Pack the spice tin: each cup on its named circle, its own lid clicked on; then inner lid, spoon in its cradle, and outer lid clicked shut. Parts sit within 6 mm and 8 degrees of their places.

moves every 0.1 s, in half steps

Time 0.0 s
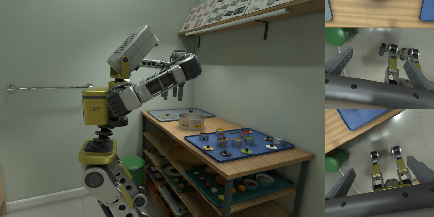C513 R521547518500600500518500402110e525504447 L503558588500600500518500402110e438501619

hold
R500494500 L500494500
R500482500e500482500 L500482500e500482500
R500468500e500466500 L500468500e500466500
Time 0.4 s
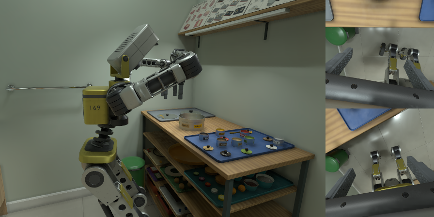C513 R521544518500600500518500402110e525503447 L503555588500600500518500402110e438500619

R500466500e502462499 L500466500e501462502
R500478500e502476499 L500478500e501476502
hold
R500498500
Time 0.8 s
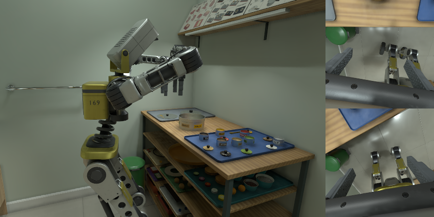C513 R521540518500600500518500402110e525498447 L503552588500600500518500402110e438494619

hold
L500498500
hold
R500500500500500500460
R500500500500500500460
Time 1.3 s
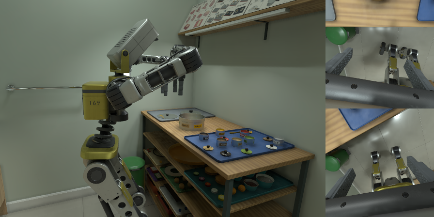C513 R521540518500600500518500402098e525498447 L503552588500600500518500402110e438495619

R500500500500500500460
R500500500500500500461
hold
hold
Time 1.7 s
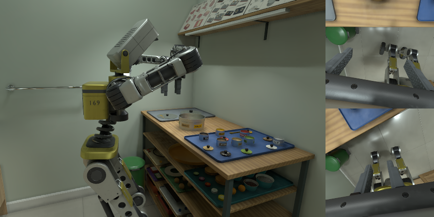C513 R521540518500600500518500402031e525498447 L503552588500600500518500402110e438494619

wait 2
B503500503
B513500514
B529501531
L502502503 B544502546
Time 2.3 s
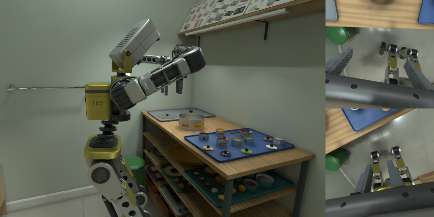C513 R524540522500600500522500402031e533498452 L504551591500600500522500402110e438494620

R505502504 B551502554
B549502553
B540502543
B525501527
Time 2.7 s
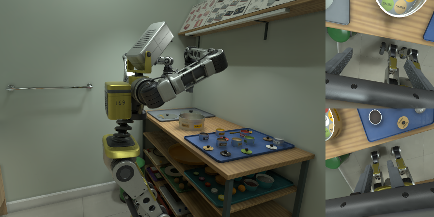C513 R540540540499600500536500407031e558498472 L510552606500600500536500407110e440495624

hold
R497498495 L498498497
hold
hold
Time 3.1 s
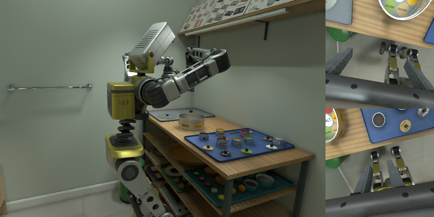C513 R541540542500600500538500407031e561498474 L510551607500600500538500407110e440495624

hold
hold
hold
R510528486500504500500
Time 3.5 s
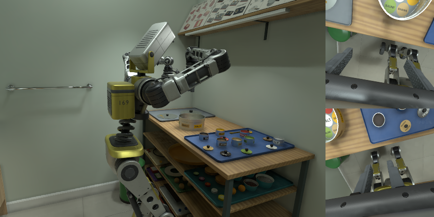C513 R541540542500600500538500407031e561498474 L510552607500600500538500407110e440495624

R523558472500506500500
R532580461500508500500
R535588457500510500500
R534592456500510500500
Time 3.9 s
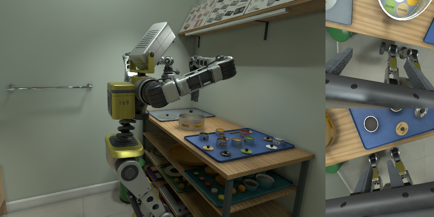C513 R548555535500600500532500405031e566506465 L510552607500600500538500407110e440495624

R535592455500510500500e517542447
R535590455500510500500
R535590455500510500500
R535592455500510500500
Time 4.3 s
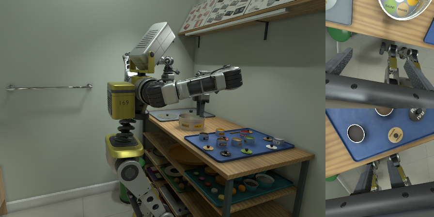C513 R555575525500600500525500403031e569516455 L510552607500600500538500407110e440495624

R535592455499510498500
R534590456499510498500
R535588457500510500500
R531576462500510500500
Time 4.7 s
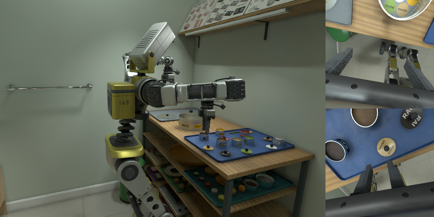C513 R562594516500600500518500402031e570526445 L510552607500600500538500407110e440495624

R524560471500508500500e497522476
R514534484
hold
hold
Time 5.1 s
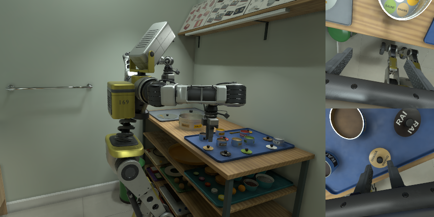C513 R566603512500600500514500401031e569529442 L510552607500600500538500407110e440494624

hold
hold
hold
R497518499
R497536499
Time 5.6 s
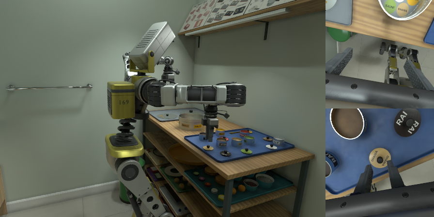C513 R566604512500600500514500401031e569530442 L510552607500600500538500407110e440494624

R499544498
R500540500
R500530500
R500520500
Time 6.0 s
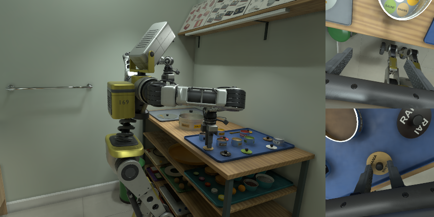C513 R565612512500600500514500401031e570534444 L510552607500600500538500407110e440494624

R500510500
hold
hold
R500500500500500500469
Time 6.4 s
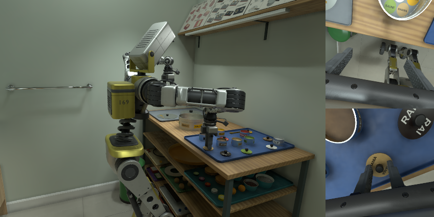C513 R565613512500600500514500401031e570535444 L510552607500600500538500407110e440494624

hold
hold
R500500500
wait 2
R501468502
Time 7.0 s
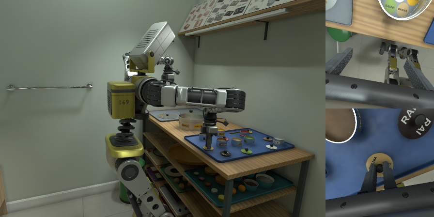C513 R565613512500600500514500401014e570535444 L510552607500600500538500407110e440494624

R506436501
R520428506
R539442514500500500500
R567464525
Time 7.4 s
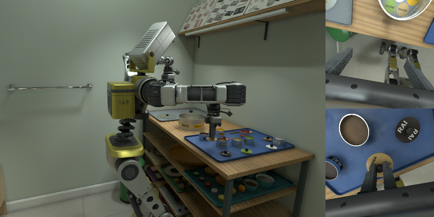C513 R571599514500600500514500401014e570529443 L510552607500600500538500407110e440494624

R587480531
R599492535
R605498536e506502552
R605502536e504502561
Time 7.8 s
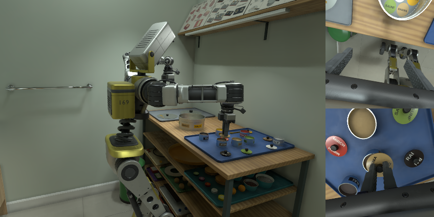C513 R593598521499600500514500401014e571529452 L510552607500600500538500407110e440494624

R602500536
R587500531
R569502524
R541502513
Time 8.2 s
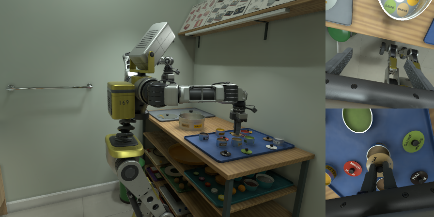C513 R609597527499600500514500401014e571531466 L510552607500600500538500407110e440495624

hold
hold
R500500500
hold
R500502500
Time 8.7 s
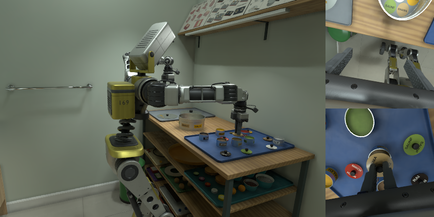C513 R610598528500600500514500401014e571532468 L510552607500600500538500407110e440495624

R500516500
R500528500
R501530502
R501522502
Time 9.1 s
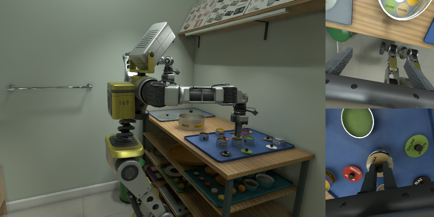C513 R610602528500600500514500401014e571534469 L510552607500600500538500407110e440495624

R500516500
R499512498
R500514500
R500518500
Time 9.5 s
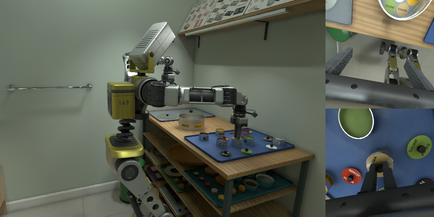C513 R610604528500600500514500401014e571535469 L510552607500600500538500407110e440495624

R500524500500500500500
R499528498
R499528498
R499528498
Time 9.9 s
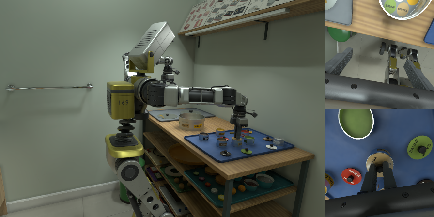C513 R610605528501600501514501401014e571536469 L509552607500600500538500407110e440495624

hold
hold
R499496498
R497464499
R491426508
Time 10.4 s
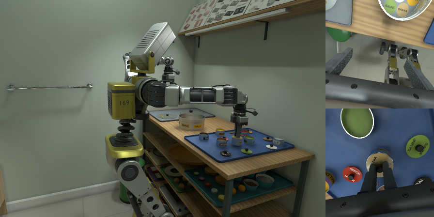C513 R610600528500600500514500401014e571534468 L510552607500600500538500407110e440495624

R476408517
R455420530500502500500
R437442543
R422458553
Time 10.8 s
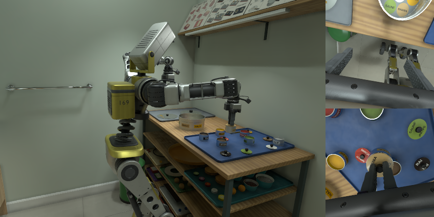C513 R599585535500600500513500401014e571526468 L510552607500600500538500407110e440495624

R415470557
R424478552501502502500
R441482541
R467488523
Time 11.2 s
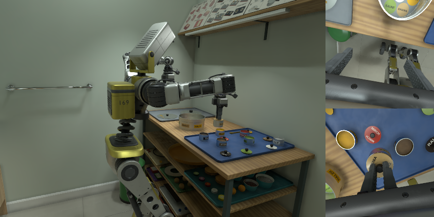C513 R585580545500600501513501401014e569522474 L510552607500600500538500407110e440495624

R488496507500500500500
hold
hold
hold
B499500507
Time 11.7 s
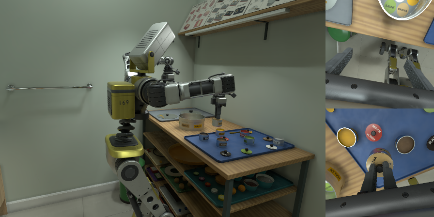C513 R584580545500600501513501401014e569522474 L510552607500600500538500407110e440495624

B499500520
R499500503 L498500501 B500500536
R498500504 B501500549
B500500559
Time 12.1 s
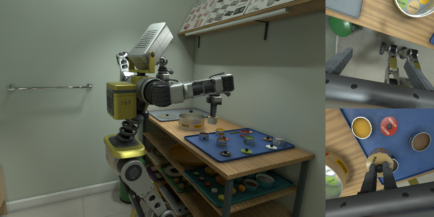C513 R580580557500600501522501402014e571522485 L500552611500600500546500411110e429495622

L498500501 B500500567
R498498501 B500500573
L497500499 B500500575
B500500573
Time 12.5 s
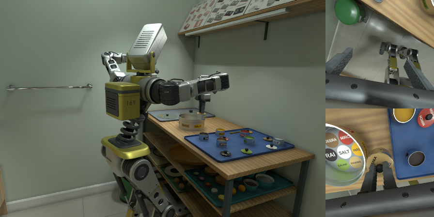C513 R567580580500600500542501409014e573522508 L477552616500600500564500423110e405495612

B500500569
B500500562
B500500552
R502500499 B500500540
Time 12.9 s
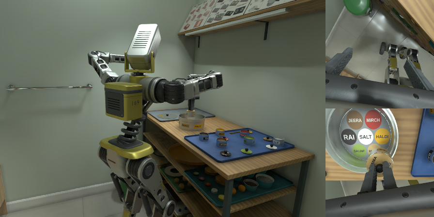C513 R550580599500600500559500419014e571522528 L455552617500600500578500437110e386495599

L503500501 B500500527
R503500498 B500500512
L503500501
hold
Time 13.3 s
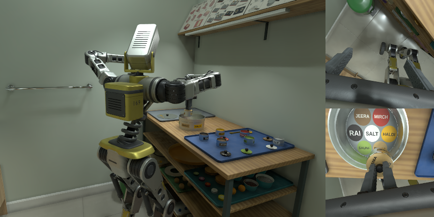C513 R547580601500600501562501421014e570522533 L451552616500600500580500440110e382495595

hold
hold
R498524501
R498548501502500499500
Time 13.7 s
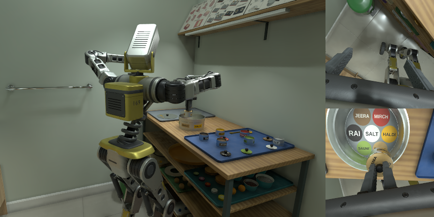C513 R547584601500600500562501421014e570523533 L451552616500600500580500440110e383495595

R497558499
R497556499
R499558498
R500558500
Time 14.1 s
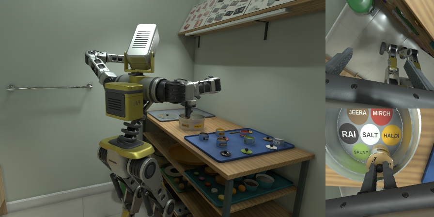C513 R547596601500600501562501421014e571529533 L451552616500600500580500440110e383495595

R500548500
R500538500
R500526500
R500516500
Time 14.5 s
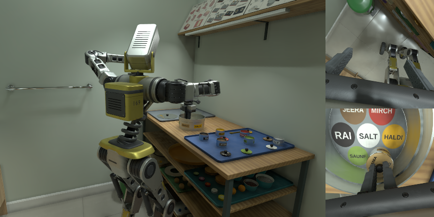C513 R547604601500600501562501421014e570534534 L451552616500600500580500440110e383495595

R500508500
R500506500
hold
hold
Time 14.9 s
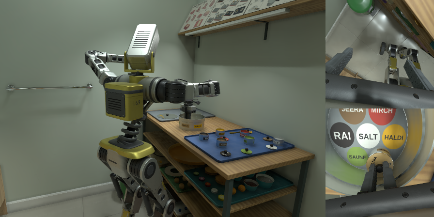C513 R547604601500600501562501421014e570534534 L451552616500600500580500440110e383495595

R500502500500500500510
R500502500500500500509
R500496500
R500466500
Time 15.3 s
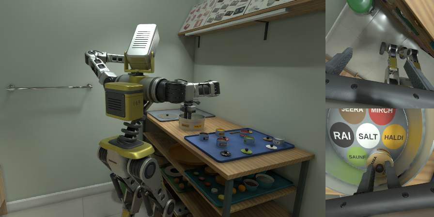C513 R547604601500600501562501421023e570534534 L451552616500600500580500440110e383495595

R502434499
R503424493
R507432481498500501508
R513456457
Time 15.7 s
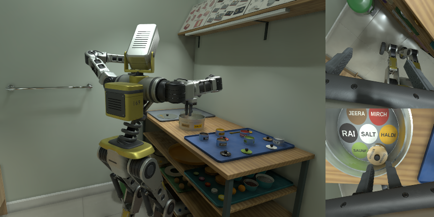C513 R548589599500600501562501421031e572527532 L451552616500600500580500440110e383495595

R525480430
R532502410
R535512401e552496409
R538516397e546496403
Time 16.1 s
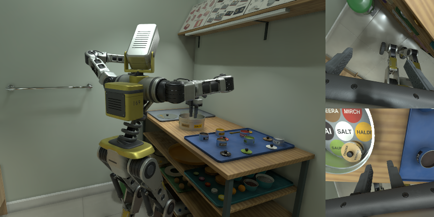C513 R554589579500600501562501421031e582525516 L451552616500600500580500440110e383495595

R538516394
R536518395
R536518395
R536518395
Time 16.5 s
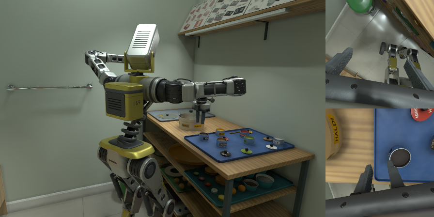C513 R562593557500600501562501421031e590527494 L451552616500600500580500440110e382495595

R536516395
R538516397
R538516397
R536516395
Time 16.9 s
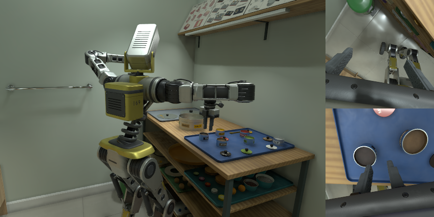C513 R570596535500600501562501421031e589530469 L451552616500600500580500440110e382495595

R536516395
R536516395497500499500
R538516397
R538516397
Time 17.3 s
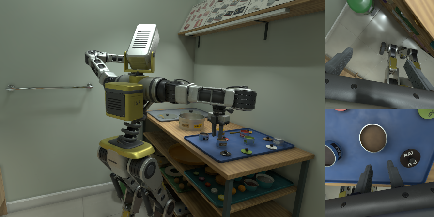C513 R578600513500600501562501421031e580534444 L451552616500600500580500440110e382495595

R537516400e427518409
R531514413
R525510433
R514506461
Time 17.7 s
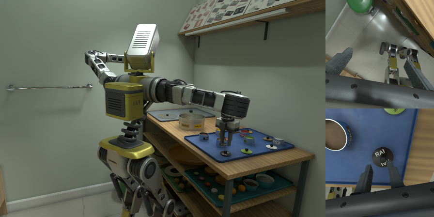C513 R584602496500600501562501421031e567537428 L451552616500600500580500440110e382495595

R505502485
hold
hold
R501520502
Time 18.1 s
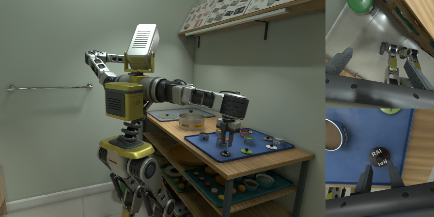C513 R585603495500600500562500421031e565537427 L451552616500600500580500440110e383495595

R501538502
R501546502
R500540500
R500530500
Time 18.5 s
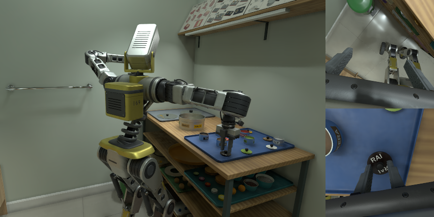C513 R585612496500600500562500421031e567536429 L451552616500600500580500440110e383495595

R500518500
R500510500
hold
hold
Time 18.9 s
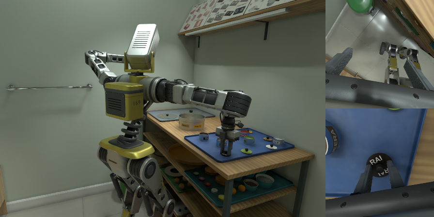C513 R585613496500600500562500421031e568536429 L451552616500600500580500440110e383495595

R500498500500500500469
hold
hold
hold
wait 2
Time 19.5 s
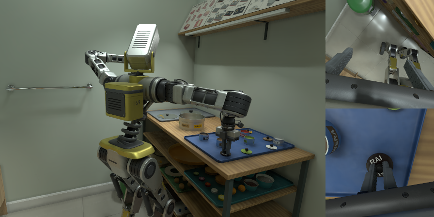C513 R585613496500600500562500421014e568536429 L451552616500600500580500440110e383495595

R499470503
R499440506
R494432518
R488442533
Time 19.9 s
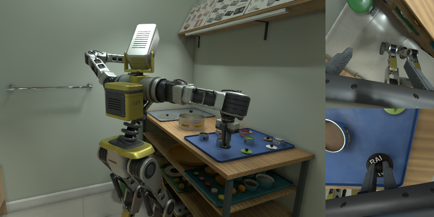C513 R584604497500600500562500421014e567536428 L451552616500600500580500440110e383495595

R480460559
R471478579
R466492594
R465498596
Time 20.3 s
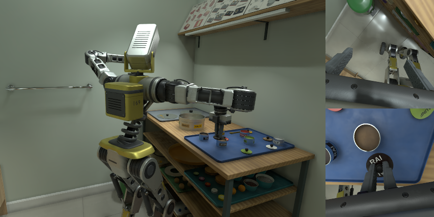C513 R578598515500600500562500421014e578534441 L451552616500600500580500440110e383495595

R465500599e555484605
R465500599e547480610
R464500598e537480609
R466500594
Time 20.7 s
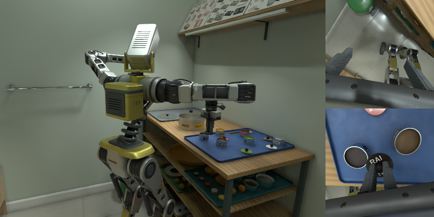C513 R571598534500600500562500421014e589530465 L451552616500600500580500440110e383495595

R470498582
R477498566
R487500536
R496500512
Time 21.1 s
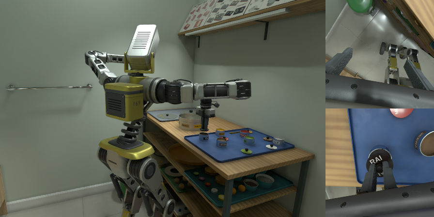C513 R566598547500600500562500421014e591529481 L451552616500600500580500440110e383495595

hold
hold
hold
hold
R502514499
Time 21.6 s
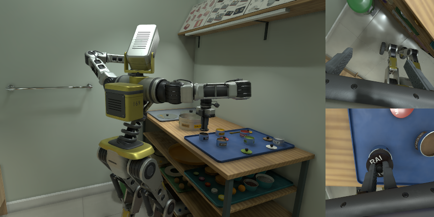C513 R566598547500600500562500421014e591529481 L451552616500600500580500440110e383495595

R502526499
R502528499
R500522500502500499500
R500516500
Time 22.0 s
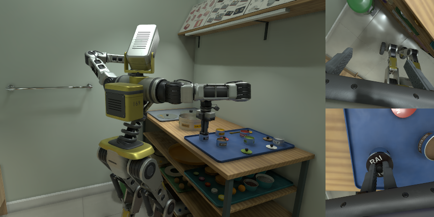C513 R566603547500600500562500421014e591531481 L451552616500600500580500440110e383495595

R499512498
R500512500
R500512500
R500516500
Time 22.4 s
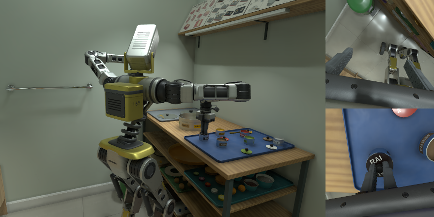C513 R566604547501600501562500421014e591532481 L451552616500600500580500440110e383495595

R500520500
R500522500
hold
hold
R500488500
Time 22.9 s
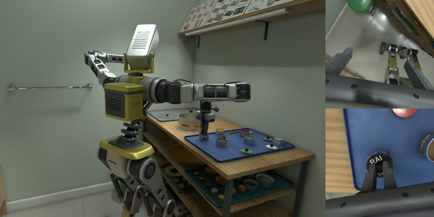C513 R566605547501600501562500421014e591532482 L451552616500600500580500440110e383495595

R501456502
R507424512500502500500
R515416524500506500500e497460514
R530432549500506500500e498466534
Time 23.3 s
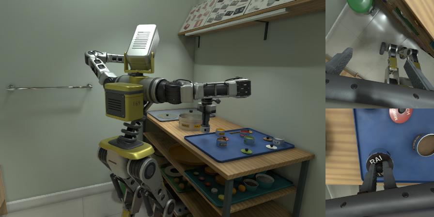C513 R569590551500600501560500420014e590527482 L451551616500600500580500440110e383495595

R545452569500506500500
R552468581500508500500
R557476589500510500500
R558480594500508500500
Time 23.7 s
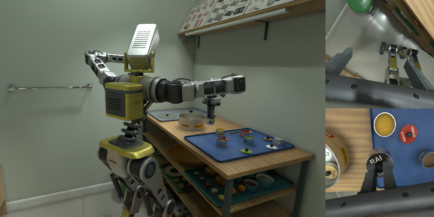C513 R580583569499600500555500416014e589524495 L451552616500600500580500440110e383495595

R557482592501508497500
R550484577501506497500
R539486560502506499500
R524492535
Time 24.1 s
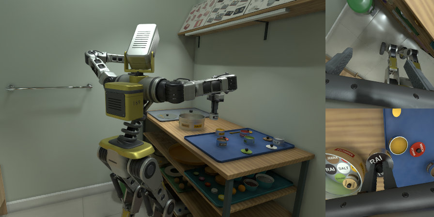C513 R589581583500600500551500414014e585524511 L451552616500600500580500440110e383494595

hold
hold
hold
hold
hold
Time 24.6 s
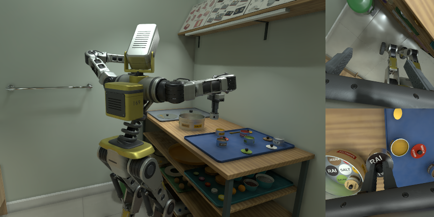C513 R590580584500600500551500414014e584524512 L451552616500600500580500440110e383494595

B500500504
B500500515
B500500532
R497498502 B500500548
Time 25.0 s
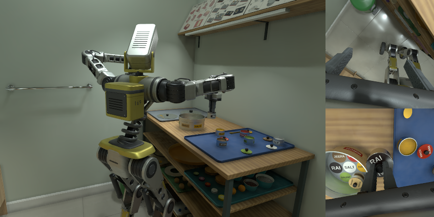C513 R585580592500600500556500417014e584524517 L445552615500600500584500445110e379494591

L497500499 B500500560
R498498504 L497500499 B500500567
L497500499 B500500569
B500500567
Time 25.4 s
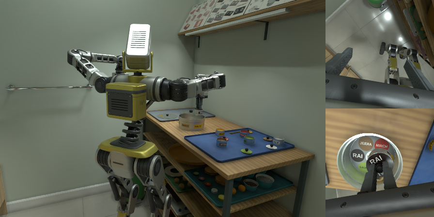C513 R565580614500600500571500430014e579524540 L423552609500600500593500463110e364495573

B500500561
B500500550
R502500499 B500500535
L503500501 B500500518
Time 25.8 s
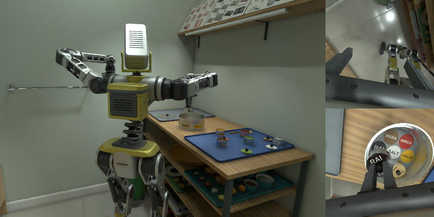C513 R550580626500600500580500439014e572524557 L410552603500600500597500475110e355495557

R503500498
R503500498 L503500501
hold
hold
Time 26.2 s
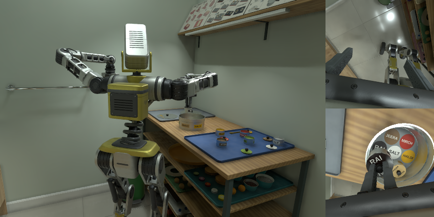C513 R550580627500600500580500440014e573524558 L410552603500600500597500475110e355495557

R500504500
R500524500
R500546500502500499500
R501556502
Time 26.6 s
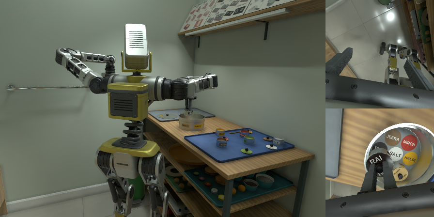C513 R550587627500600501580500440014e573526558 L410552603500600500597500475110e355495557

R499558503
R499558503
R498558501
R500548500
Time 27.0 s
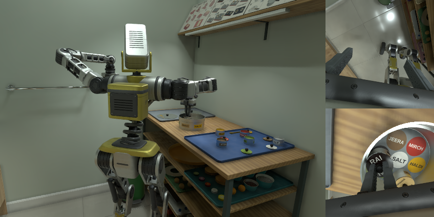C513 R550599627500600501580500440014e572532559 L410552603500600500597500475110e355495557

R500538500
R500524500
R499516498
R500508500
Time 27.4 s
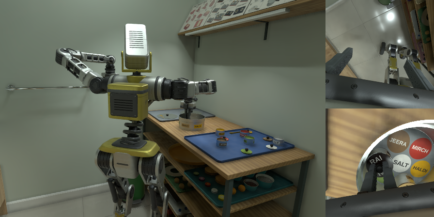C513 R550604627500600501580500440014e572535559 L410552603500600500597500475110e355495557

R500506500
hold
hold
R500502500500500500510
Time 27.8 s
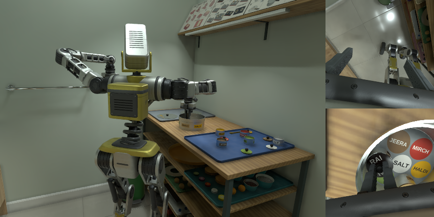C513 R550605627500600501580500440015e572535559 L410552603500600500597500475110e355495557

R500502500500500500509
hold
R500500500
R500494500
R500466500
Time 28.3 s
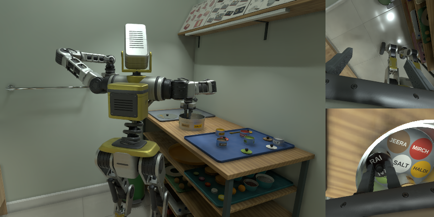C513 R550604627500600501580500440023e572535559 L410552603500600500597500475110e355495557

R500434500
R505422492500502500500
R511430479500506500508
R526454454500508500500
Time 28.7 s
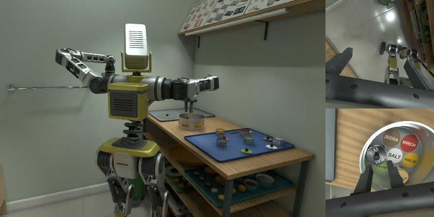C513 R551589624501600502578501438031e575529556 L410552603500600500597500475110e355495557

R538478428498510501500
R548498410498510501500e558488419
R551506403498512501500e557494409
R551510400498512501500
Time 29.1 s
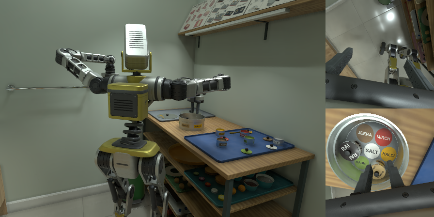C513 R561588605500600501573501432031e586526540 L410552603500600500597500475110e355495557

R553510399498512501500
R553510399500512500500
R553510399499512498500
R552512402497512499500
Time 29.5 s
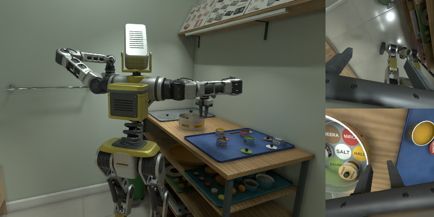C513 R573590583501600501567500426031e595529517 L410552603500600500597500475110e355495557

R552514402498512501500
R552514402498512501500
R551514400498512501500
R551516400498512501500
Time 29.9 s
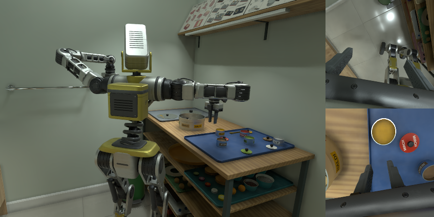C513 R584593563500600501560501420031e595533494 L410552603500600500597500475110e355495557

R551516400497512499500
R552514402499510498500
R552514402500510500500e459516403
R552516402500512500500e454518411
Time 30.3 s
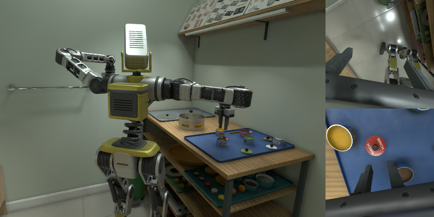C513 R595596541500600501553501415031e588536472 L410552603500600500597500475110e355495557

R552516402498512501500e453518423
R552516402498512501500
R552516402499512498500
R551514400499512498500
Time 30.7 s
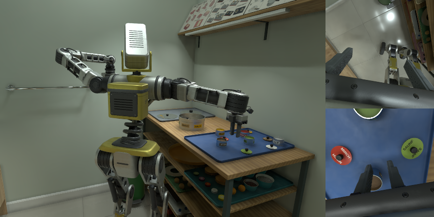C513 R606600520500600500546500411031e578539456 L410552603500600500597500475110e354494557

R551512403498512501500e459504457
R546512418500510500500e466508467
R535510434499508498500e475508478
R519506462e485502488
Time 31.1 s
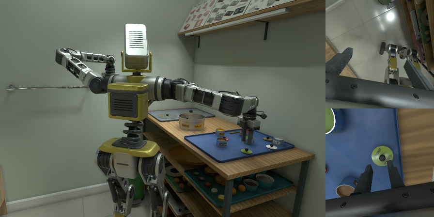C513 R615602504500600500540500408031e570540449 L410552603500600500597500475110e355495557

Re495498496
hold
hold
R501520502
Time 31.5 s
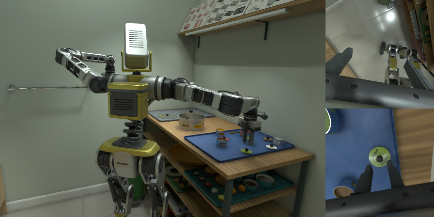C513 R615602504500600500540500408031e570540448 L410552603500600500597500475110e354494557

R503538501
R503544501
R501540502
R500530500e501512502
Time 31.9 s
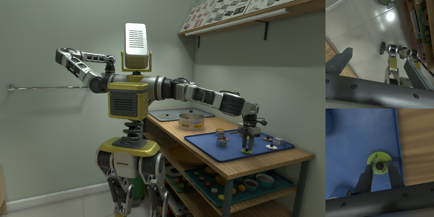C513 R615611504500600500540500408031e571540449 L410552603500600500597500475110e354494557

R500520500e501510502
hold
hold
hold
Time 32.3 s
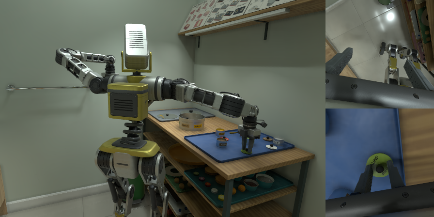C513 R616613504500600500539500408031e571541450 L410552603500600500597500475110e355495557

R498500501500500500469
hold
hold
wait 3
R500468500
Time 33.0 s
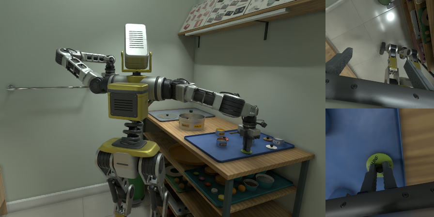C513 R615613504500600500539500408014e571541450 L410552603500600500597500475110e355495557

R503438505
R510430520e510494508
R519442538
R532462563
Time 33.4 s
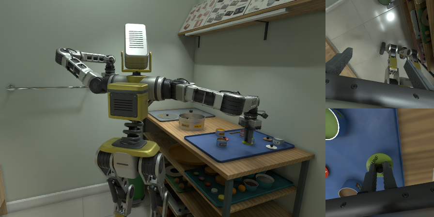C513 R617600508500600500539500408014e573540451 L410552603500600500597500475110e355494557

R543480581
R548492593e566492584
R549498594e558492586
R543500584e547490579
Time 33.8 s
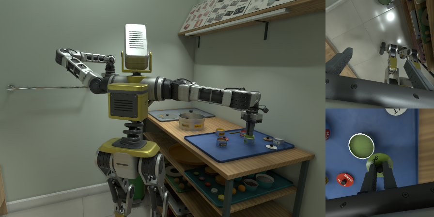C513 R627598527500600500539500408014e586537468 L410552603500600500597500475110e355495557

R534500566e531492565
R518500536
R506498513
hold
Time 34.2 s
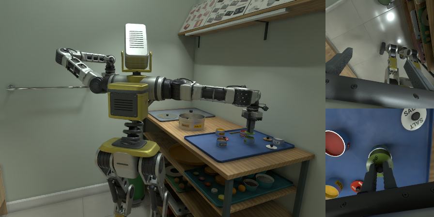C513 R631598536500600500539500408014e590536477 L410552603500600500597500475110e355494557

hold
hold
hold
R502514499
R503528498
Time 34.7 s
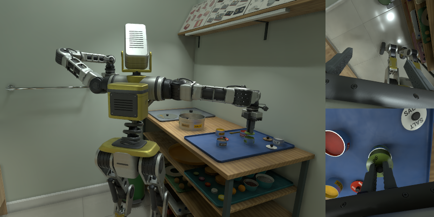C513 R631598536500600500539500408014e590536477 L410552603500600500597500475110e355494557

R502528499
R500520500
R501514502
R500512500
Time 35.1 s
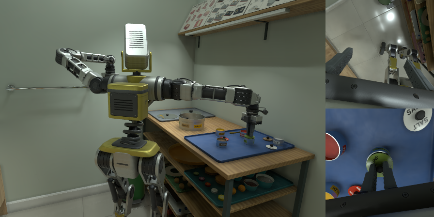C513 R632603536500600500539500408014e591536478 L410552603500600500597500475110e355494557

R500514500
R500516500
R500522500
R500528500
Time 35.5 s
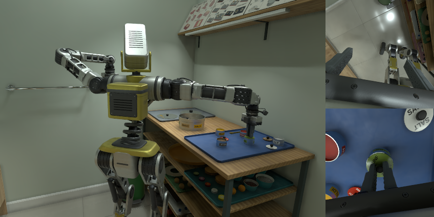C513 R632604536501600500539500408014e591536478 L410552603500600500597500475110e355494557

hold
R499528498
hold
hold
R499498498
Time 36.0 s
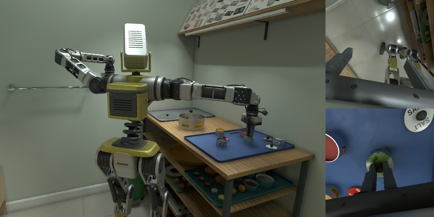C513 R632604536501600500539500408014e591536478 L409552603500600500597500475110e355494557

R498468501
R493432507
R480414517
R463428532
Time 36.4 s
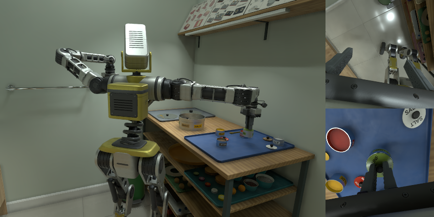C513 R629591538501600500539500408014e590535477 L410552603500600500597500475110e355495557

R448452549
R432470561
R423482566
R421488570
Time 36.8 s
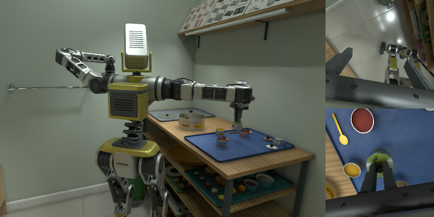C513 R614585551501600500539499408014e592534481 L410552603500600500597500475110e355494557

R421490570
R419488571
R419488571
R421488570
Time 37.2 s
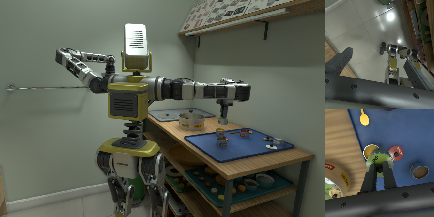C513 R597583566501600500539499408014e595532492 L410552603500600500597500475110e355494557

R421488570e507484569 Le499500498
R421488570
R421488570
R421492570
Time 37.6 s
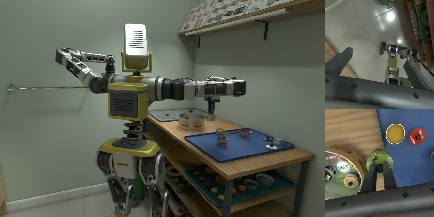C513 R582581579501600499539499408014e596529508 L410552603500600500597500475110e355494557

R421492570
R419494571e482482586
R419496571e476484587
R422498572e468486590
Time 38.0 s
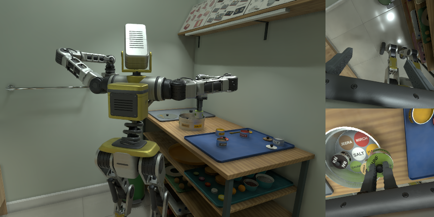C513 R563579596500600499539499408014e592526527 L410552603500600500597500475110e355494557

R421500570e464490586
R421500570e456490586
R423500569
R432502558
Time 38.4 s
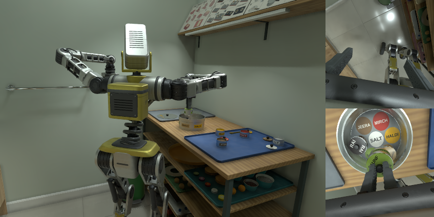C513 R546580610500600499539499408014e583524546 L410552603500600500597500475110e355494557

R448502546
R471502525
hold
hold
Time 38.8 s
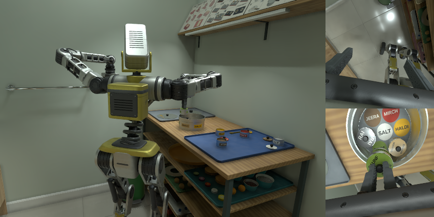C513 R541580615500600500539500408014e577524553 L410552603500600500597500475110e355494557

hold
hold
hold
R501522502
R501546502502500499500
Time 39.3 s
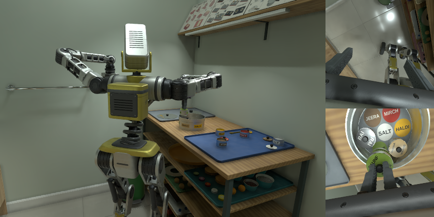C513 R541583615500600500539500408014e577525553 L410552603500600500597500475110e355494557

R500558500
R497556499
R498558501
R500558500
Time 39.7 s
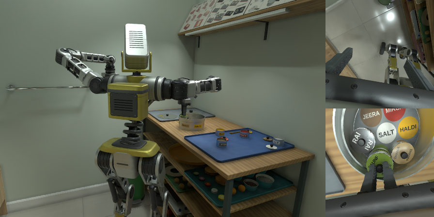C513 R541596615501600500539500408014e577530554 L410552603500600500597500475110e355494557

R500550500
R498538501
R500524500
R500516500
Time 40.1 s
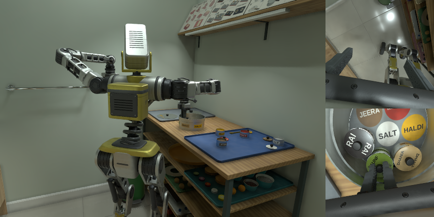C513 R541603615501600501539500408014e577534554 L410552603500600500597500475110e355494557

R500510500
R500506500
hold
hold
R500502500500500500510
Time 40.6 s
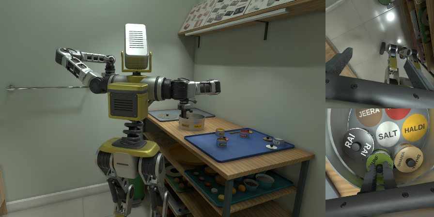C513 R541604615501600501539500408014e577535554 L410552603500600500597500475110e355494557

R500502500500500500509
hold
hold
R500480500
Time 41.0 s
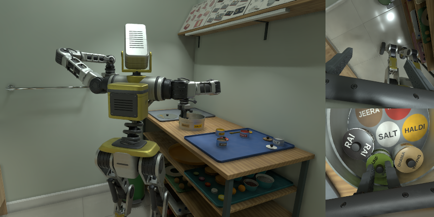C513 R541605615501600501539500408023e577535554 L410552603500600500597500475110e355494557

R500448500
R505426497500502500500e506460491
R512426493
R534442483501504497508
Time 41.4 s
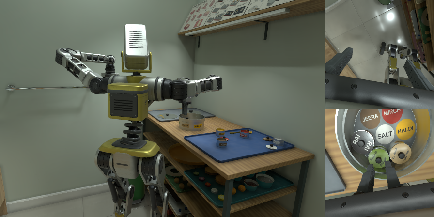C513 R543590614501600501539500408023e578528552 L410552603500600500597500475110e355495557

R563468468501504494500
R587490458503506493500
R597502452501506494500
R601508450501506494500
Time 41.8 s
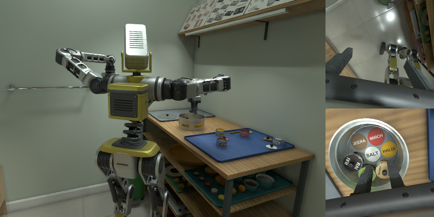C513 R561588605505600502535500406031e586527540 L410552603500600500597500475110e355495557

R602510449502506492500
R602512449502506492500
R603512450500506493500
R603512450501506494500e517500433
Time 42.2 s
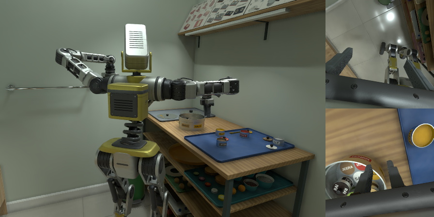C513 R583590595511599503530500405031e593529524 L410552603500600500597500475110e355495556

R602512449501506494500e515502432
R601512450502506492500
R601514450502506492500
R601514450500506493500
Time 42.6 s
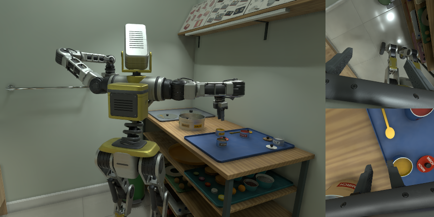C513 R605593584515599505526500404031e595531511 L410552603500600500597500475110e355495556

R603514450500506493500
R602514451502506492500
R601514450502506492500
R601514450502506492500
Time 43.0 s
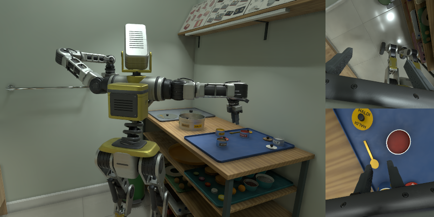C513 R627596573521598505522500402031e596533503 L410552603500600500597500475110e355495556

R603514450502506492500
R602514449500506493500
R601514450500506493500
R601514450500506493500
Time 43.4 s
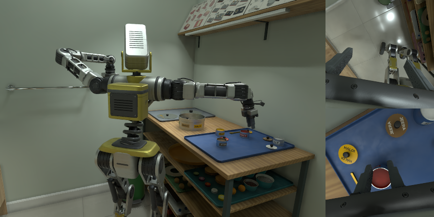C513 R648599562526597504518500402031e596534500 L410552603500600500597500475110e355495556

R600514453502506492500
R593512457502504492500e502502527
R577510462501504494500e501502532
R553506475e499502529
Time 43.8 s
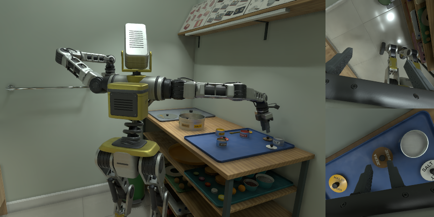C513 R667602553530595504514500401031e596534505 L410552603500600500597500475110e355494557

R524504490501502497500
hold
hold
hold
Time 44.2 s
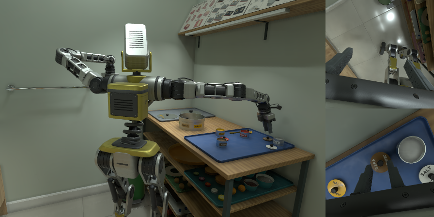C513 R668602553531595504514500401031e596535507 L410552603500600500597500475110e355494557

R503518501
R504536502
R504544502
R501540502
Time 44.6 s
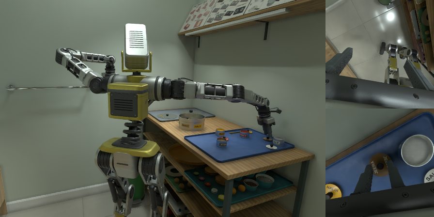C513 R669609553531595504514500401031e595537510 L410552603500600500597500475110e355494557

R500530500
R500518500
R500508500
hold
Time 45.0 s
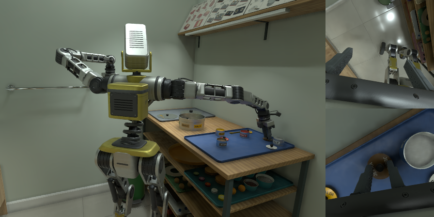C513 R669613553531595504514500401031e595539512 L410552603500600500597500475110e355494557

hold
R500500500500500500469
hold
hold
hold
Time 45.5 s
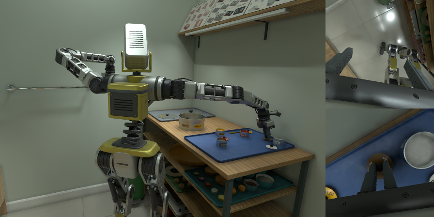C513 R669613553531595505514500401014e595539512 L410552603500600500597500475110e355494557

hold
hold
R499468498500508500500
R493436497500516500500
R479426492500524500500
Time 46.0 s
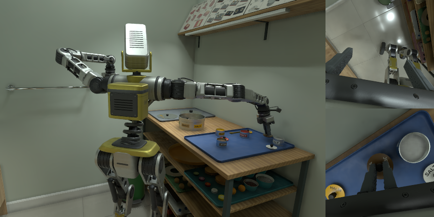C513 R668604553531595502506500400014e596536509 L410552603500600500597500475110e355494557

R460440485500528500500
R436464476500534500500
R418482470500538500500
R410494468498538501500
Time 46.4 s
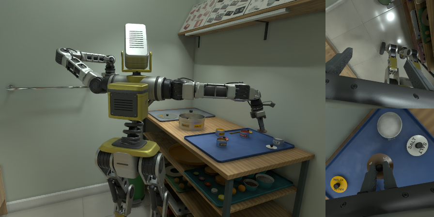C513 R654597547531595494481500402014e595533494 L410552603500600500597500475110e355494557

R407500468499540503500
R407502468499540503500
R407502468501540502500
R405502467501540502500e485510460
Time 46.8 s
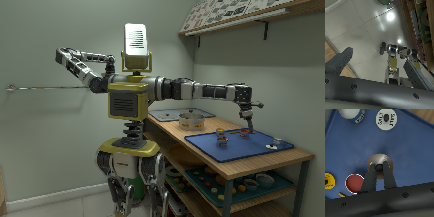C513 R634597541528595486454501411014e593534483 L410552603500600500597500475110e355494557

R405502467499540503500e487512463
R405502467499540503500e487510468
R405502467499540503500
R405502467499538503500
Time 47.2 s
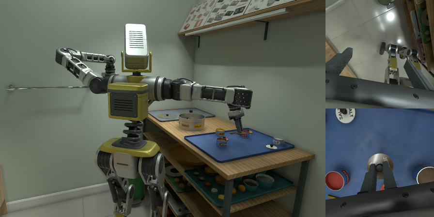C513 R614597534523595479430501428014e590536475 L410552603500600500597500475110e355494557

R406502466499538503500
R406502466499540503500
R407502468499540503500e488510481
R414502471498536501500
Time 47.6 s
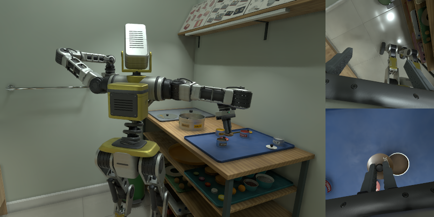C513 R595597527516595474413501451014e587537470 L410552603500600500597500475110e355494557

R426502475499530503500
R456502485499518503500
R484502493499508503500
hold
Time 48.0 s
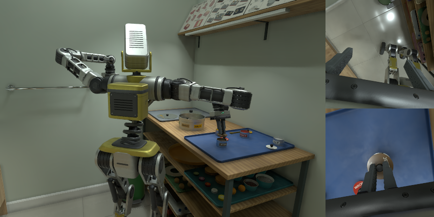C513 R587597524512595472408500461014e586538468 L410552603500600500597500475110e355494557

hold
R501514502
R501528502
R501530502
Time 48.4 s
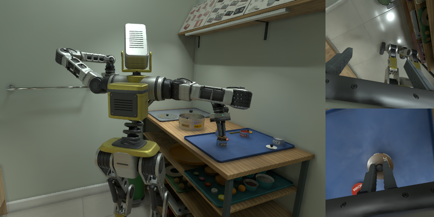C513 R587601524512595471408500461014e586537469 L410552603500600500597500475110e355494557

R500522500
R500514500
R500512500
R500512500
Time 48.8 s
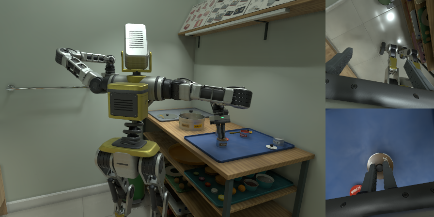C513 R587604524512595471408500461014e587537469 L410552603500600500597500475110e355494557

R500512500
R500518500500500500500
R500522500
hold
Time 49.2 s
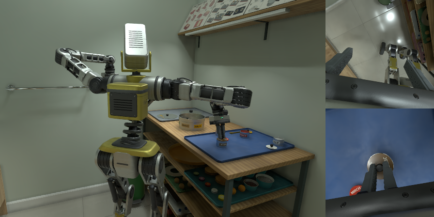C513 R587604524513595471408501461014e587536470 L410552603500600500597500475110e355494557

hold
hold
R500490500
R499458503502498503500e493508488
R498428513501490502500e498508501
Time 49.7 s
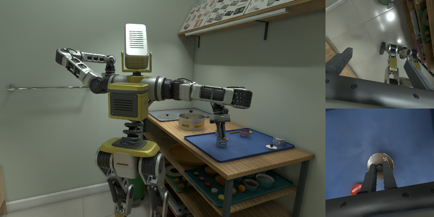C513 R588600524512595471408500460014e587537469 L410552603500600500597500475110e355495557

R493418530500482500500e512502523
R488434557499476498500
R483454579497472499500
R479470595498472501500
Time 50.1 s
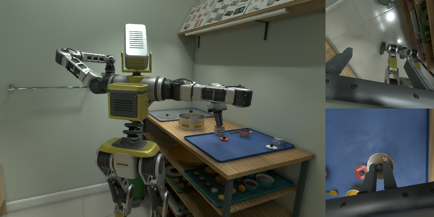C513 R585586535517595473416500446014e591536479 L410552603500600500597500475110e355495556

R477480604500470500500
R476486606502470499500
R476486609502470499500
R477486608501470502500e500472606
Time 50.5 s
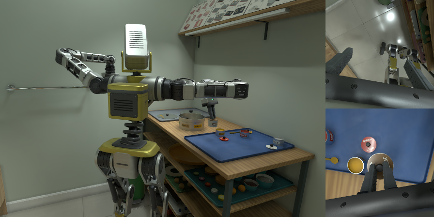C513 R580583558523595478430500429014e596531504 L410552603500600500597500475110e355494556

R477486608500470500500
R477486608502470499500
R475488607502468499500
R476490606501468502500
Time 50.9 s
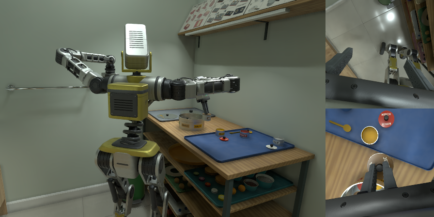C513 R575580581527595483447500415014e592526526 L410552603500600500597500475110e355494557

R477494608500470500500
R477496608502470499500e460486583
R476498609502470499500
R478498610502470499500
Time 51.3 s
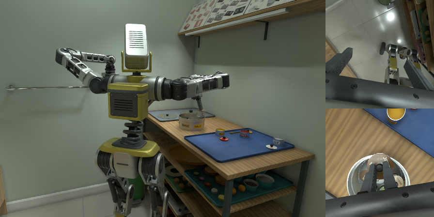C513 R570579604530595489467499405014e584523544 L410552603500600500597500475110e355494557

R478502605502470499500
R481502591503474501500
R486502572502478499500
R495502541
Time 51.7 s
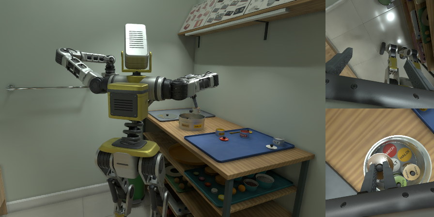C513 R565580623531595495486500401014e572524558 L410552603500600500597500475110e355494557

R499500514500496500500
R503500501
hold
hold
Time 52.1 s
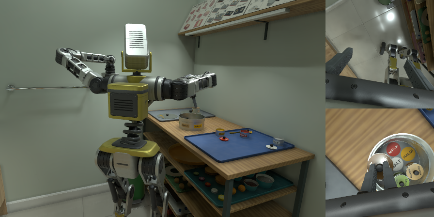C513 R565580625531595496488500401014e571524559 L410552603500600500597500475110e355494557

hold
hold
R502498499
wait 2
R500500500
hold
R500512500502500499500
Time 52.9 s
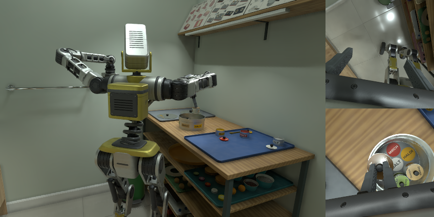C513 R565580625531595496488500401014e571524559 L410552603500600500597500475110e355494557

R498534501
R500552500
R501558502
R501558502503500501500
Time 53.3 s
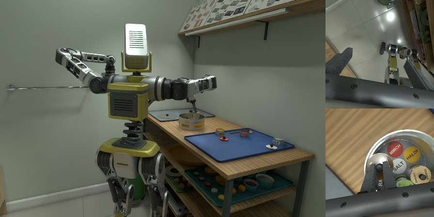C513 R565591625531595497488500401014e572529559 L410552603500600500597500475110e355494557

R500558500
R500554500
R500544500
R500532500
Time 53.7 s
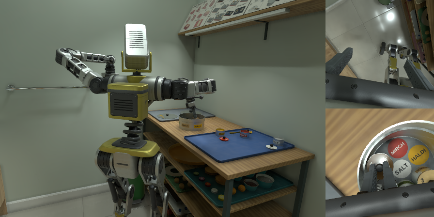C513 R565601625531595497488501401014e571534560 L410552603500600500597500475110e355494557

R500520500
R500512500
R500508500
hold
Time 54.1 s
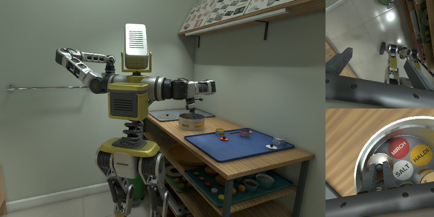C513 R565604625531595498488501401014e571536560 L410552603500600500597500475110e355494557

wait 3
R500502500500500500510
R500502500500500500509
hold
hold
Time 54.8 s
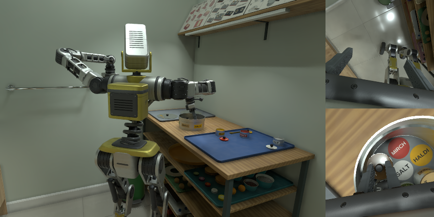C513 R565604625531595498488501401023e571536560 L410552603500600500597500475110e355494557

R500482500
R500452500
R503432498
R510430496500498500500
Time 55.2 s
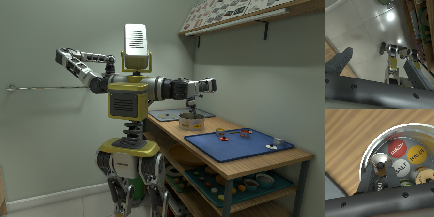C513 R566596625531595498488502401023e572532559 L410552603500600500597500475110e355494557

R526444489498496501508
R550468478498494501500
R573490467500494500500
R586504461500494500500
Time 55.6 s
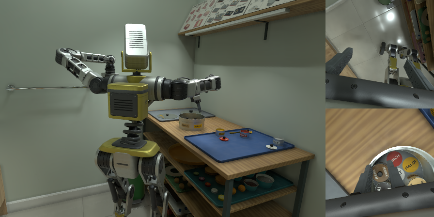C513 R575588621531595499492501400031e578528553 L410552603500600500597500475110e355494557

R594514458500492500500
R596518457497492499500
R596518457499492498500e531500448
R594516458500492500500
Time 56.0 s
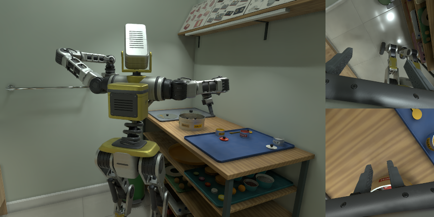C513 R595591612531595500498501400031e586529541 L410552603500600500597500475110e355495556

R594516458500492500500
R594518458500492500500
R594520458500492500500
R594520458500492500500
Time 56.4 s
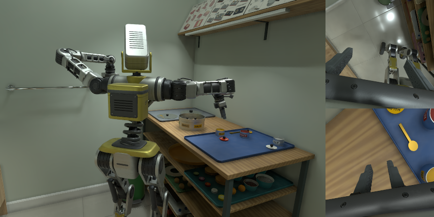C513 R613594604531595502503501400031e591531531 L410552603500600500597500475110e355495556

R594518458500492500500
R595518456499492498500
R593518457499492498500
R592518459500492500500
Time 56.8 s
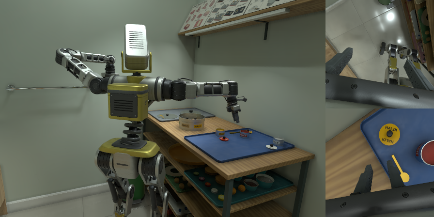C513 R636599594531595503510500400031e592534526 L410552603500600500597500475110e355495556

R586518464500494500500
R572514468500494500500
R547510478
R521504492
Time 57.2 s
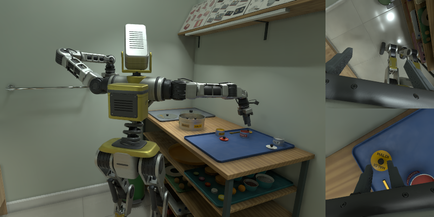C513 R651602587530595504514500401031e592537528 L410552603500600500597500475110e355495556

hold
hold
hold
R503516498
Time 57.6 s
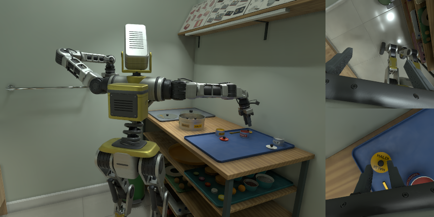C513 R651602587530595504514500401031e592537528 L410552603500600500597500475110e355495556

R504534500
R503542501
R501540502
R500530500
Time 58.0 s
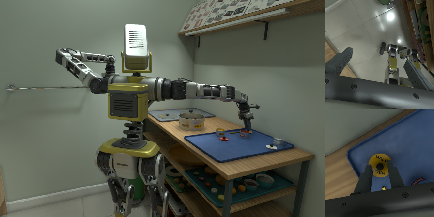C513 R652609587530595504514500401031e591541531 L410552603500600500597500475110e355495556

R500520500
R500510500
hold
hold
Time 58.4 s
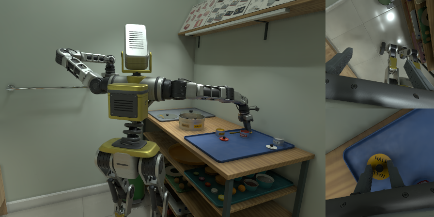C513 R652613587530595504514500401031e590542532 L410552603500600500597500475110e355495556

R500500500500498500469
hold
hold
hold
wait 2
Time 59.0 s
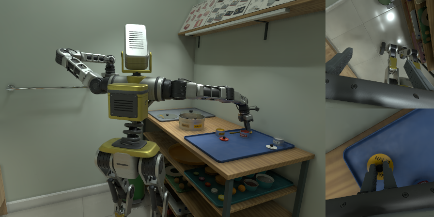C513 R652613587530595505514500401014e590542531 L410552603500600500597500475110e355495556

R499468498500504500500
R494438499500510500500
R481430493500514500500
R462444488500516500500e516462457
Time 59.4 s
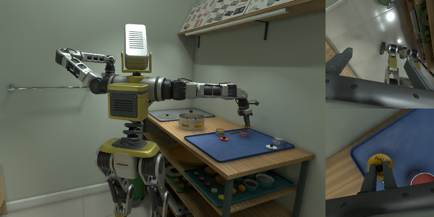C513 R649601586531595502507500400014e592537528 L410552603500600500597500475110e355495556

R440462478500520500500
R418478473500522500500
R406492469498524501500
R400498468498526501500
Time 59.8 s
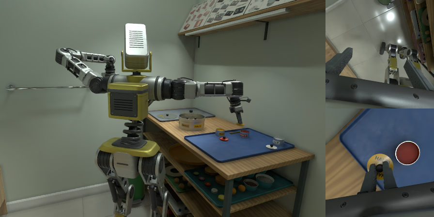C513 R632597580531595497491500400014e595532515 L410552603500600500597500475110e355494557

R397502467498526501500
R396502468499526503500
R397502467499526503500
R400502468501524502500
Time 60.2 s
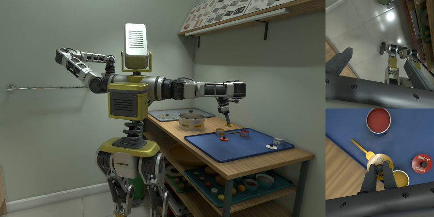C513 R610597573530595492472500404014e596532508 L410552603500600500597500475110e355494557

R414502471500520500500
R431502479498518501500
R460502489
hold
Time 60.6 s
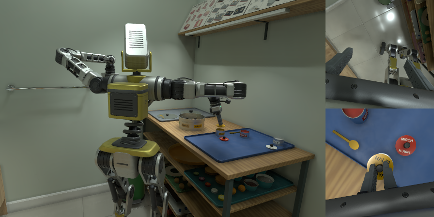C513 R598597570529595489463500407014e596533506 L410552603500600500597500475110e355494557

R499500498
hold
R500502500
R500516500
R500528500
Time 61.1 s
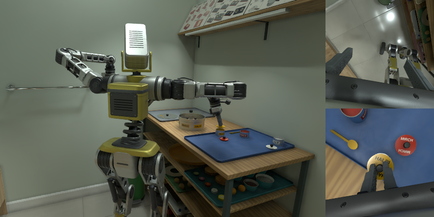C513 R598599569529595488463500407014e596533506 L410552603500600500597500475110e355494557

R500528500
R500522500
R500516500501500502500
R500512500
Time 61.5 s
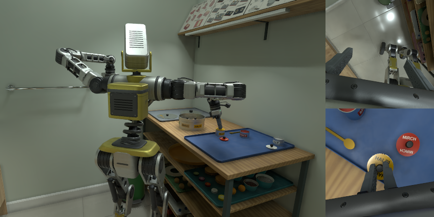C513 R598604569528595489463500407014e596534507 L410552603500600500597500475110e355494557

R500510500
R500514500
R500520500
R500524500
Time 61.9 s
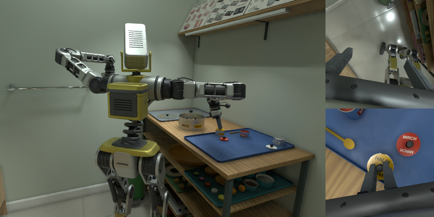C513 R598604570529595489463500407014e596534507 L410552603500600500597500475110e355494557

R500524500
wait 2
R500496500
R500468500
R494434506e500480496 Le502498499
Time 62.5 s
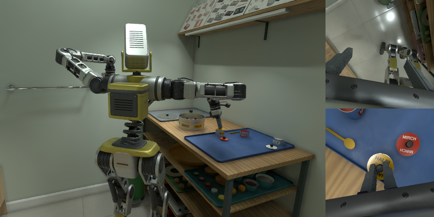C513 R598602570528595489463500407014e596534507 L410552603500600500597500475110e355494557

R481416512
R469422526
R456438539
R441454553
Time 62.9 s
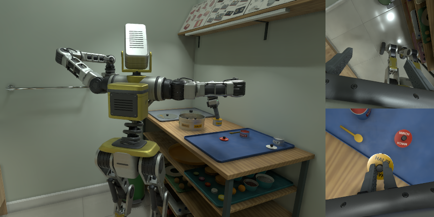C513 R592586575528595489463500407014e595530511 L410552603500600500597500475110e355494556

R431464559
R426474562
R426480562
R426490562e468484585
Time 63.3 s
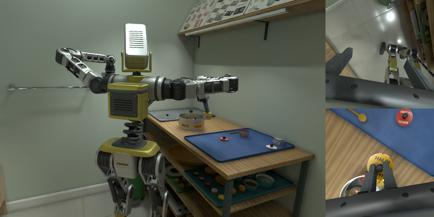C513 R577580587528595488463500407014e592526528 L410552603500600500597500475110e355494556

R427496561e465488580
R438500552e466494568
R451502539e472498550
R474502523e484496527
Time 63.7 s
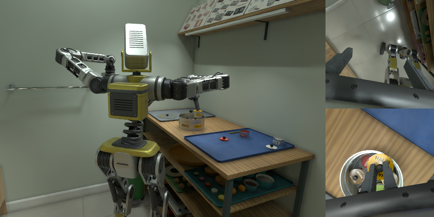C513 R563580598528595488463500407014e585525543 L410552603500600500597500475110e355494556

R491500508
hold
hold
R500524500
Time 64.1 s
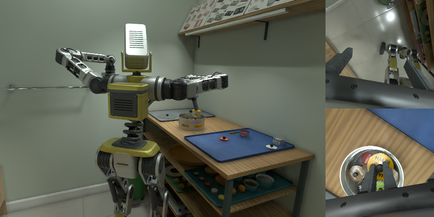C513 R562580599528595489463500407014e584524544 L410552603500600500597500475110e355494556

R500548500
R501560497
R501556497502500499500
R501558497
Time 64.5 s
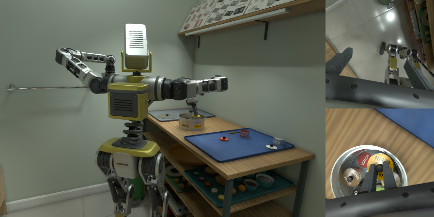C513 R562591599529595489463500407014e584529544 L410552603500600500597500475110e355494556

R500558500
R501550502
R500538500
R500526500
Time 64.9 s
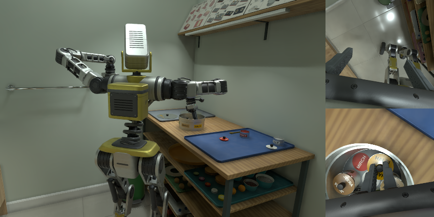C513 R562601599529595489463500407014e584533545 L410552603500600500597500475110e355494556

R500516500
R500510500
R500506500
hold
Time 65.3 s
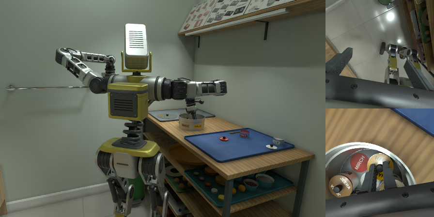C513 R562604599529595489463500407014e583534546 L410552603500600500597500475110e355494556

hold
R500502500500500500510
R500502500500500500509
hold
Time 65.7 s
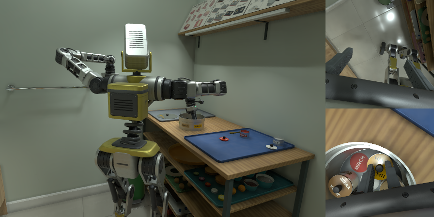C513 R562604599529595489463500407023e583535546 L410552603500600500597500475110e355494556

hold
R500484500
R500452500
R502428496501498502500
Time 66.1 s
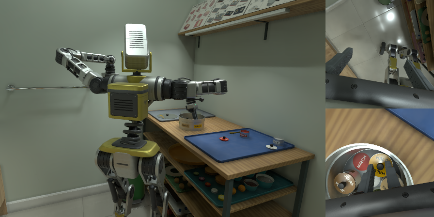C513 R562598599529595489463500407023e584533545 L410552603500600500597500475110e355494556

R505428490
R518446475499494503508
R534474456500492504500
R547498436501490506500
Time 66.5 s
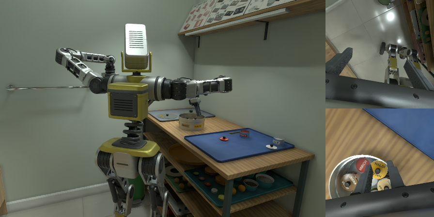C513 R567588592527596491467500405031e588529537 L410552603500600500597500475110e355494556

R557516420501490506500
R561524416500488504500
R560528414501488506500
R561528416501488506500
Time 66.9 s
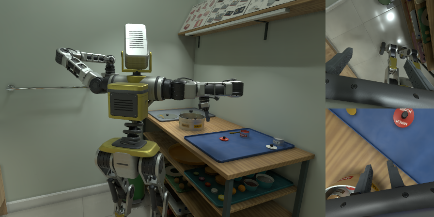C513 R580593574523597495476501403031e595531514 L410552603500600500597500475110e355494556

R562528415501488506500
R561530416499488506500
R559530417499488506500
R554526424500490504500
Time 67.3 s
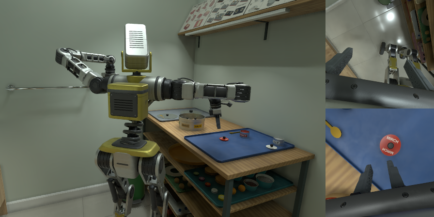C513 R593600557519598497484500401031e595534491 L410552603500600500597500475110e355494556

R546522434500492504500
R531516455500494504500
R513508480
hold
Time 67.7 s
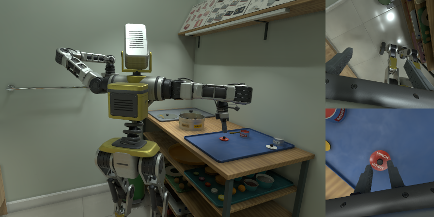C513 R598602549517599498488500401031e591534479 L410552603500600500597500475110e355494556

R501498502
hold
R501510502
R501528502
R500538500
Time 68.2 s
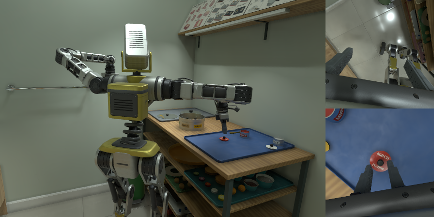C513 R599605549517599498488500401031e592534480 L410552603500600500597500475110e355494556

R500540500
R500534500
R500526500
R500514500
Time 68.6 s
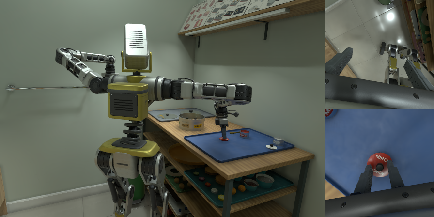C513 R599612549517599498488500401031e592534482 L410552603500600500597500475110e355494556

R500506500
hold
hold
R500500500500500500469
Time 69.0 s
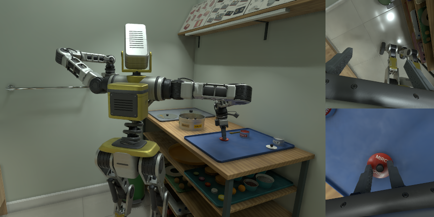C513 R599613549517599498488500401031e593534483 L410552603500600500597500475110e355494556

hold
hold
hold
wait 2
R502472499e494504490
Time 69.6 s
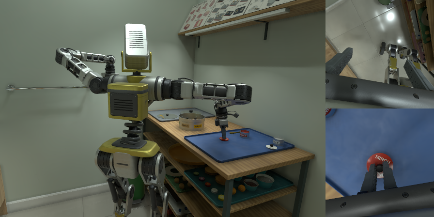C513 R599612549517599498488500401014e593534483 L410552603500600500597500475110e355494556

R504444500e492504484
R515434505e495504489
R529442513e500500500
R550458521e505500516
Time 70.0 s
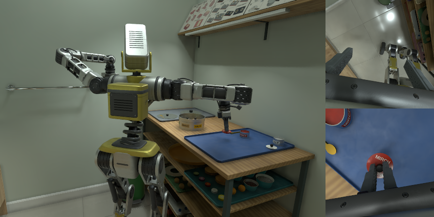C513 R603599551517599498488500401014e592535480 L410552603500600500597500475110e355494556

R569474528
R584488533
R590496536
R593500537
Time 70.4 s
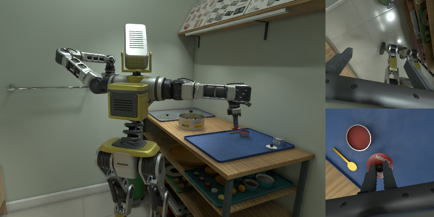C513 R621597558516599498488500401014e594534488 L410552603500600500597500475110e355494556

R589500534
R577500530
R561500523
R536500513
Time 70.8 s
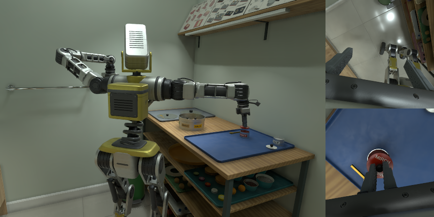C513 R636597564516599498488500401014e596533500 L410552603500600500597500475110e355494556

hold
hold
hold
hold
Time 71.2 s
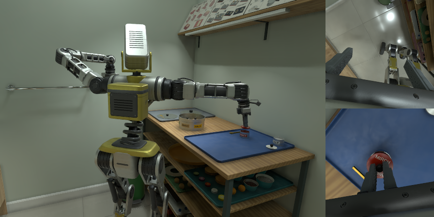C513 R636597564517599498488500401014e596533501 L410552603500600500597500475110e355494556

R500516500497500499500
R498530501
R498532501
R499522498
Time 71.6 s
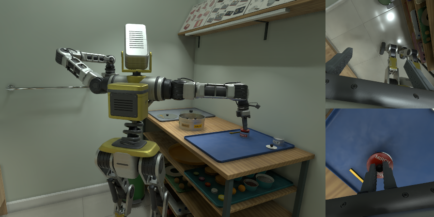C513 R636602564517598497488499401014e596534502 L410552603500600500597500475110e355494556

R499514498
R500512500
R501514502
R500518500
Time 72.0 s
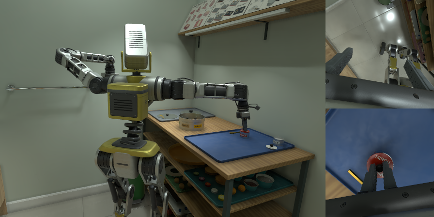C513 R636604564517598497488499401014e596534502 L410552603500600500597500475110e355494556

R500524500
R500528500
R500528500
hold
hold
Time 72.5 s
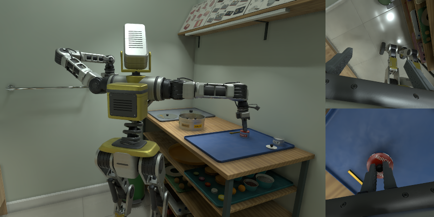C513 R636604564518598497487500401014e596534502 L409552602500600500597500475110e355494556

R500496500
R498462501
R491426508
R474412516
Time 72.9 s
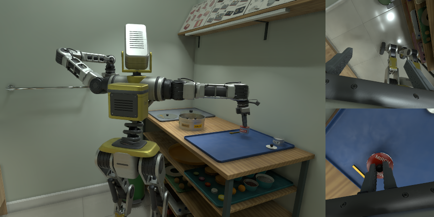C513 R635594565517598497488499401014e596534501 L410552603500600500597500475110e355494556

R454428533e500480512 Le500498500
R436452549
R422470560
R412480563
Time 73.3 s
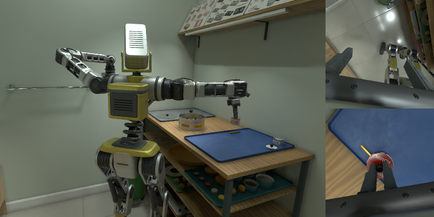C513 R620585575518598497488499401014e596530505 L410552603500600500597500475110e355494556

R409484566
R408484568
R408484568
R409486566
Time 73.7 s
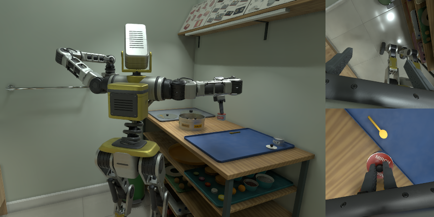C513 R601581590517598497488499401014e594529518 L410552603500600500597500475110e355494556

R409486566e482484570
R409488566e477482573
R408492568e470484577
R412496566
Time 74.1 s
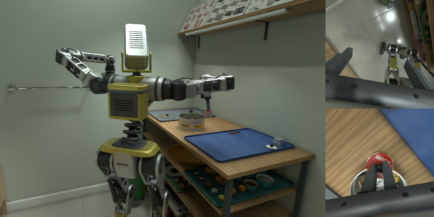C513 R581580604517598496488499401014e590525533 L410552603500600500597500475110e355494556

R422500557
R437502543
R465502524
R489500509
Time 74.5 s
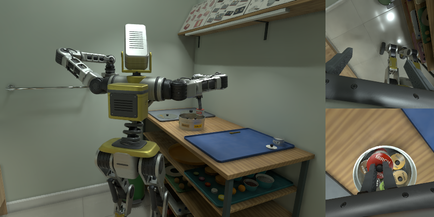C513 R571580611517598497488499401014e584525545 L410552603500600500597500475110e355494556

hold
hold
R500524500
R500548500502500499500
R502560499
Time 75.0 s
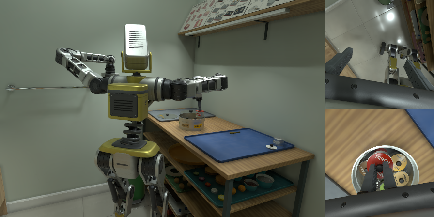C513 R571585611517598497488499401014e584527545 L410552603500600500597500475110e355494556

R503556501
R503556501
R500556500
R500550500
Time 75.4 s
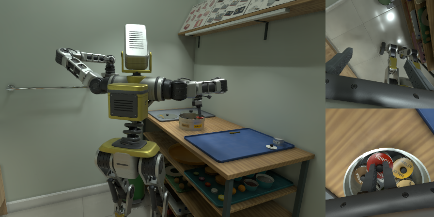C513 R571595611518598497488500401014e584532545 L410552603500600500597500475110e355494556

R500538500
R500526500
R500516500
R500510500
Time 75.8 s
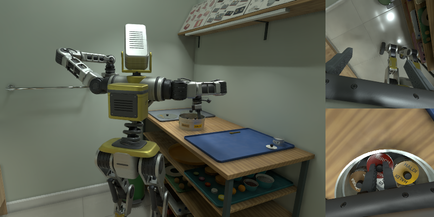C513 R571603611518598497488500401014e583535546 L410552603500600500597500475110e355494556

R500506500
hold
hold
R500502500500500500510
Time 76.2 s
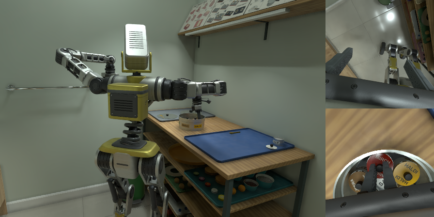C513 R571604611518598497488500401014e583535546 L410552603500600500597500475110e355494556

R500502500500500500509
hold
hold
R500480500
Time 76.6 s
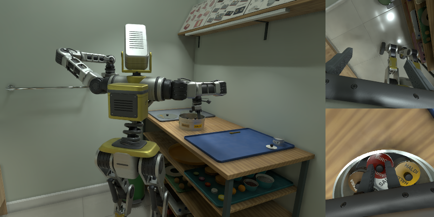C513 R571604611518598497488500401023e583535546 L410552603500600500597500475110e355494556

R500448500
R502428496
R510428489
R526446474501500497508
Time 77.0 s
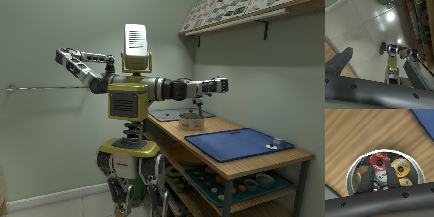C513 R572590610518598498488500401023e585530544 L410552603500600500597500475110e355494556

R544470454500500496500
R561494434499500494500e532490433
R571508425499500494500
R576512421499500494500
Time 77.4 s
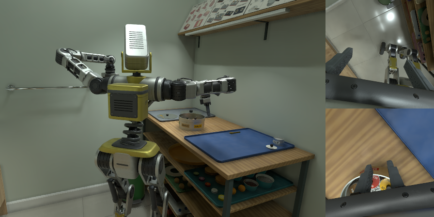C513 R584589598522598498488501401031e591528530 L410552603500600500597500475110e355495556

R577514420497500495500
R577514420499500494500
R577516420499500494500
R576514418499500494500
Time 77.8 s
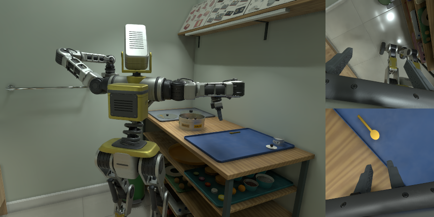C513 R602592579526596497488500401031e595531512 L410552603500600500597500475110e355495556

R576514421499500494500
R576514421499500494500
R577514420499500494500
R577514420499500494500
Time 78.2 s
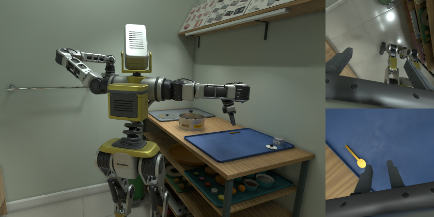C513 R619595562530595496488500401031e595534494 L410552603500600500597500475110e355495556

R577514420499500494500
R576514421499500494500
R577514420499500494500
R577514420500500493500
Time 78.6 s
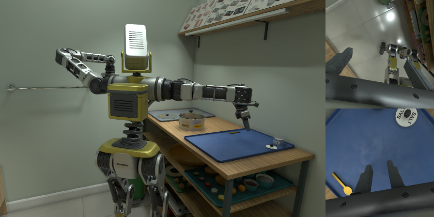C513 R633598547534594496489500401031e592535482 L410552603500600500597500475110e355495556

R577514420500502493500
R576514421499502494500
R574514422499500494500e487508471 Le498500501
R568512428
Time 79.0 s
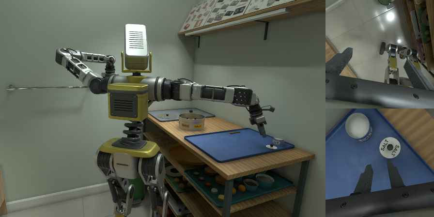C513 R651601528538592495488500401031e589535474 L410552603500600500597500475110e355495556

R558510438500500496500
R539508457500500496500
R518502480
R504500495
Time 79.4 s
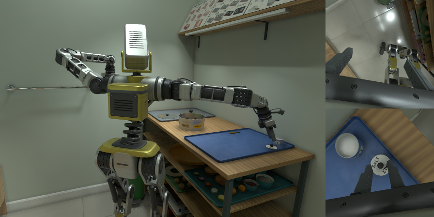C513 R658602520540591495488500401031e588536472 L410552603500600500597500475110e355495556

hold
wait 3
R498500501
hold
R498500501
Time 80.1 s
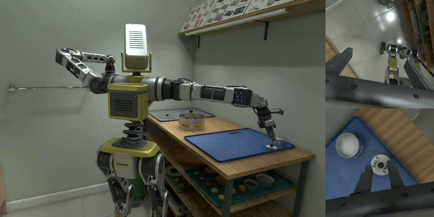C513 R658602521540591495488500401031e588536472 L410552603500600500597500475110e355495556

hold
hold
R503516501
R504532500
R503540501
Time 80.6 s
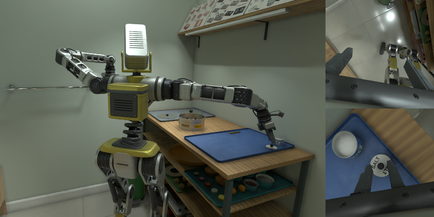C513 R658607521540591495488500401031e589536473 L410552603500600500597500475110e355495556

R502538499
R500528500
R500520500
hold
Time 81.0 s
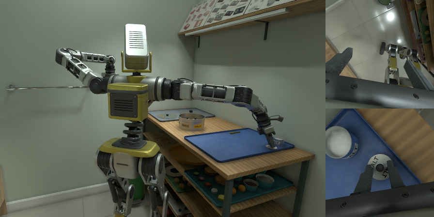C513 R659612521540591495488500401031e590535475 L410552603500600500597500475110e355495556

hold
hold
R500500500500500500469
hold
hold
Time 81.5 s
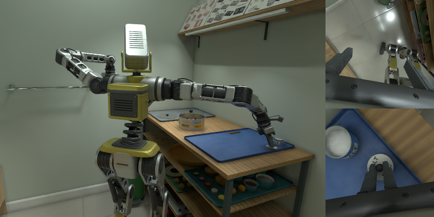C513 R659612521540591495488500401015e590535475 L410552603500600500597500475110e355495556

hold
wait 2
R500468500
R504438502e493504485
R515430512e500506500
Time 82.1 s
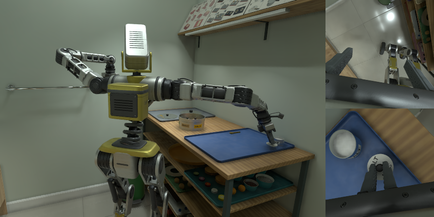C513 R659606521540591495488500401014e589536473 L410552603500600500597500475110e355494556

R532444525
R552462543
R566480553
R564490554
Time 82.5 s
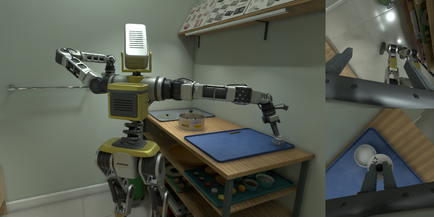C513 R669597529540592495488500401014e593535485 L410552603500600500597500475110e355494556

R553496545
R532498525
hold
R502502499
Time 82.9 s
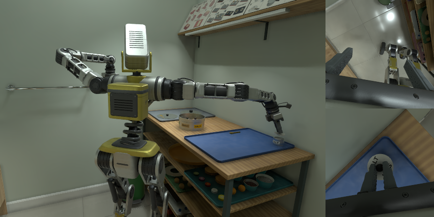C513 R676597535540591495488500401014e595534497 L410552603500600500597500475110e355494557

R500502500
hold
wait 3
R501500497
hold
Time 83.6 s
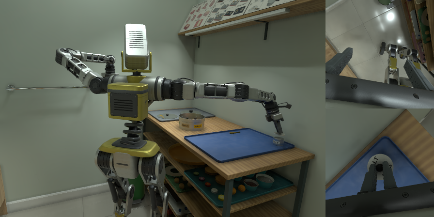C513 R676597535540591495488500401014e595534497 L410552603500600500597500475110e355494556

hold
hold
R500516500
R500530500
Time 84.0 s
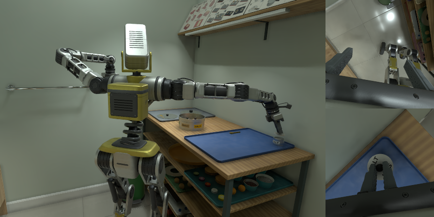C513 R676598535540591495488500401014e595534497 L410552603500600500597500475110e355494556

R501530502499500498500
R499520503
R500514500
R499512498
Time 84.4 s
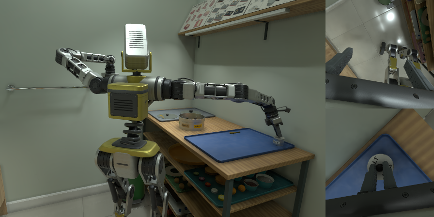C513 R676603535541591495488500401014e596535499 L410552603500600500597500475110e355494556

R500514500
R500520500
R500528500
R500534500
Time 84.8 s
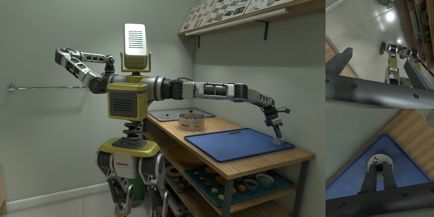C513 R676604535542591495488501401014e596535499 L409552603500600500597500475110e355494557

R500534500
hold
hold
R499502498
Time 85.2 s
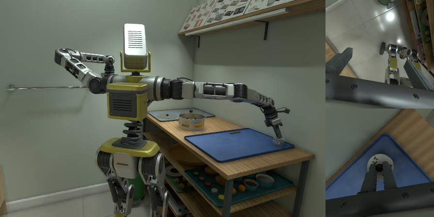C513 R676604535543590495488500401014e596535500 L409552603500600500597500475110e355494557

R497472499
R490436499
R477412500500502500500
R455426500500504500500
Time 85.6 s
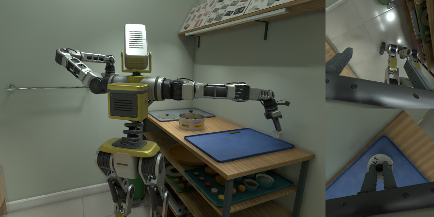C513 R673591535541591495487500401014e595534494 L410552603500600500597500475110e355494556

R434450500500506500500
R415468499500506500500
R400478498500506500500e478514438
R394486500e479518443
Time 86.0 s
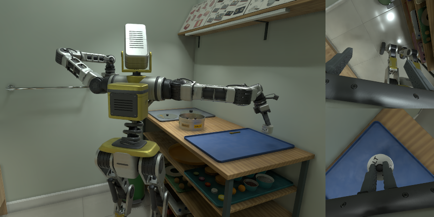C513 R654584535541591493483500401014e592535480 L410552603500600500597500475110e355494556

R392490501501504502500e482518455
R392492501501506502500
R392490501501506502500
R392490501498506501500
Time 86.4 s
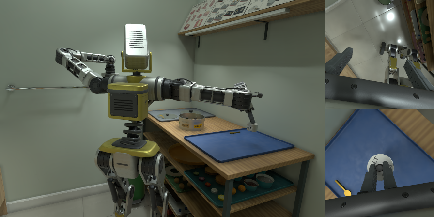C513 R632582535541591492480500402014e588538471 L410552603500600500597500475110e355494557

R391490499498506501500
R392490501e493508488
R397490500501504502500e495512491
R410492499501504502500
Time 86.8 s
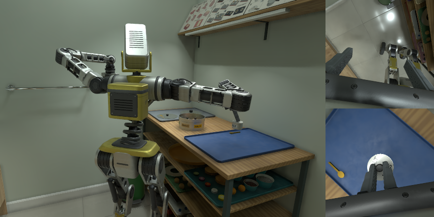C513 R610580535540591491477501403014e586539468 L410552603500600500597500475110e355494557

R429496499499504503500
R458498500
R484500501500502500500
R497500499
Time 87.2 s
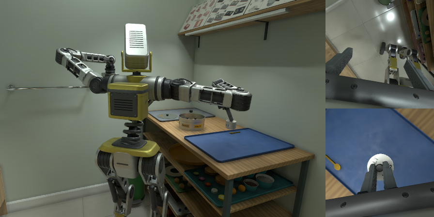C513 R602579534540591490475500403014e586539469 L410552603500600500597500475110e355494557

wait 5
R499500503
hold
hold
hold
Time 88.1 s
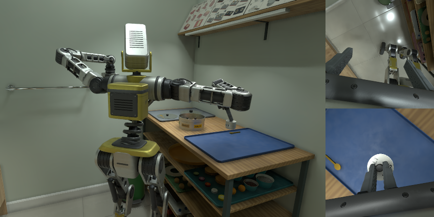C513 R602579535540591490475500403014e587539469 L410552603500600500597500475110e355494557

B500500503
B500500512
B500500525
B500500538
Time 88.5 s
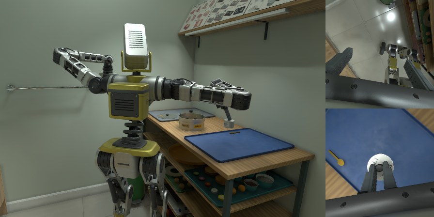C513 R601579542540591492480500402014e588539473 L405552600500600500598500480110e353494553

R498498501 L497500499 B500500549
B500500559
R499498503500498500500 B500500568
L499500498 B500500574
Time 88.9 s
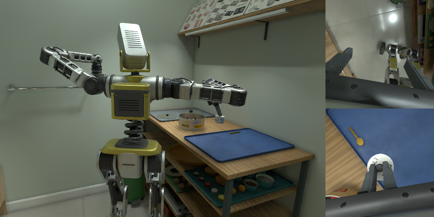C513 R592579566541591500499500400014e592539495 L389552588500600500600500498110e346494533

B500500577
B500500577
B500500576
B500500572
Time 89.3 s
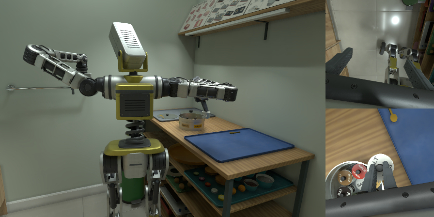C513 R575579594540591509521500402014e591538524 L372552568500600500598500521110e343495505

B500500566
B500500557
B500500547
L501500502 B500500535
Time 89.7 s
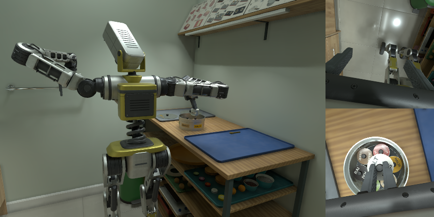C513 R560579610538591515537500407014e586538546 L364552553500600500593500536110e345495484

R502500499 B500500522
B500500509
R502500496 L501500502
hold
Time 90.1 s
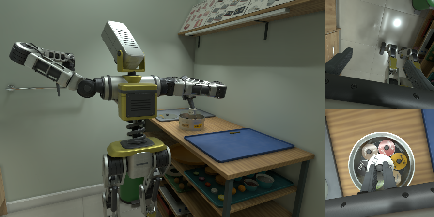C513 R557579612538591516539500408014e584539550 L363552551500600500592500539110e346494480

R500500500500502500500
hold
hold
hold
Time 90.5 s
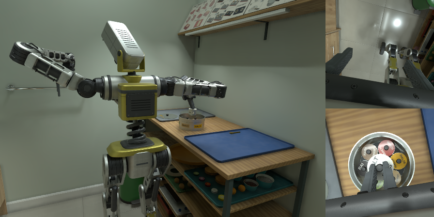C513 R557579612538591516538500408014e584539550 L363552551500600500592500539110e346494480

R498512504
R494524509502500499500
R495530508
R498530504
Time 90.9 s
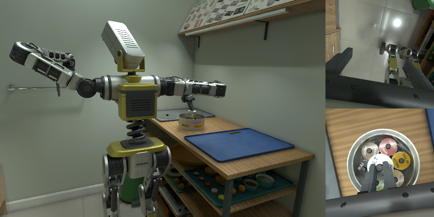C513 R556584613538591516538500408014e584538551 L363552551500600500592500539110e346494480

R500540500
R500550500
R500556500
R499558498
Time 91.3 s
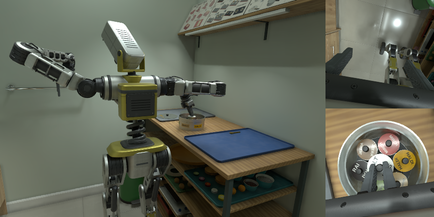C513 R557595614539591516538500408014e584537552 L363552551500600500592500539110e346494480

R499550498e499502506
R500538500
R498524501
R500516500
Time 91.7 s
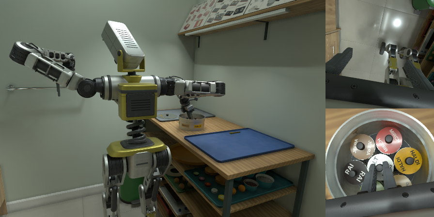C513 R556603613538591516538501408014e584537553 L363552551500600500592500539110e346494480

R500508500
R500506500
hold
hold
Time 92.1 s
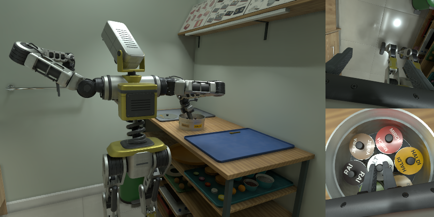C513 R556604614539591517538501408014e584536554 L363552550500600500592500539110e346494480

hold
R500500500500500500500
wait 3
R500500500500500500510
R500500500500500500509
hold
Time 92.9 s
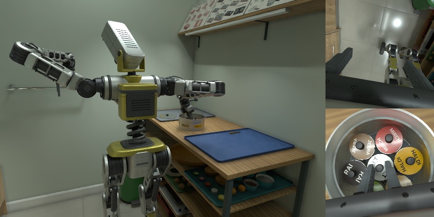C513 R556604614539591517538500408023e584536554 L363552551500600500592500539110e346494480

hold
R500488500
R500460500
R499436503499498503500
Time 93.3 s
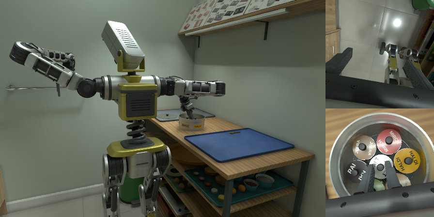C513 R556598614539591517539501408023e584537553 L363552551500600500592500539110e346494480

R495430508498496501500
R486440523498492501514
R472464550498488501500
R460486572499486503500
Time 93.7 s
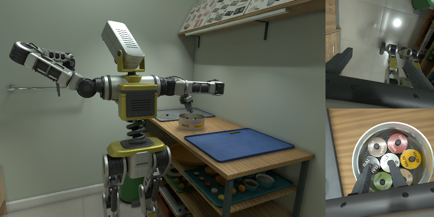C513 R552588621536592518545500411037e583536557 L363552550500600500592500539110e346494480

R450502587499484503500
R446510592498482504500
R446514595498482504500
R446516595499482503500
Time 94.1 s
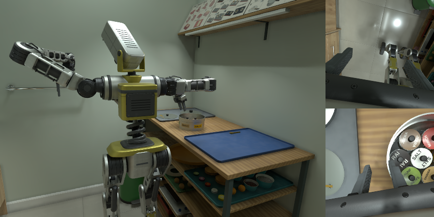C513 R541590640531593521556500417037e576533576 L363552551500600500592500539110e346494480

R444518593499480503500e448484579 Le500500500
R446518595499480503500
R447518594499482503500
R446524592498482504500
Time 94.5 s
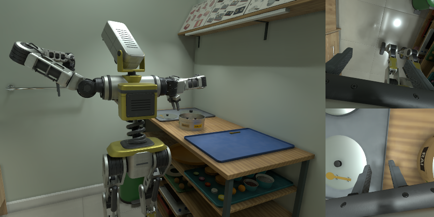C513 R529594660526594523566500425037e563530592 L363552551500600500592500539110e346494480

R447524594498480504500
R449522593498480504500
R449522593499482503500
R450520587499484503500
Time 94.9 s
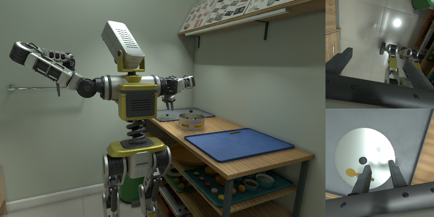C513 R518599680521595524576500435037e546532605 L363552551500600500592500539110e346494480

R459518575498484501500
R470514554500488500500
R486508527
hold
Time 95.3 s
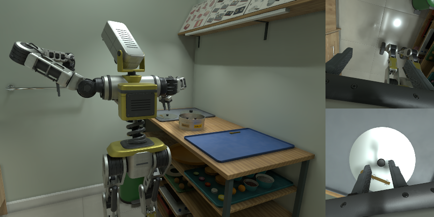C513 R512601689519595524580499440037e531535611 L363552551500600500592500539110e346494480

hold
hold
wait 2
R503500501
hold
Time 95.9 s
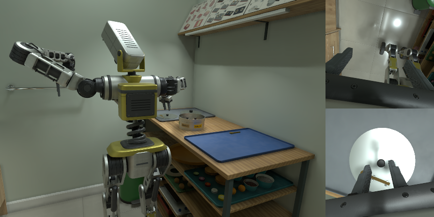C513 R513601689519595525580500440037e532535611 L363552551500600500592500539110e346494480

hold
R500500500
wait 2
R500520500
R500546500
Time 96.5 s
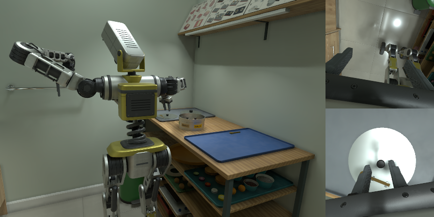C513 R513604689519595525580500440037e531536611 L363552550500600500592500539110e346494480

R500556500
R501546502
R498532501
R500522500
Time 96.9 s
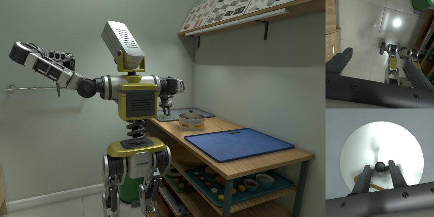C513 R513613689519595525580500440037e529541611 L363552551500600500592500539110e346494480

R500512500
hold
hold
R500500500500500500463
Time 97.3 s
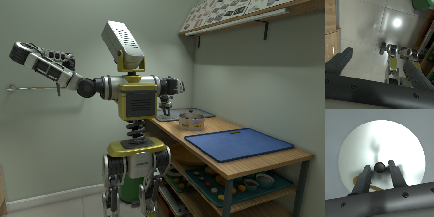C513 R513614689519595525580500440037e528542611 L363552551500600500592500539110e346494480

hold
hold
hold
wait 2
R501468497
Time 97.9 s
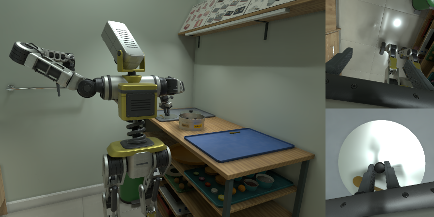C513 R513614689519595525580499440021e528542611 L363552551500600500592500539110e346494480

R504436491
R514422473501498502500e558448488
R525432449
R537446426498498501500
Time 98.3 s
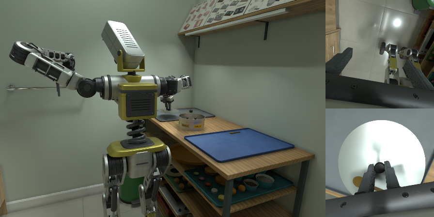C513 R516599681518595526581501441021e540533608 L363552551500600500592500539110e346494480

R541458411
R545464402500498500500
R546468399500498500500
R546472399497498499500
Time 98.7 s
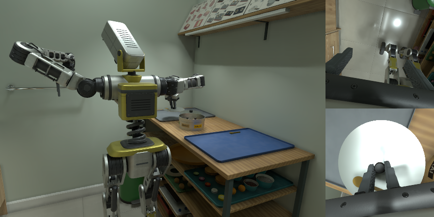C513 R526591661518595526582501442021e561529594 L363552551500600500592500539110e346494480

R547478401497498499500
R547484401
R548490398500498500500
R548494398
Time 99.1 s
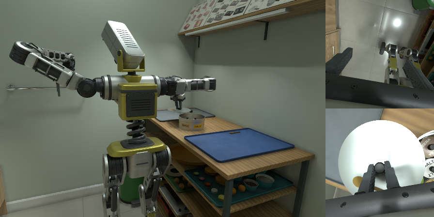C513 R536588639517595527583501444021e575532576 L363552551500600500592500539110e346494480

R547494401498498501500
R541496414497498499500e532526407
R532498431
R518500461
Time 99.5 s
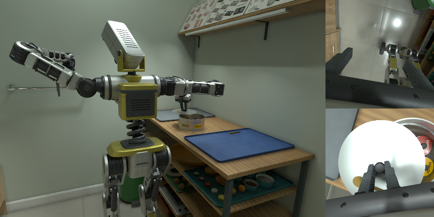C513 R543587624517595526583500444021e583537557 L363552550500600500592500539110e346494480

hold
hold
hold
R518498487
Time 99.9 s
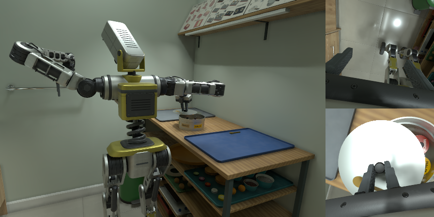C513 R544587622518595526583500444021e583537555 L363552551500600500592500539110e346494480

R537498472
R549500465
R549504465502498499500
R539512471
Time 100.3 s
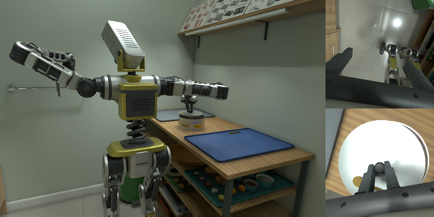C513 R554588615517595527584500445021e585539543 L363552551500600500592500539110e346494480

R524516483
R512512493
hold
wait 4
R497500499
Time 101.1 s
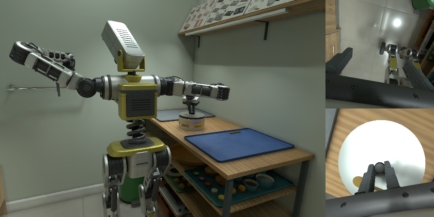C513 R556590613518595526584500445021e585540538 L363552551500600500592500539110e346494480

hold
hold
hold
R500508500
R500516500e501506497
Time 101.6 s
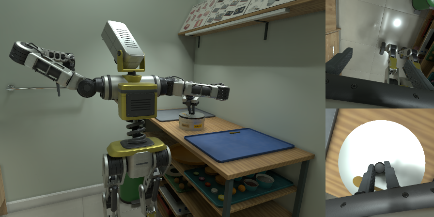C513 R556591613518595526584500445021e585540538 L363552551500600500592500539110e346494480

R502520499
R503520501
R500522500
R498522501
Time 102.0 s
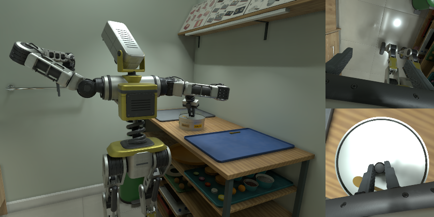C513 R556595614518595526584500445021e585540538 L363552551500600500592500539110e346494480

R500518500
R500512500
R499506498
hold
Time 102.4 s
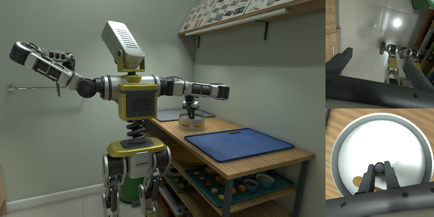C513 R556598613518595527584500445021e585540538 L363552551500600500592500539110e346494480

hold
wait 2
R500502500500500500510
hold
hold
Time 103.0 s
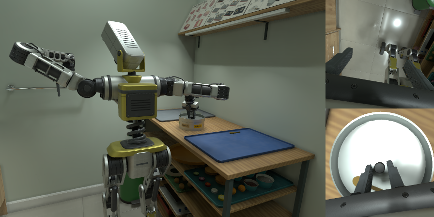C513 R556599613518595527584500445031e585540538 L363552551500600500592500539110e346494480

hold
R500484500
R502456499498502501500e499506498
R513444494497506502500e499510491
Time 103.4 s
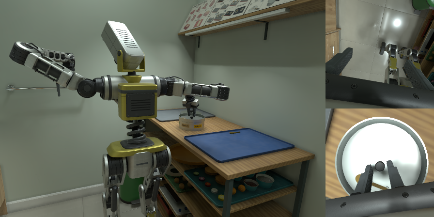C513 R556593613517595526583500444031e585540538 L363552551500600500592500539110e346494480

R532452487495510503500
R557474479494514506487
R582492469493518507500
R597506459491522508500e491512444
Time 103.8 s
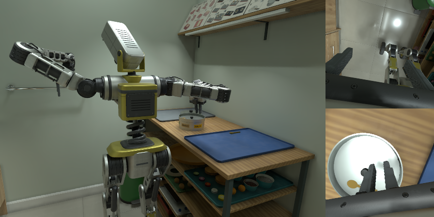C513 R570588608516597519576500435018e584541531 L363552551500600500592500539110e346494480

R601512459491524508500e491512451
R600516460491522508500e492504465
R600518460493522507500e493502469
R600524460493522507500e495504480
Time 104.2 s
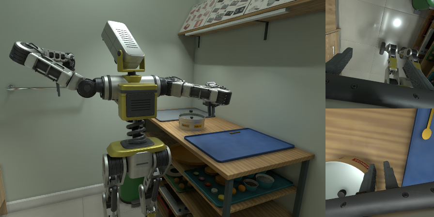C513 R592591599512599511564501423018e583543522 L363552551500600500592500539110e346494480

R598530461493522507500e498502492
R596532462493522507500e499502498
R595532460494522509500e500504504
R594532461495522510500e503506517
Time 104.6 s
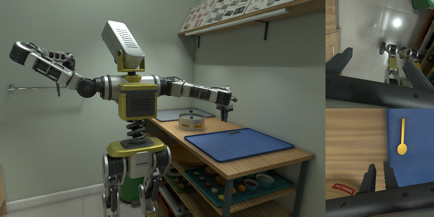C513 R612598591506600504551501414018e582544521 L363552550500600500592500539110e346494480

R593532464494522509500e505500523
R586528468495520508500e506498529
R572524472497516507500e507504534
R550516481498512504500
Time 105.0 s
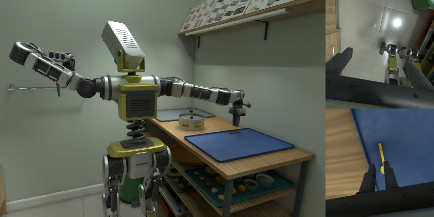C513 R629604584500600501539501408018e583544527 L363552551500600500592500539110e346494480

hold
R504500500
hold
hold
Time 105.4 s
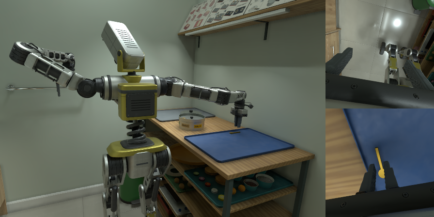C513 R631604584500600500538500407018e584544529 L363552550500600500592500539110e346494480

R501524502
R501546502
R501548502
R501536502
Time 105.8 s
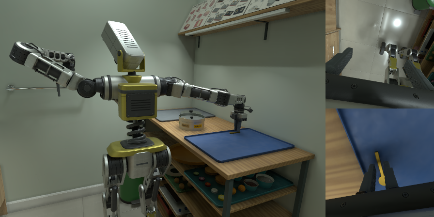C513 R631612584500600500538500407018e583546530 L363552551500600500592500539110e346494480

R500524500
R500516500
R500508500
hold
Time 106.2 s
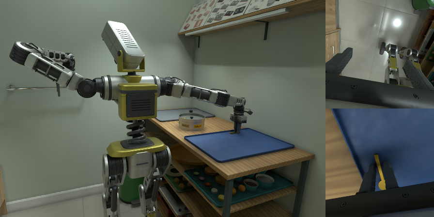C513 R631615584500600500538500407018e583548531 L363552551500600500592500539110e346494480

hold
R500500500500498500482
hold
hold
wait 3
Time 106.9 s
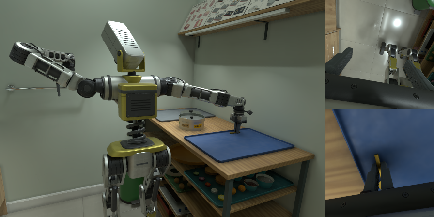C513 R631615584500600500538500408007e583547531 L363552551500600500592500539110e346494480

R494474501500510500500e499498491
R485452502500520500500e499494484
R469446507500528500500
R452456513500532500500
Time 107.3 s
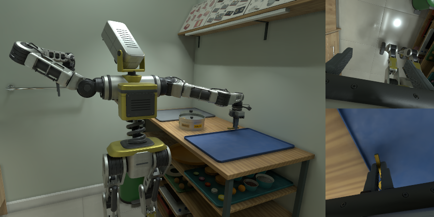C513 R627608585500600501527500404007e583546528 L363552550500600500592500539110e346494480

R442464517498536501500
R439468519499538503500
R438470517501538502500
R438472517500536500500e496504486
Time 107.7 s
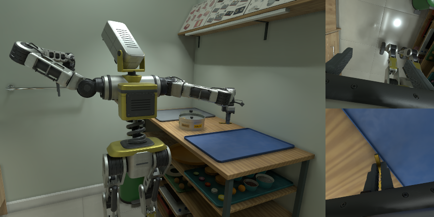C513 R613600589501600500496500400007e583544524 L363552551500600500592500539110e346494480

R436472518500536500500e498504492
R437472520501538502500e499504498
R436474518501538502500e500500500
R434476519501538502500e500504504
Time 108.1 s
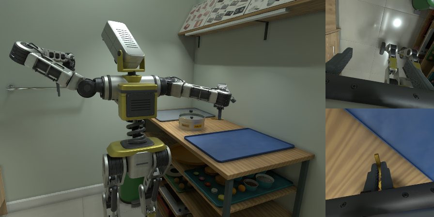C513 R599594593501600500470501405007e582545522 L363552551500600500592500539110e346494480

R433480520498536501500e502504511
R431484521498536501500
R431490521501538502500e506482513
R428494521501538502500e507476515
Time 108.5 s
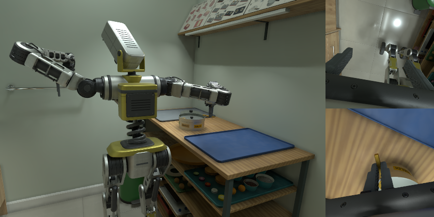C513 R585591597500600500445500417007e583544525 L363552551500600500592500539110e346494480

R428498521500536500500e505490520
R428500523500536500500
R429500522501538502500
R428498521501538502500
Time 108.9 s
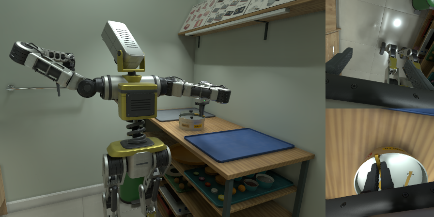C513 R569591601500600500425500434007e584542530 L363552551500600500592500539110e346494480

R427500522501538502500
R428502523500536500500e504498545
R434502522500534500500e502500546
R442502520500530500500
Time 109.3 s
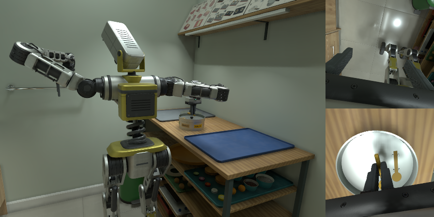C513 R555591606501600500410501456007e585541540 L363552551500600500592500539110e346494480

R464502510501520502500
hold
hold
hold
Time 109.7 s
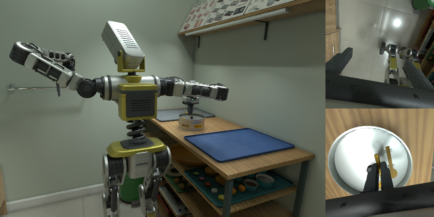C513 R552591607500600501408500461007e585541543 L363552550500600500592500539110e346494480

R482502494
R469508488497500499500
R471518487
R481524493
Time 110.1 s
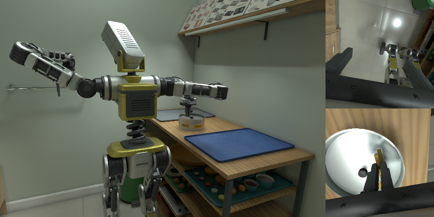C513 R547594605501600499408500461007e585540544 L363552551500600500592500539110e346494480

R491524496
R497518499
R500510500
hold
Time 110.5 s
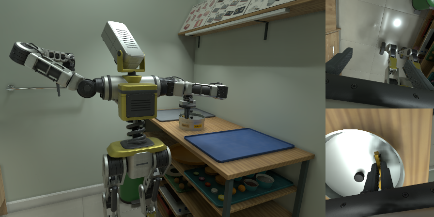C513 R546597605500600499408500461007e585540544 L363552551500600500592500539110e346494480

hold
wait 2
R500502500
R500504500
R502508499
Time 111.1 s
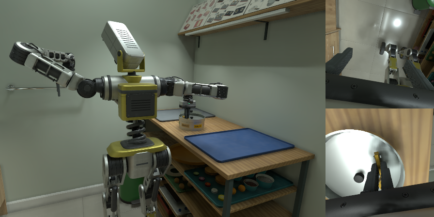C513 R546598605500600499408500461007e585540544 L363552551500600500592500539110e346494480

R500508500
R500508500
hold
hold
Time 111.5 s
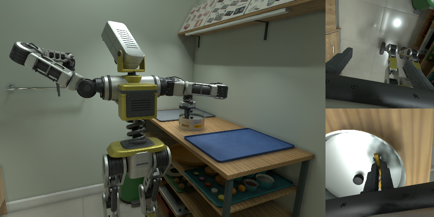C513 R546599605500600499408500461007e585539544 L363552551500600500592500539110e346494480

hold
R500500500500500500510
R500500500500500500509
hold
hold
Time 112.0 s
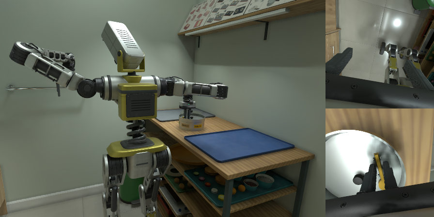C513 R546599605500600499408500461016e585539544 L363552551500600500592500539110e346494480

R500482500500498500500e499508498
R501452502500496500500e499512498
R508440509497490499500
R522450524493482497500
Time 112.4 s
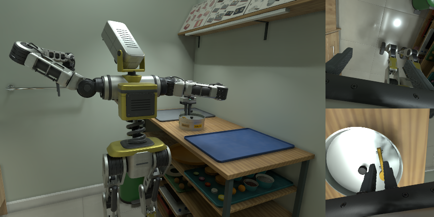C513 R547590606501600498410500456016e585541545 L363552550500600500592500539110e346494480

R538470542492474495531
R550488558492468495500
R558500568491464494500
R562506570490462492500
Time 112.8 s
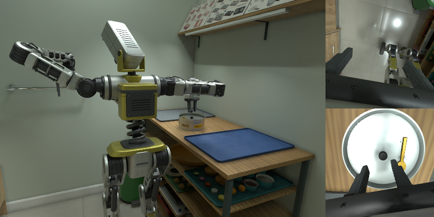C513 R558587619506600493423500436047e583537555 L363552550500600500592500539110e346494480

R562508570492462491500
R562508570495464491500
R562508570495464491500
R563510572494462490500
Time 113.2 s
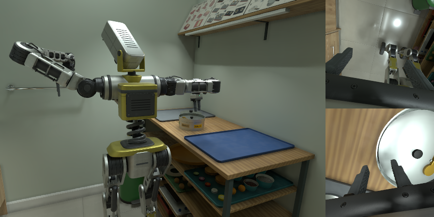C513 R571589633513599490443499418047e580534567 L363552550500600500592500539110e346494480

R562514570495462489500
R562518570497462488500
R561520568497462488500
R561524568497462488500
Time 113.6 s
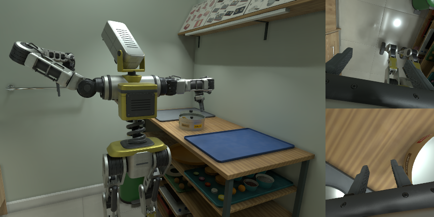C513 R584593648523597491468499405047e573532580 L363552551500600500592500539110e346494480

R559526565498464489500e459496556 Le501500502
R553526559500468488500
R539516544502476492500
R520510521501488494500
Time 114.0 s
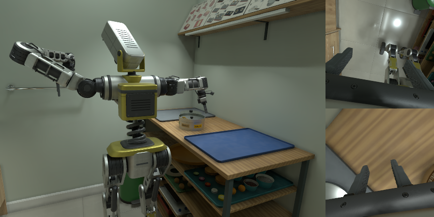C513 R593597659530595496487500401047e565532590 L363552551500600500592500539110e346494480

hold
hold
hold
B503500500
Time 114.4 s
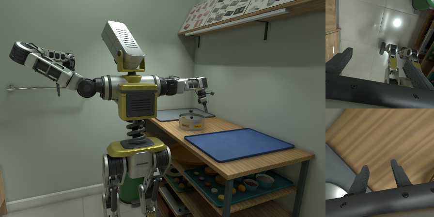C513 R593598659531595496488500401047e565533591 L363552551500600500592500539110e346494480

B512500500
B525500500
B538500500
B549500500
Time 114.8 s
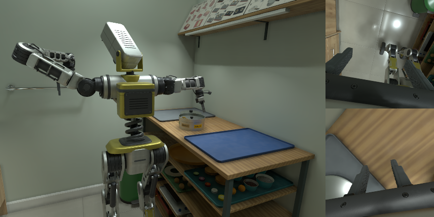C513 R589597670531595497488500401047e561533599 L358552561500600500592500539110e343494489

B558500499
B563500499
B565500500
B563500500
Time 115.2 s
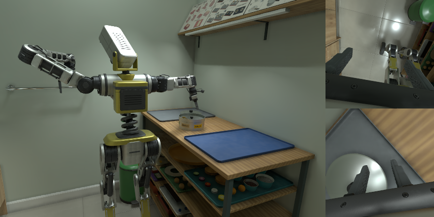C513 R579598694531595496488500401047e551533623 L348552586500600500592500539110e333494513

B559500500
B553500500
B544500500
B532500499
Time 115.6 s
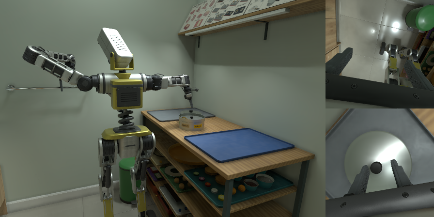C513 R571598713531595496488500401047e542533644 L340552605500600500592500539110e324494534

B519500499
hold
hold
hold
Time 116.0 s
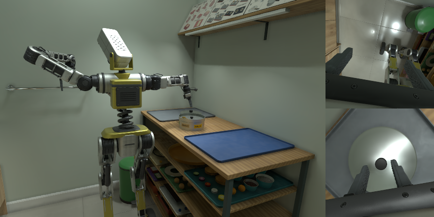C513 R569598717531595496487500401047e541533649 L338552609500600500592500539110e322494539

hold
hold
hold
hold
R498526501
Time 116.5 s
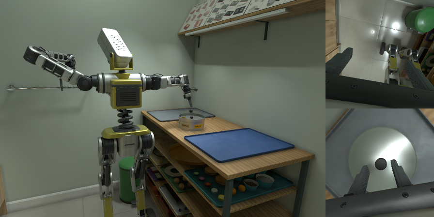C513 R570598716531595496487500401047e541533648 L339552609500600500592500539110e322494539

R498550501
R498554501
R498542501
R500530500
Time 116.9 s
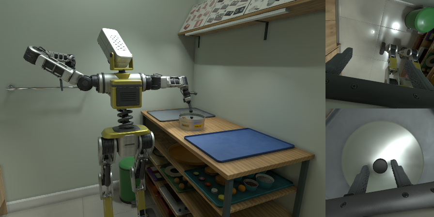C513 R569607717531595496487500401047e538536651 L339552609500600500592500539110e322494539

R500520500
hold
hold
R500500500
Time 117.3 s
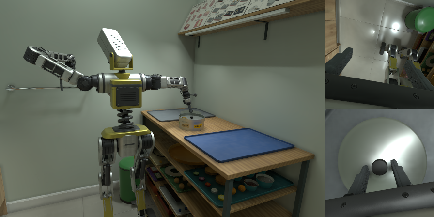C513 R569610717531595496487500401047e538537651 L338552609500600500592500539110e322494539

R500500500500500500460
R500500500500500500460
R500500500500500500460
R500500500500500500490
R500500500500500500490
R500500500500500500490
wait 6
R502500499
hold
hold
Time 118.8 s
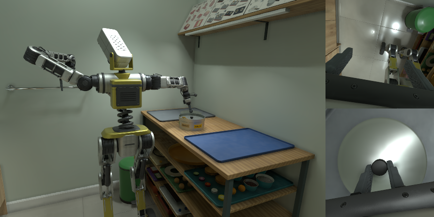C513 R569610717531595496487500401031e538537651 L338552609500600500592500539110e322494539

R499472498500498500500
R494444494500496500500
R480432487500494500500
R463438474500492500500
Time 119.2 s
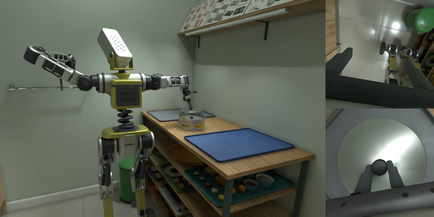C513 R569603716531595497489500401031e542533647 L339552609500600500592500538110e322494539

R444450462500490500500
R431462449500488500500
R422470442498488501500
R419472442498488501500
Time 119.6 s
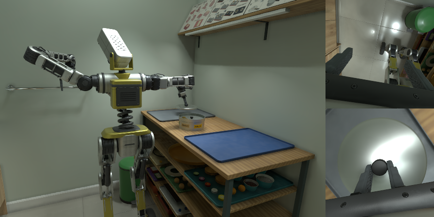C513 R554592705532595500499501400031e551532635 L339552609500600500592500539110e322494539

R418476443498488501500
R418476443498488501500
R419476442498488501500
R421476445498488501500
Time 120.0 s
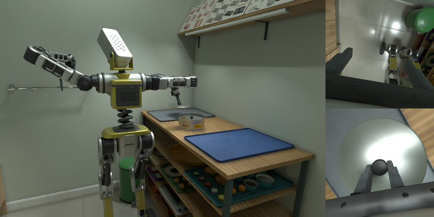C513 R537587693532595503508501400031e554533628 L339552609500600500592500539110e322494539

R433480452498490501500
R448484462498492501500
R470492478
R489498493
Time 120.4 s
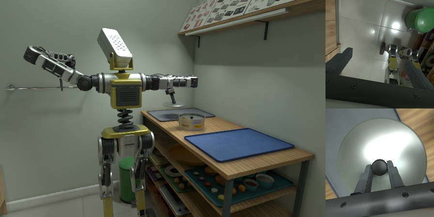C513 R526583685531595505514501401031e555533627 L338552609500600500592500539110e322494539

R497500499
hold
B499500500
B493500500
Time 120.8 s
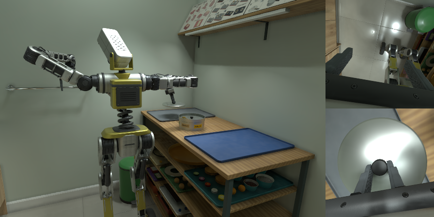C513 R526584685531595504514500401031e555533627 L339552609500600500592500538110e322494539

B481500500
B467500501
B455500501
B447500501
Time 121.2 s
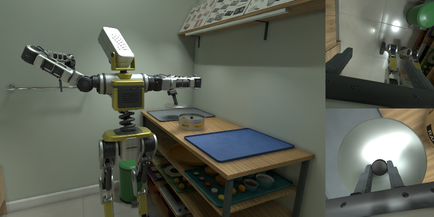C513 R531584671531595504514500401031e559533616 L344552595500600500592500539110e327494527

B440500501
B436500501
B436500501
B439500500
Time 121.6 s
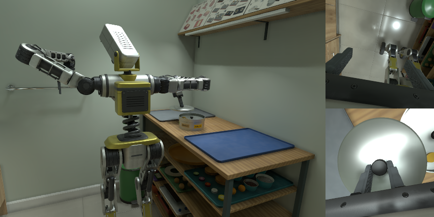C513 R542583646531595505514500401031e569533592 L355552569500600500592500539110e337494502

B445500500
B453500501
B464500501
B477500500
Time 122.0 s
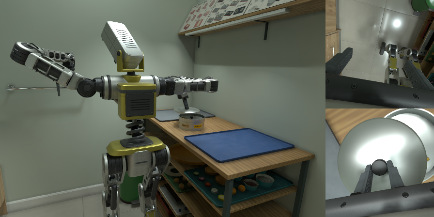C513 R549583629531595505514500401031e577533573 L362551552500600500592500539110e345494483

B490500500
hold
hold
hold
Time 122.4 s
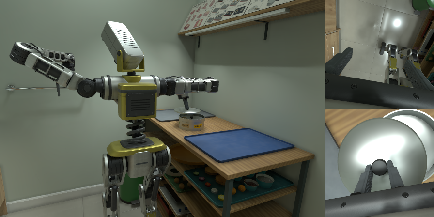C513 R549584629531595505514500401031e578533571 L362552551500600500592500539110e346494481

hold
hold
hold
R510498478
R521498454
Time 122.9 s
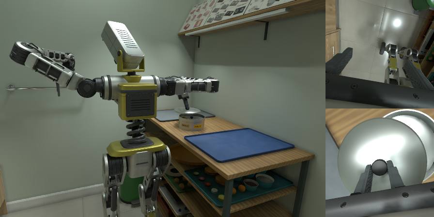C513 R550583627531595505514500401031e579533569 L362552551500600500592500539110e346494481

R530500439
R529502437
R523510450
R514518470
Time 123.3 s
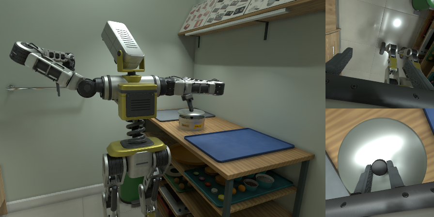C513 R556584615531595505514501401031e583536555 L362552551500600500592500539110e346494481

R506514487
hold
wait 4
R499500503
hold
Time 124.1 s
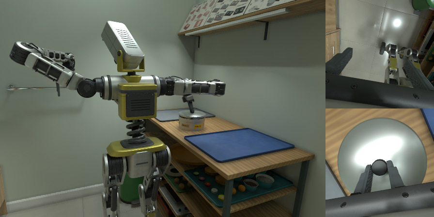C513 R556586613531595505514500401031e584536554 L362552551500600500592500539110e346494481

hold
hold
R499506498
R501514497
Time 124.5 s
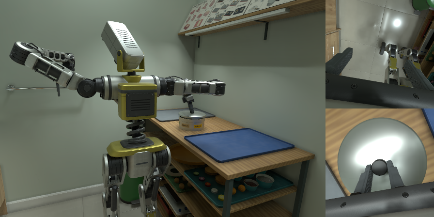C513 R556587613531595505514500401031e583536554 L362552551500600500592500539110e346494481

R501518497
R500514500
R500512500
R500510500
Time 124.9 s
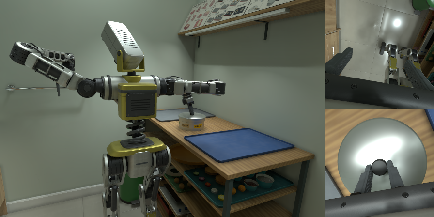C513 R556591613531595505514500401031e584535554 L362552551500600500592500539110e346494481

R500510500
R500512500
R500516500e498508501
R500518500500500500500
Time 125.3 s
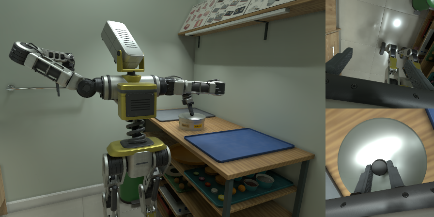C513 R556591613532595505514500401031e583536554 L362552551500600500592500539110e346494481

hold
R502518499
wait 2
R502510499
R502504499
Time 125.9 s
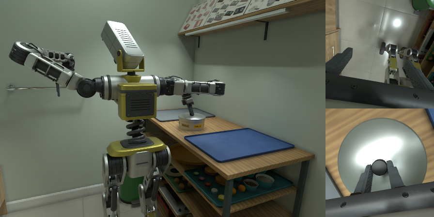C513 R556591613532595505514501401031e583536554 L362552551500600500592500539110e346494481

R502498499
R502494499
hold
hold
hold
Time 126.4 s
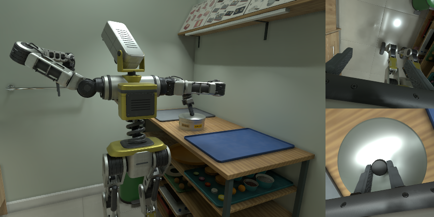C513 R556591613531595505514500401031e584536553 L362552551500600500592500539110e346494481

R500496500
R500498500500500500524
hold
hold
hold
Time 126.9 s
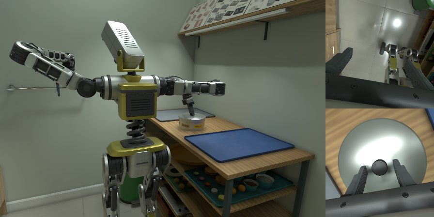C513 R557591613531595505514500401055e584536553 L362552551500600500592500539110e346494481

R497498499
R499476498
R500450500
R500430500
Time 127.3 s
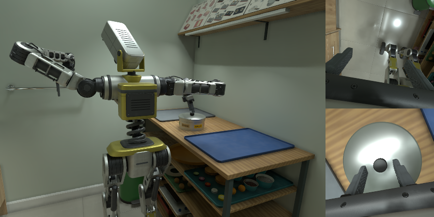C513 R556584613531595505514501401055e584536553 L362552551500600500592500539110e346494481

R500420500
R500420500
R500428500e499484517
R500444500e499480514
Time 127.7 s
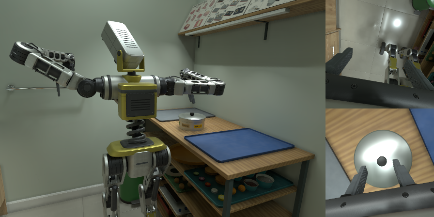C513 R556568613531595505514501401055e583535556 L362552551500600500592500539110e346494481

R500460500e498478508 Le501500502
R500478500e498484504
hold
R500500500
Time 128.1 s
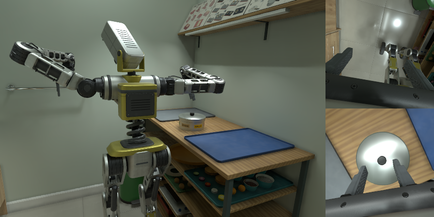C513 R556564613531595505514500401055e583531557 L362552551500600500592500539110e346494481

hold
hold
hold
hold
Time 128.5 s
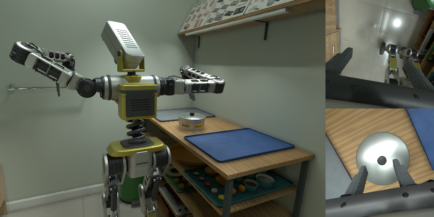C513 R556564613531595505514500401055e583532557 L362552551500600500592500539110e346494481

hold
hold
hold
hold
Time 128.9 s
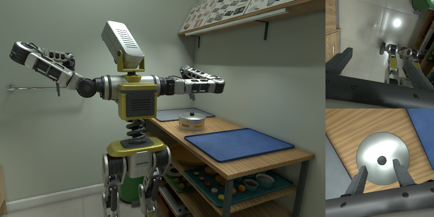C513 R556564613531595505514500401055e583532557 L362552551500600500592500539110e346494481

done
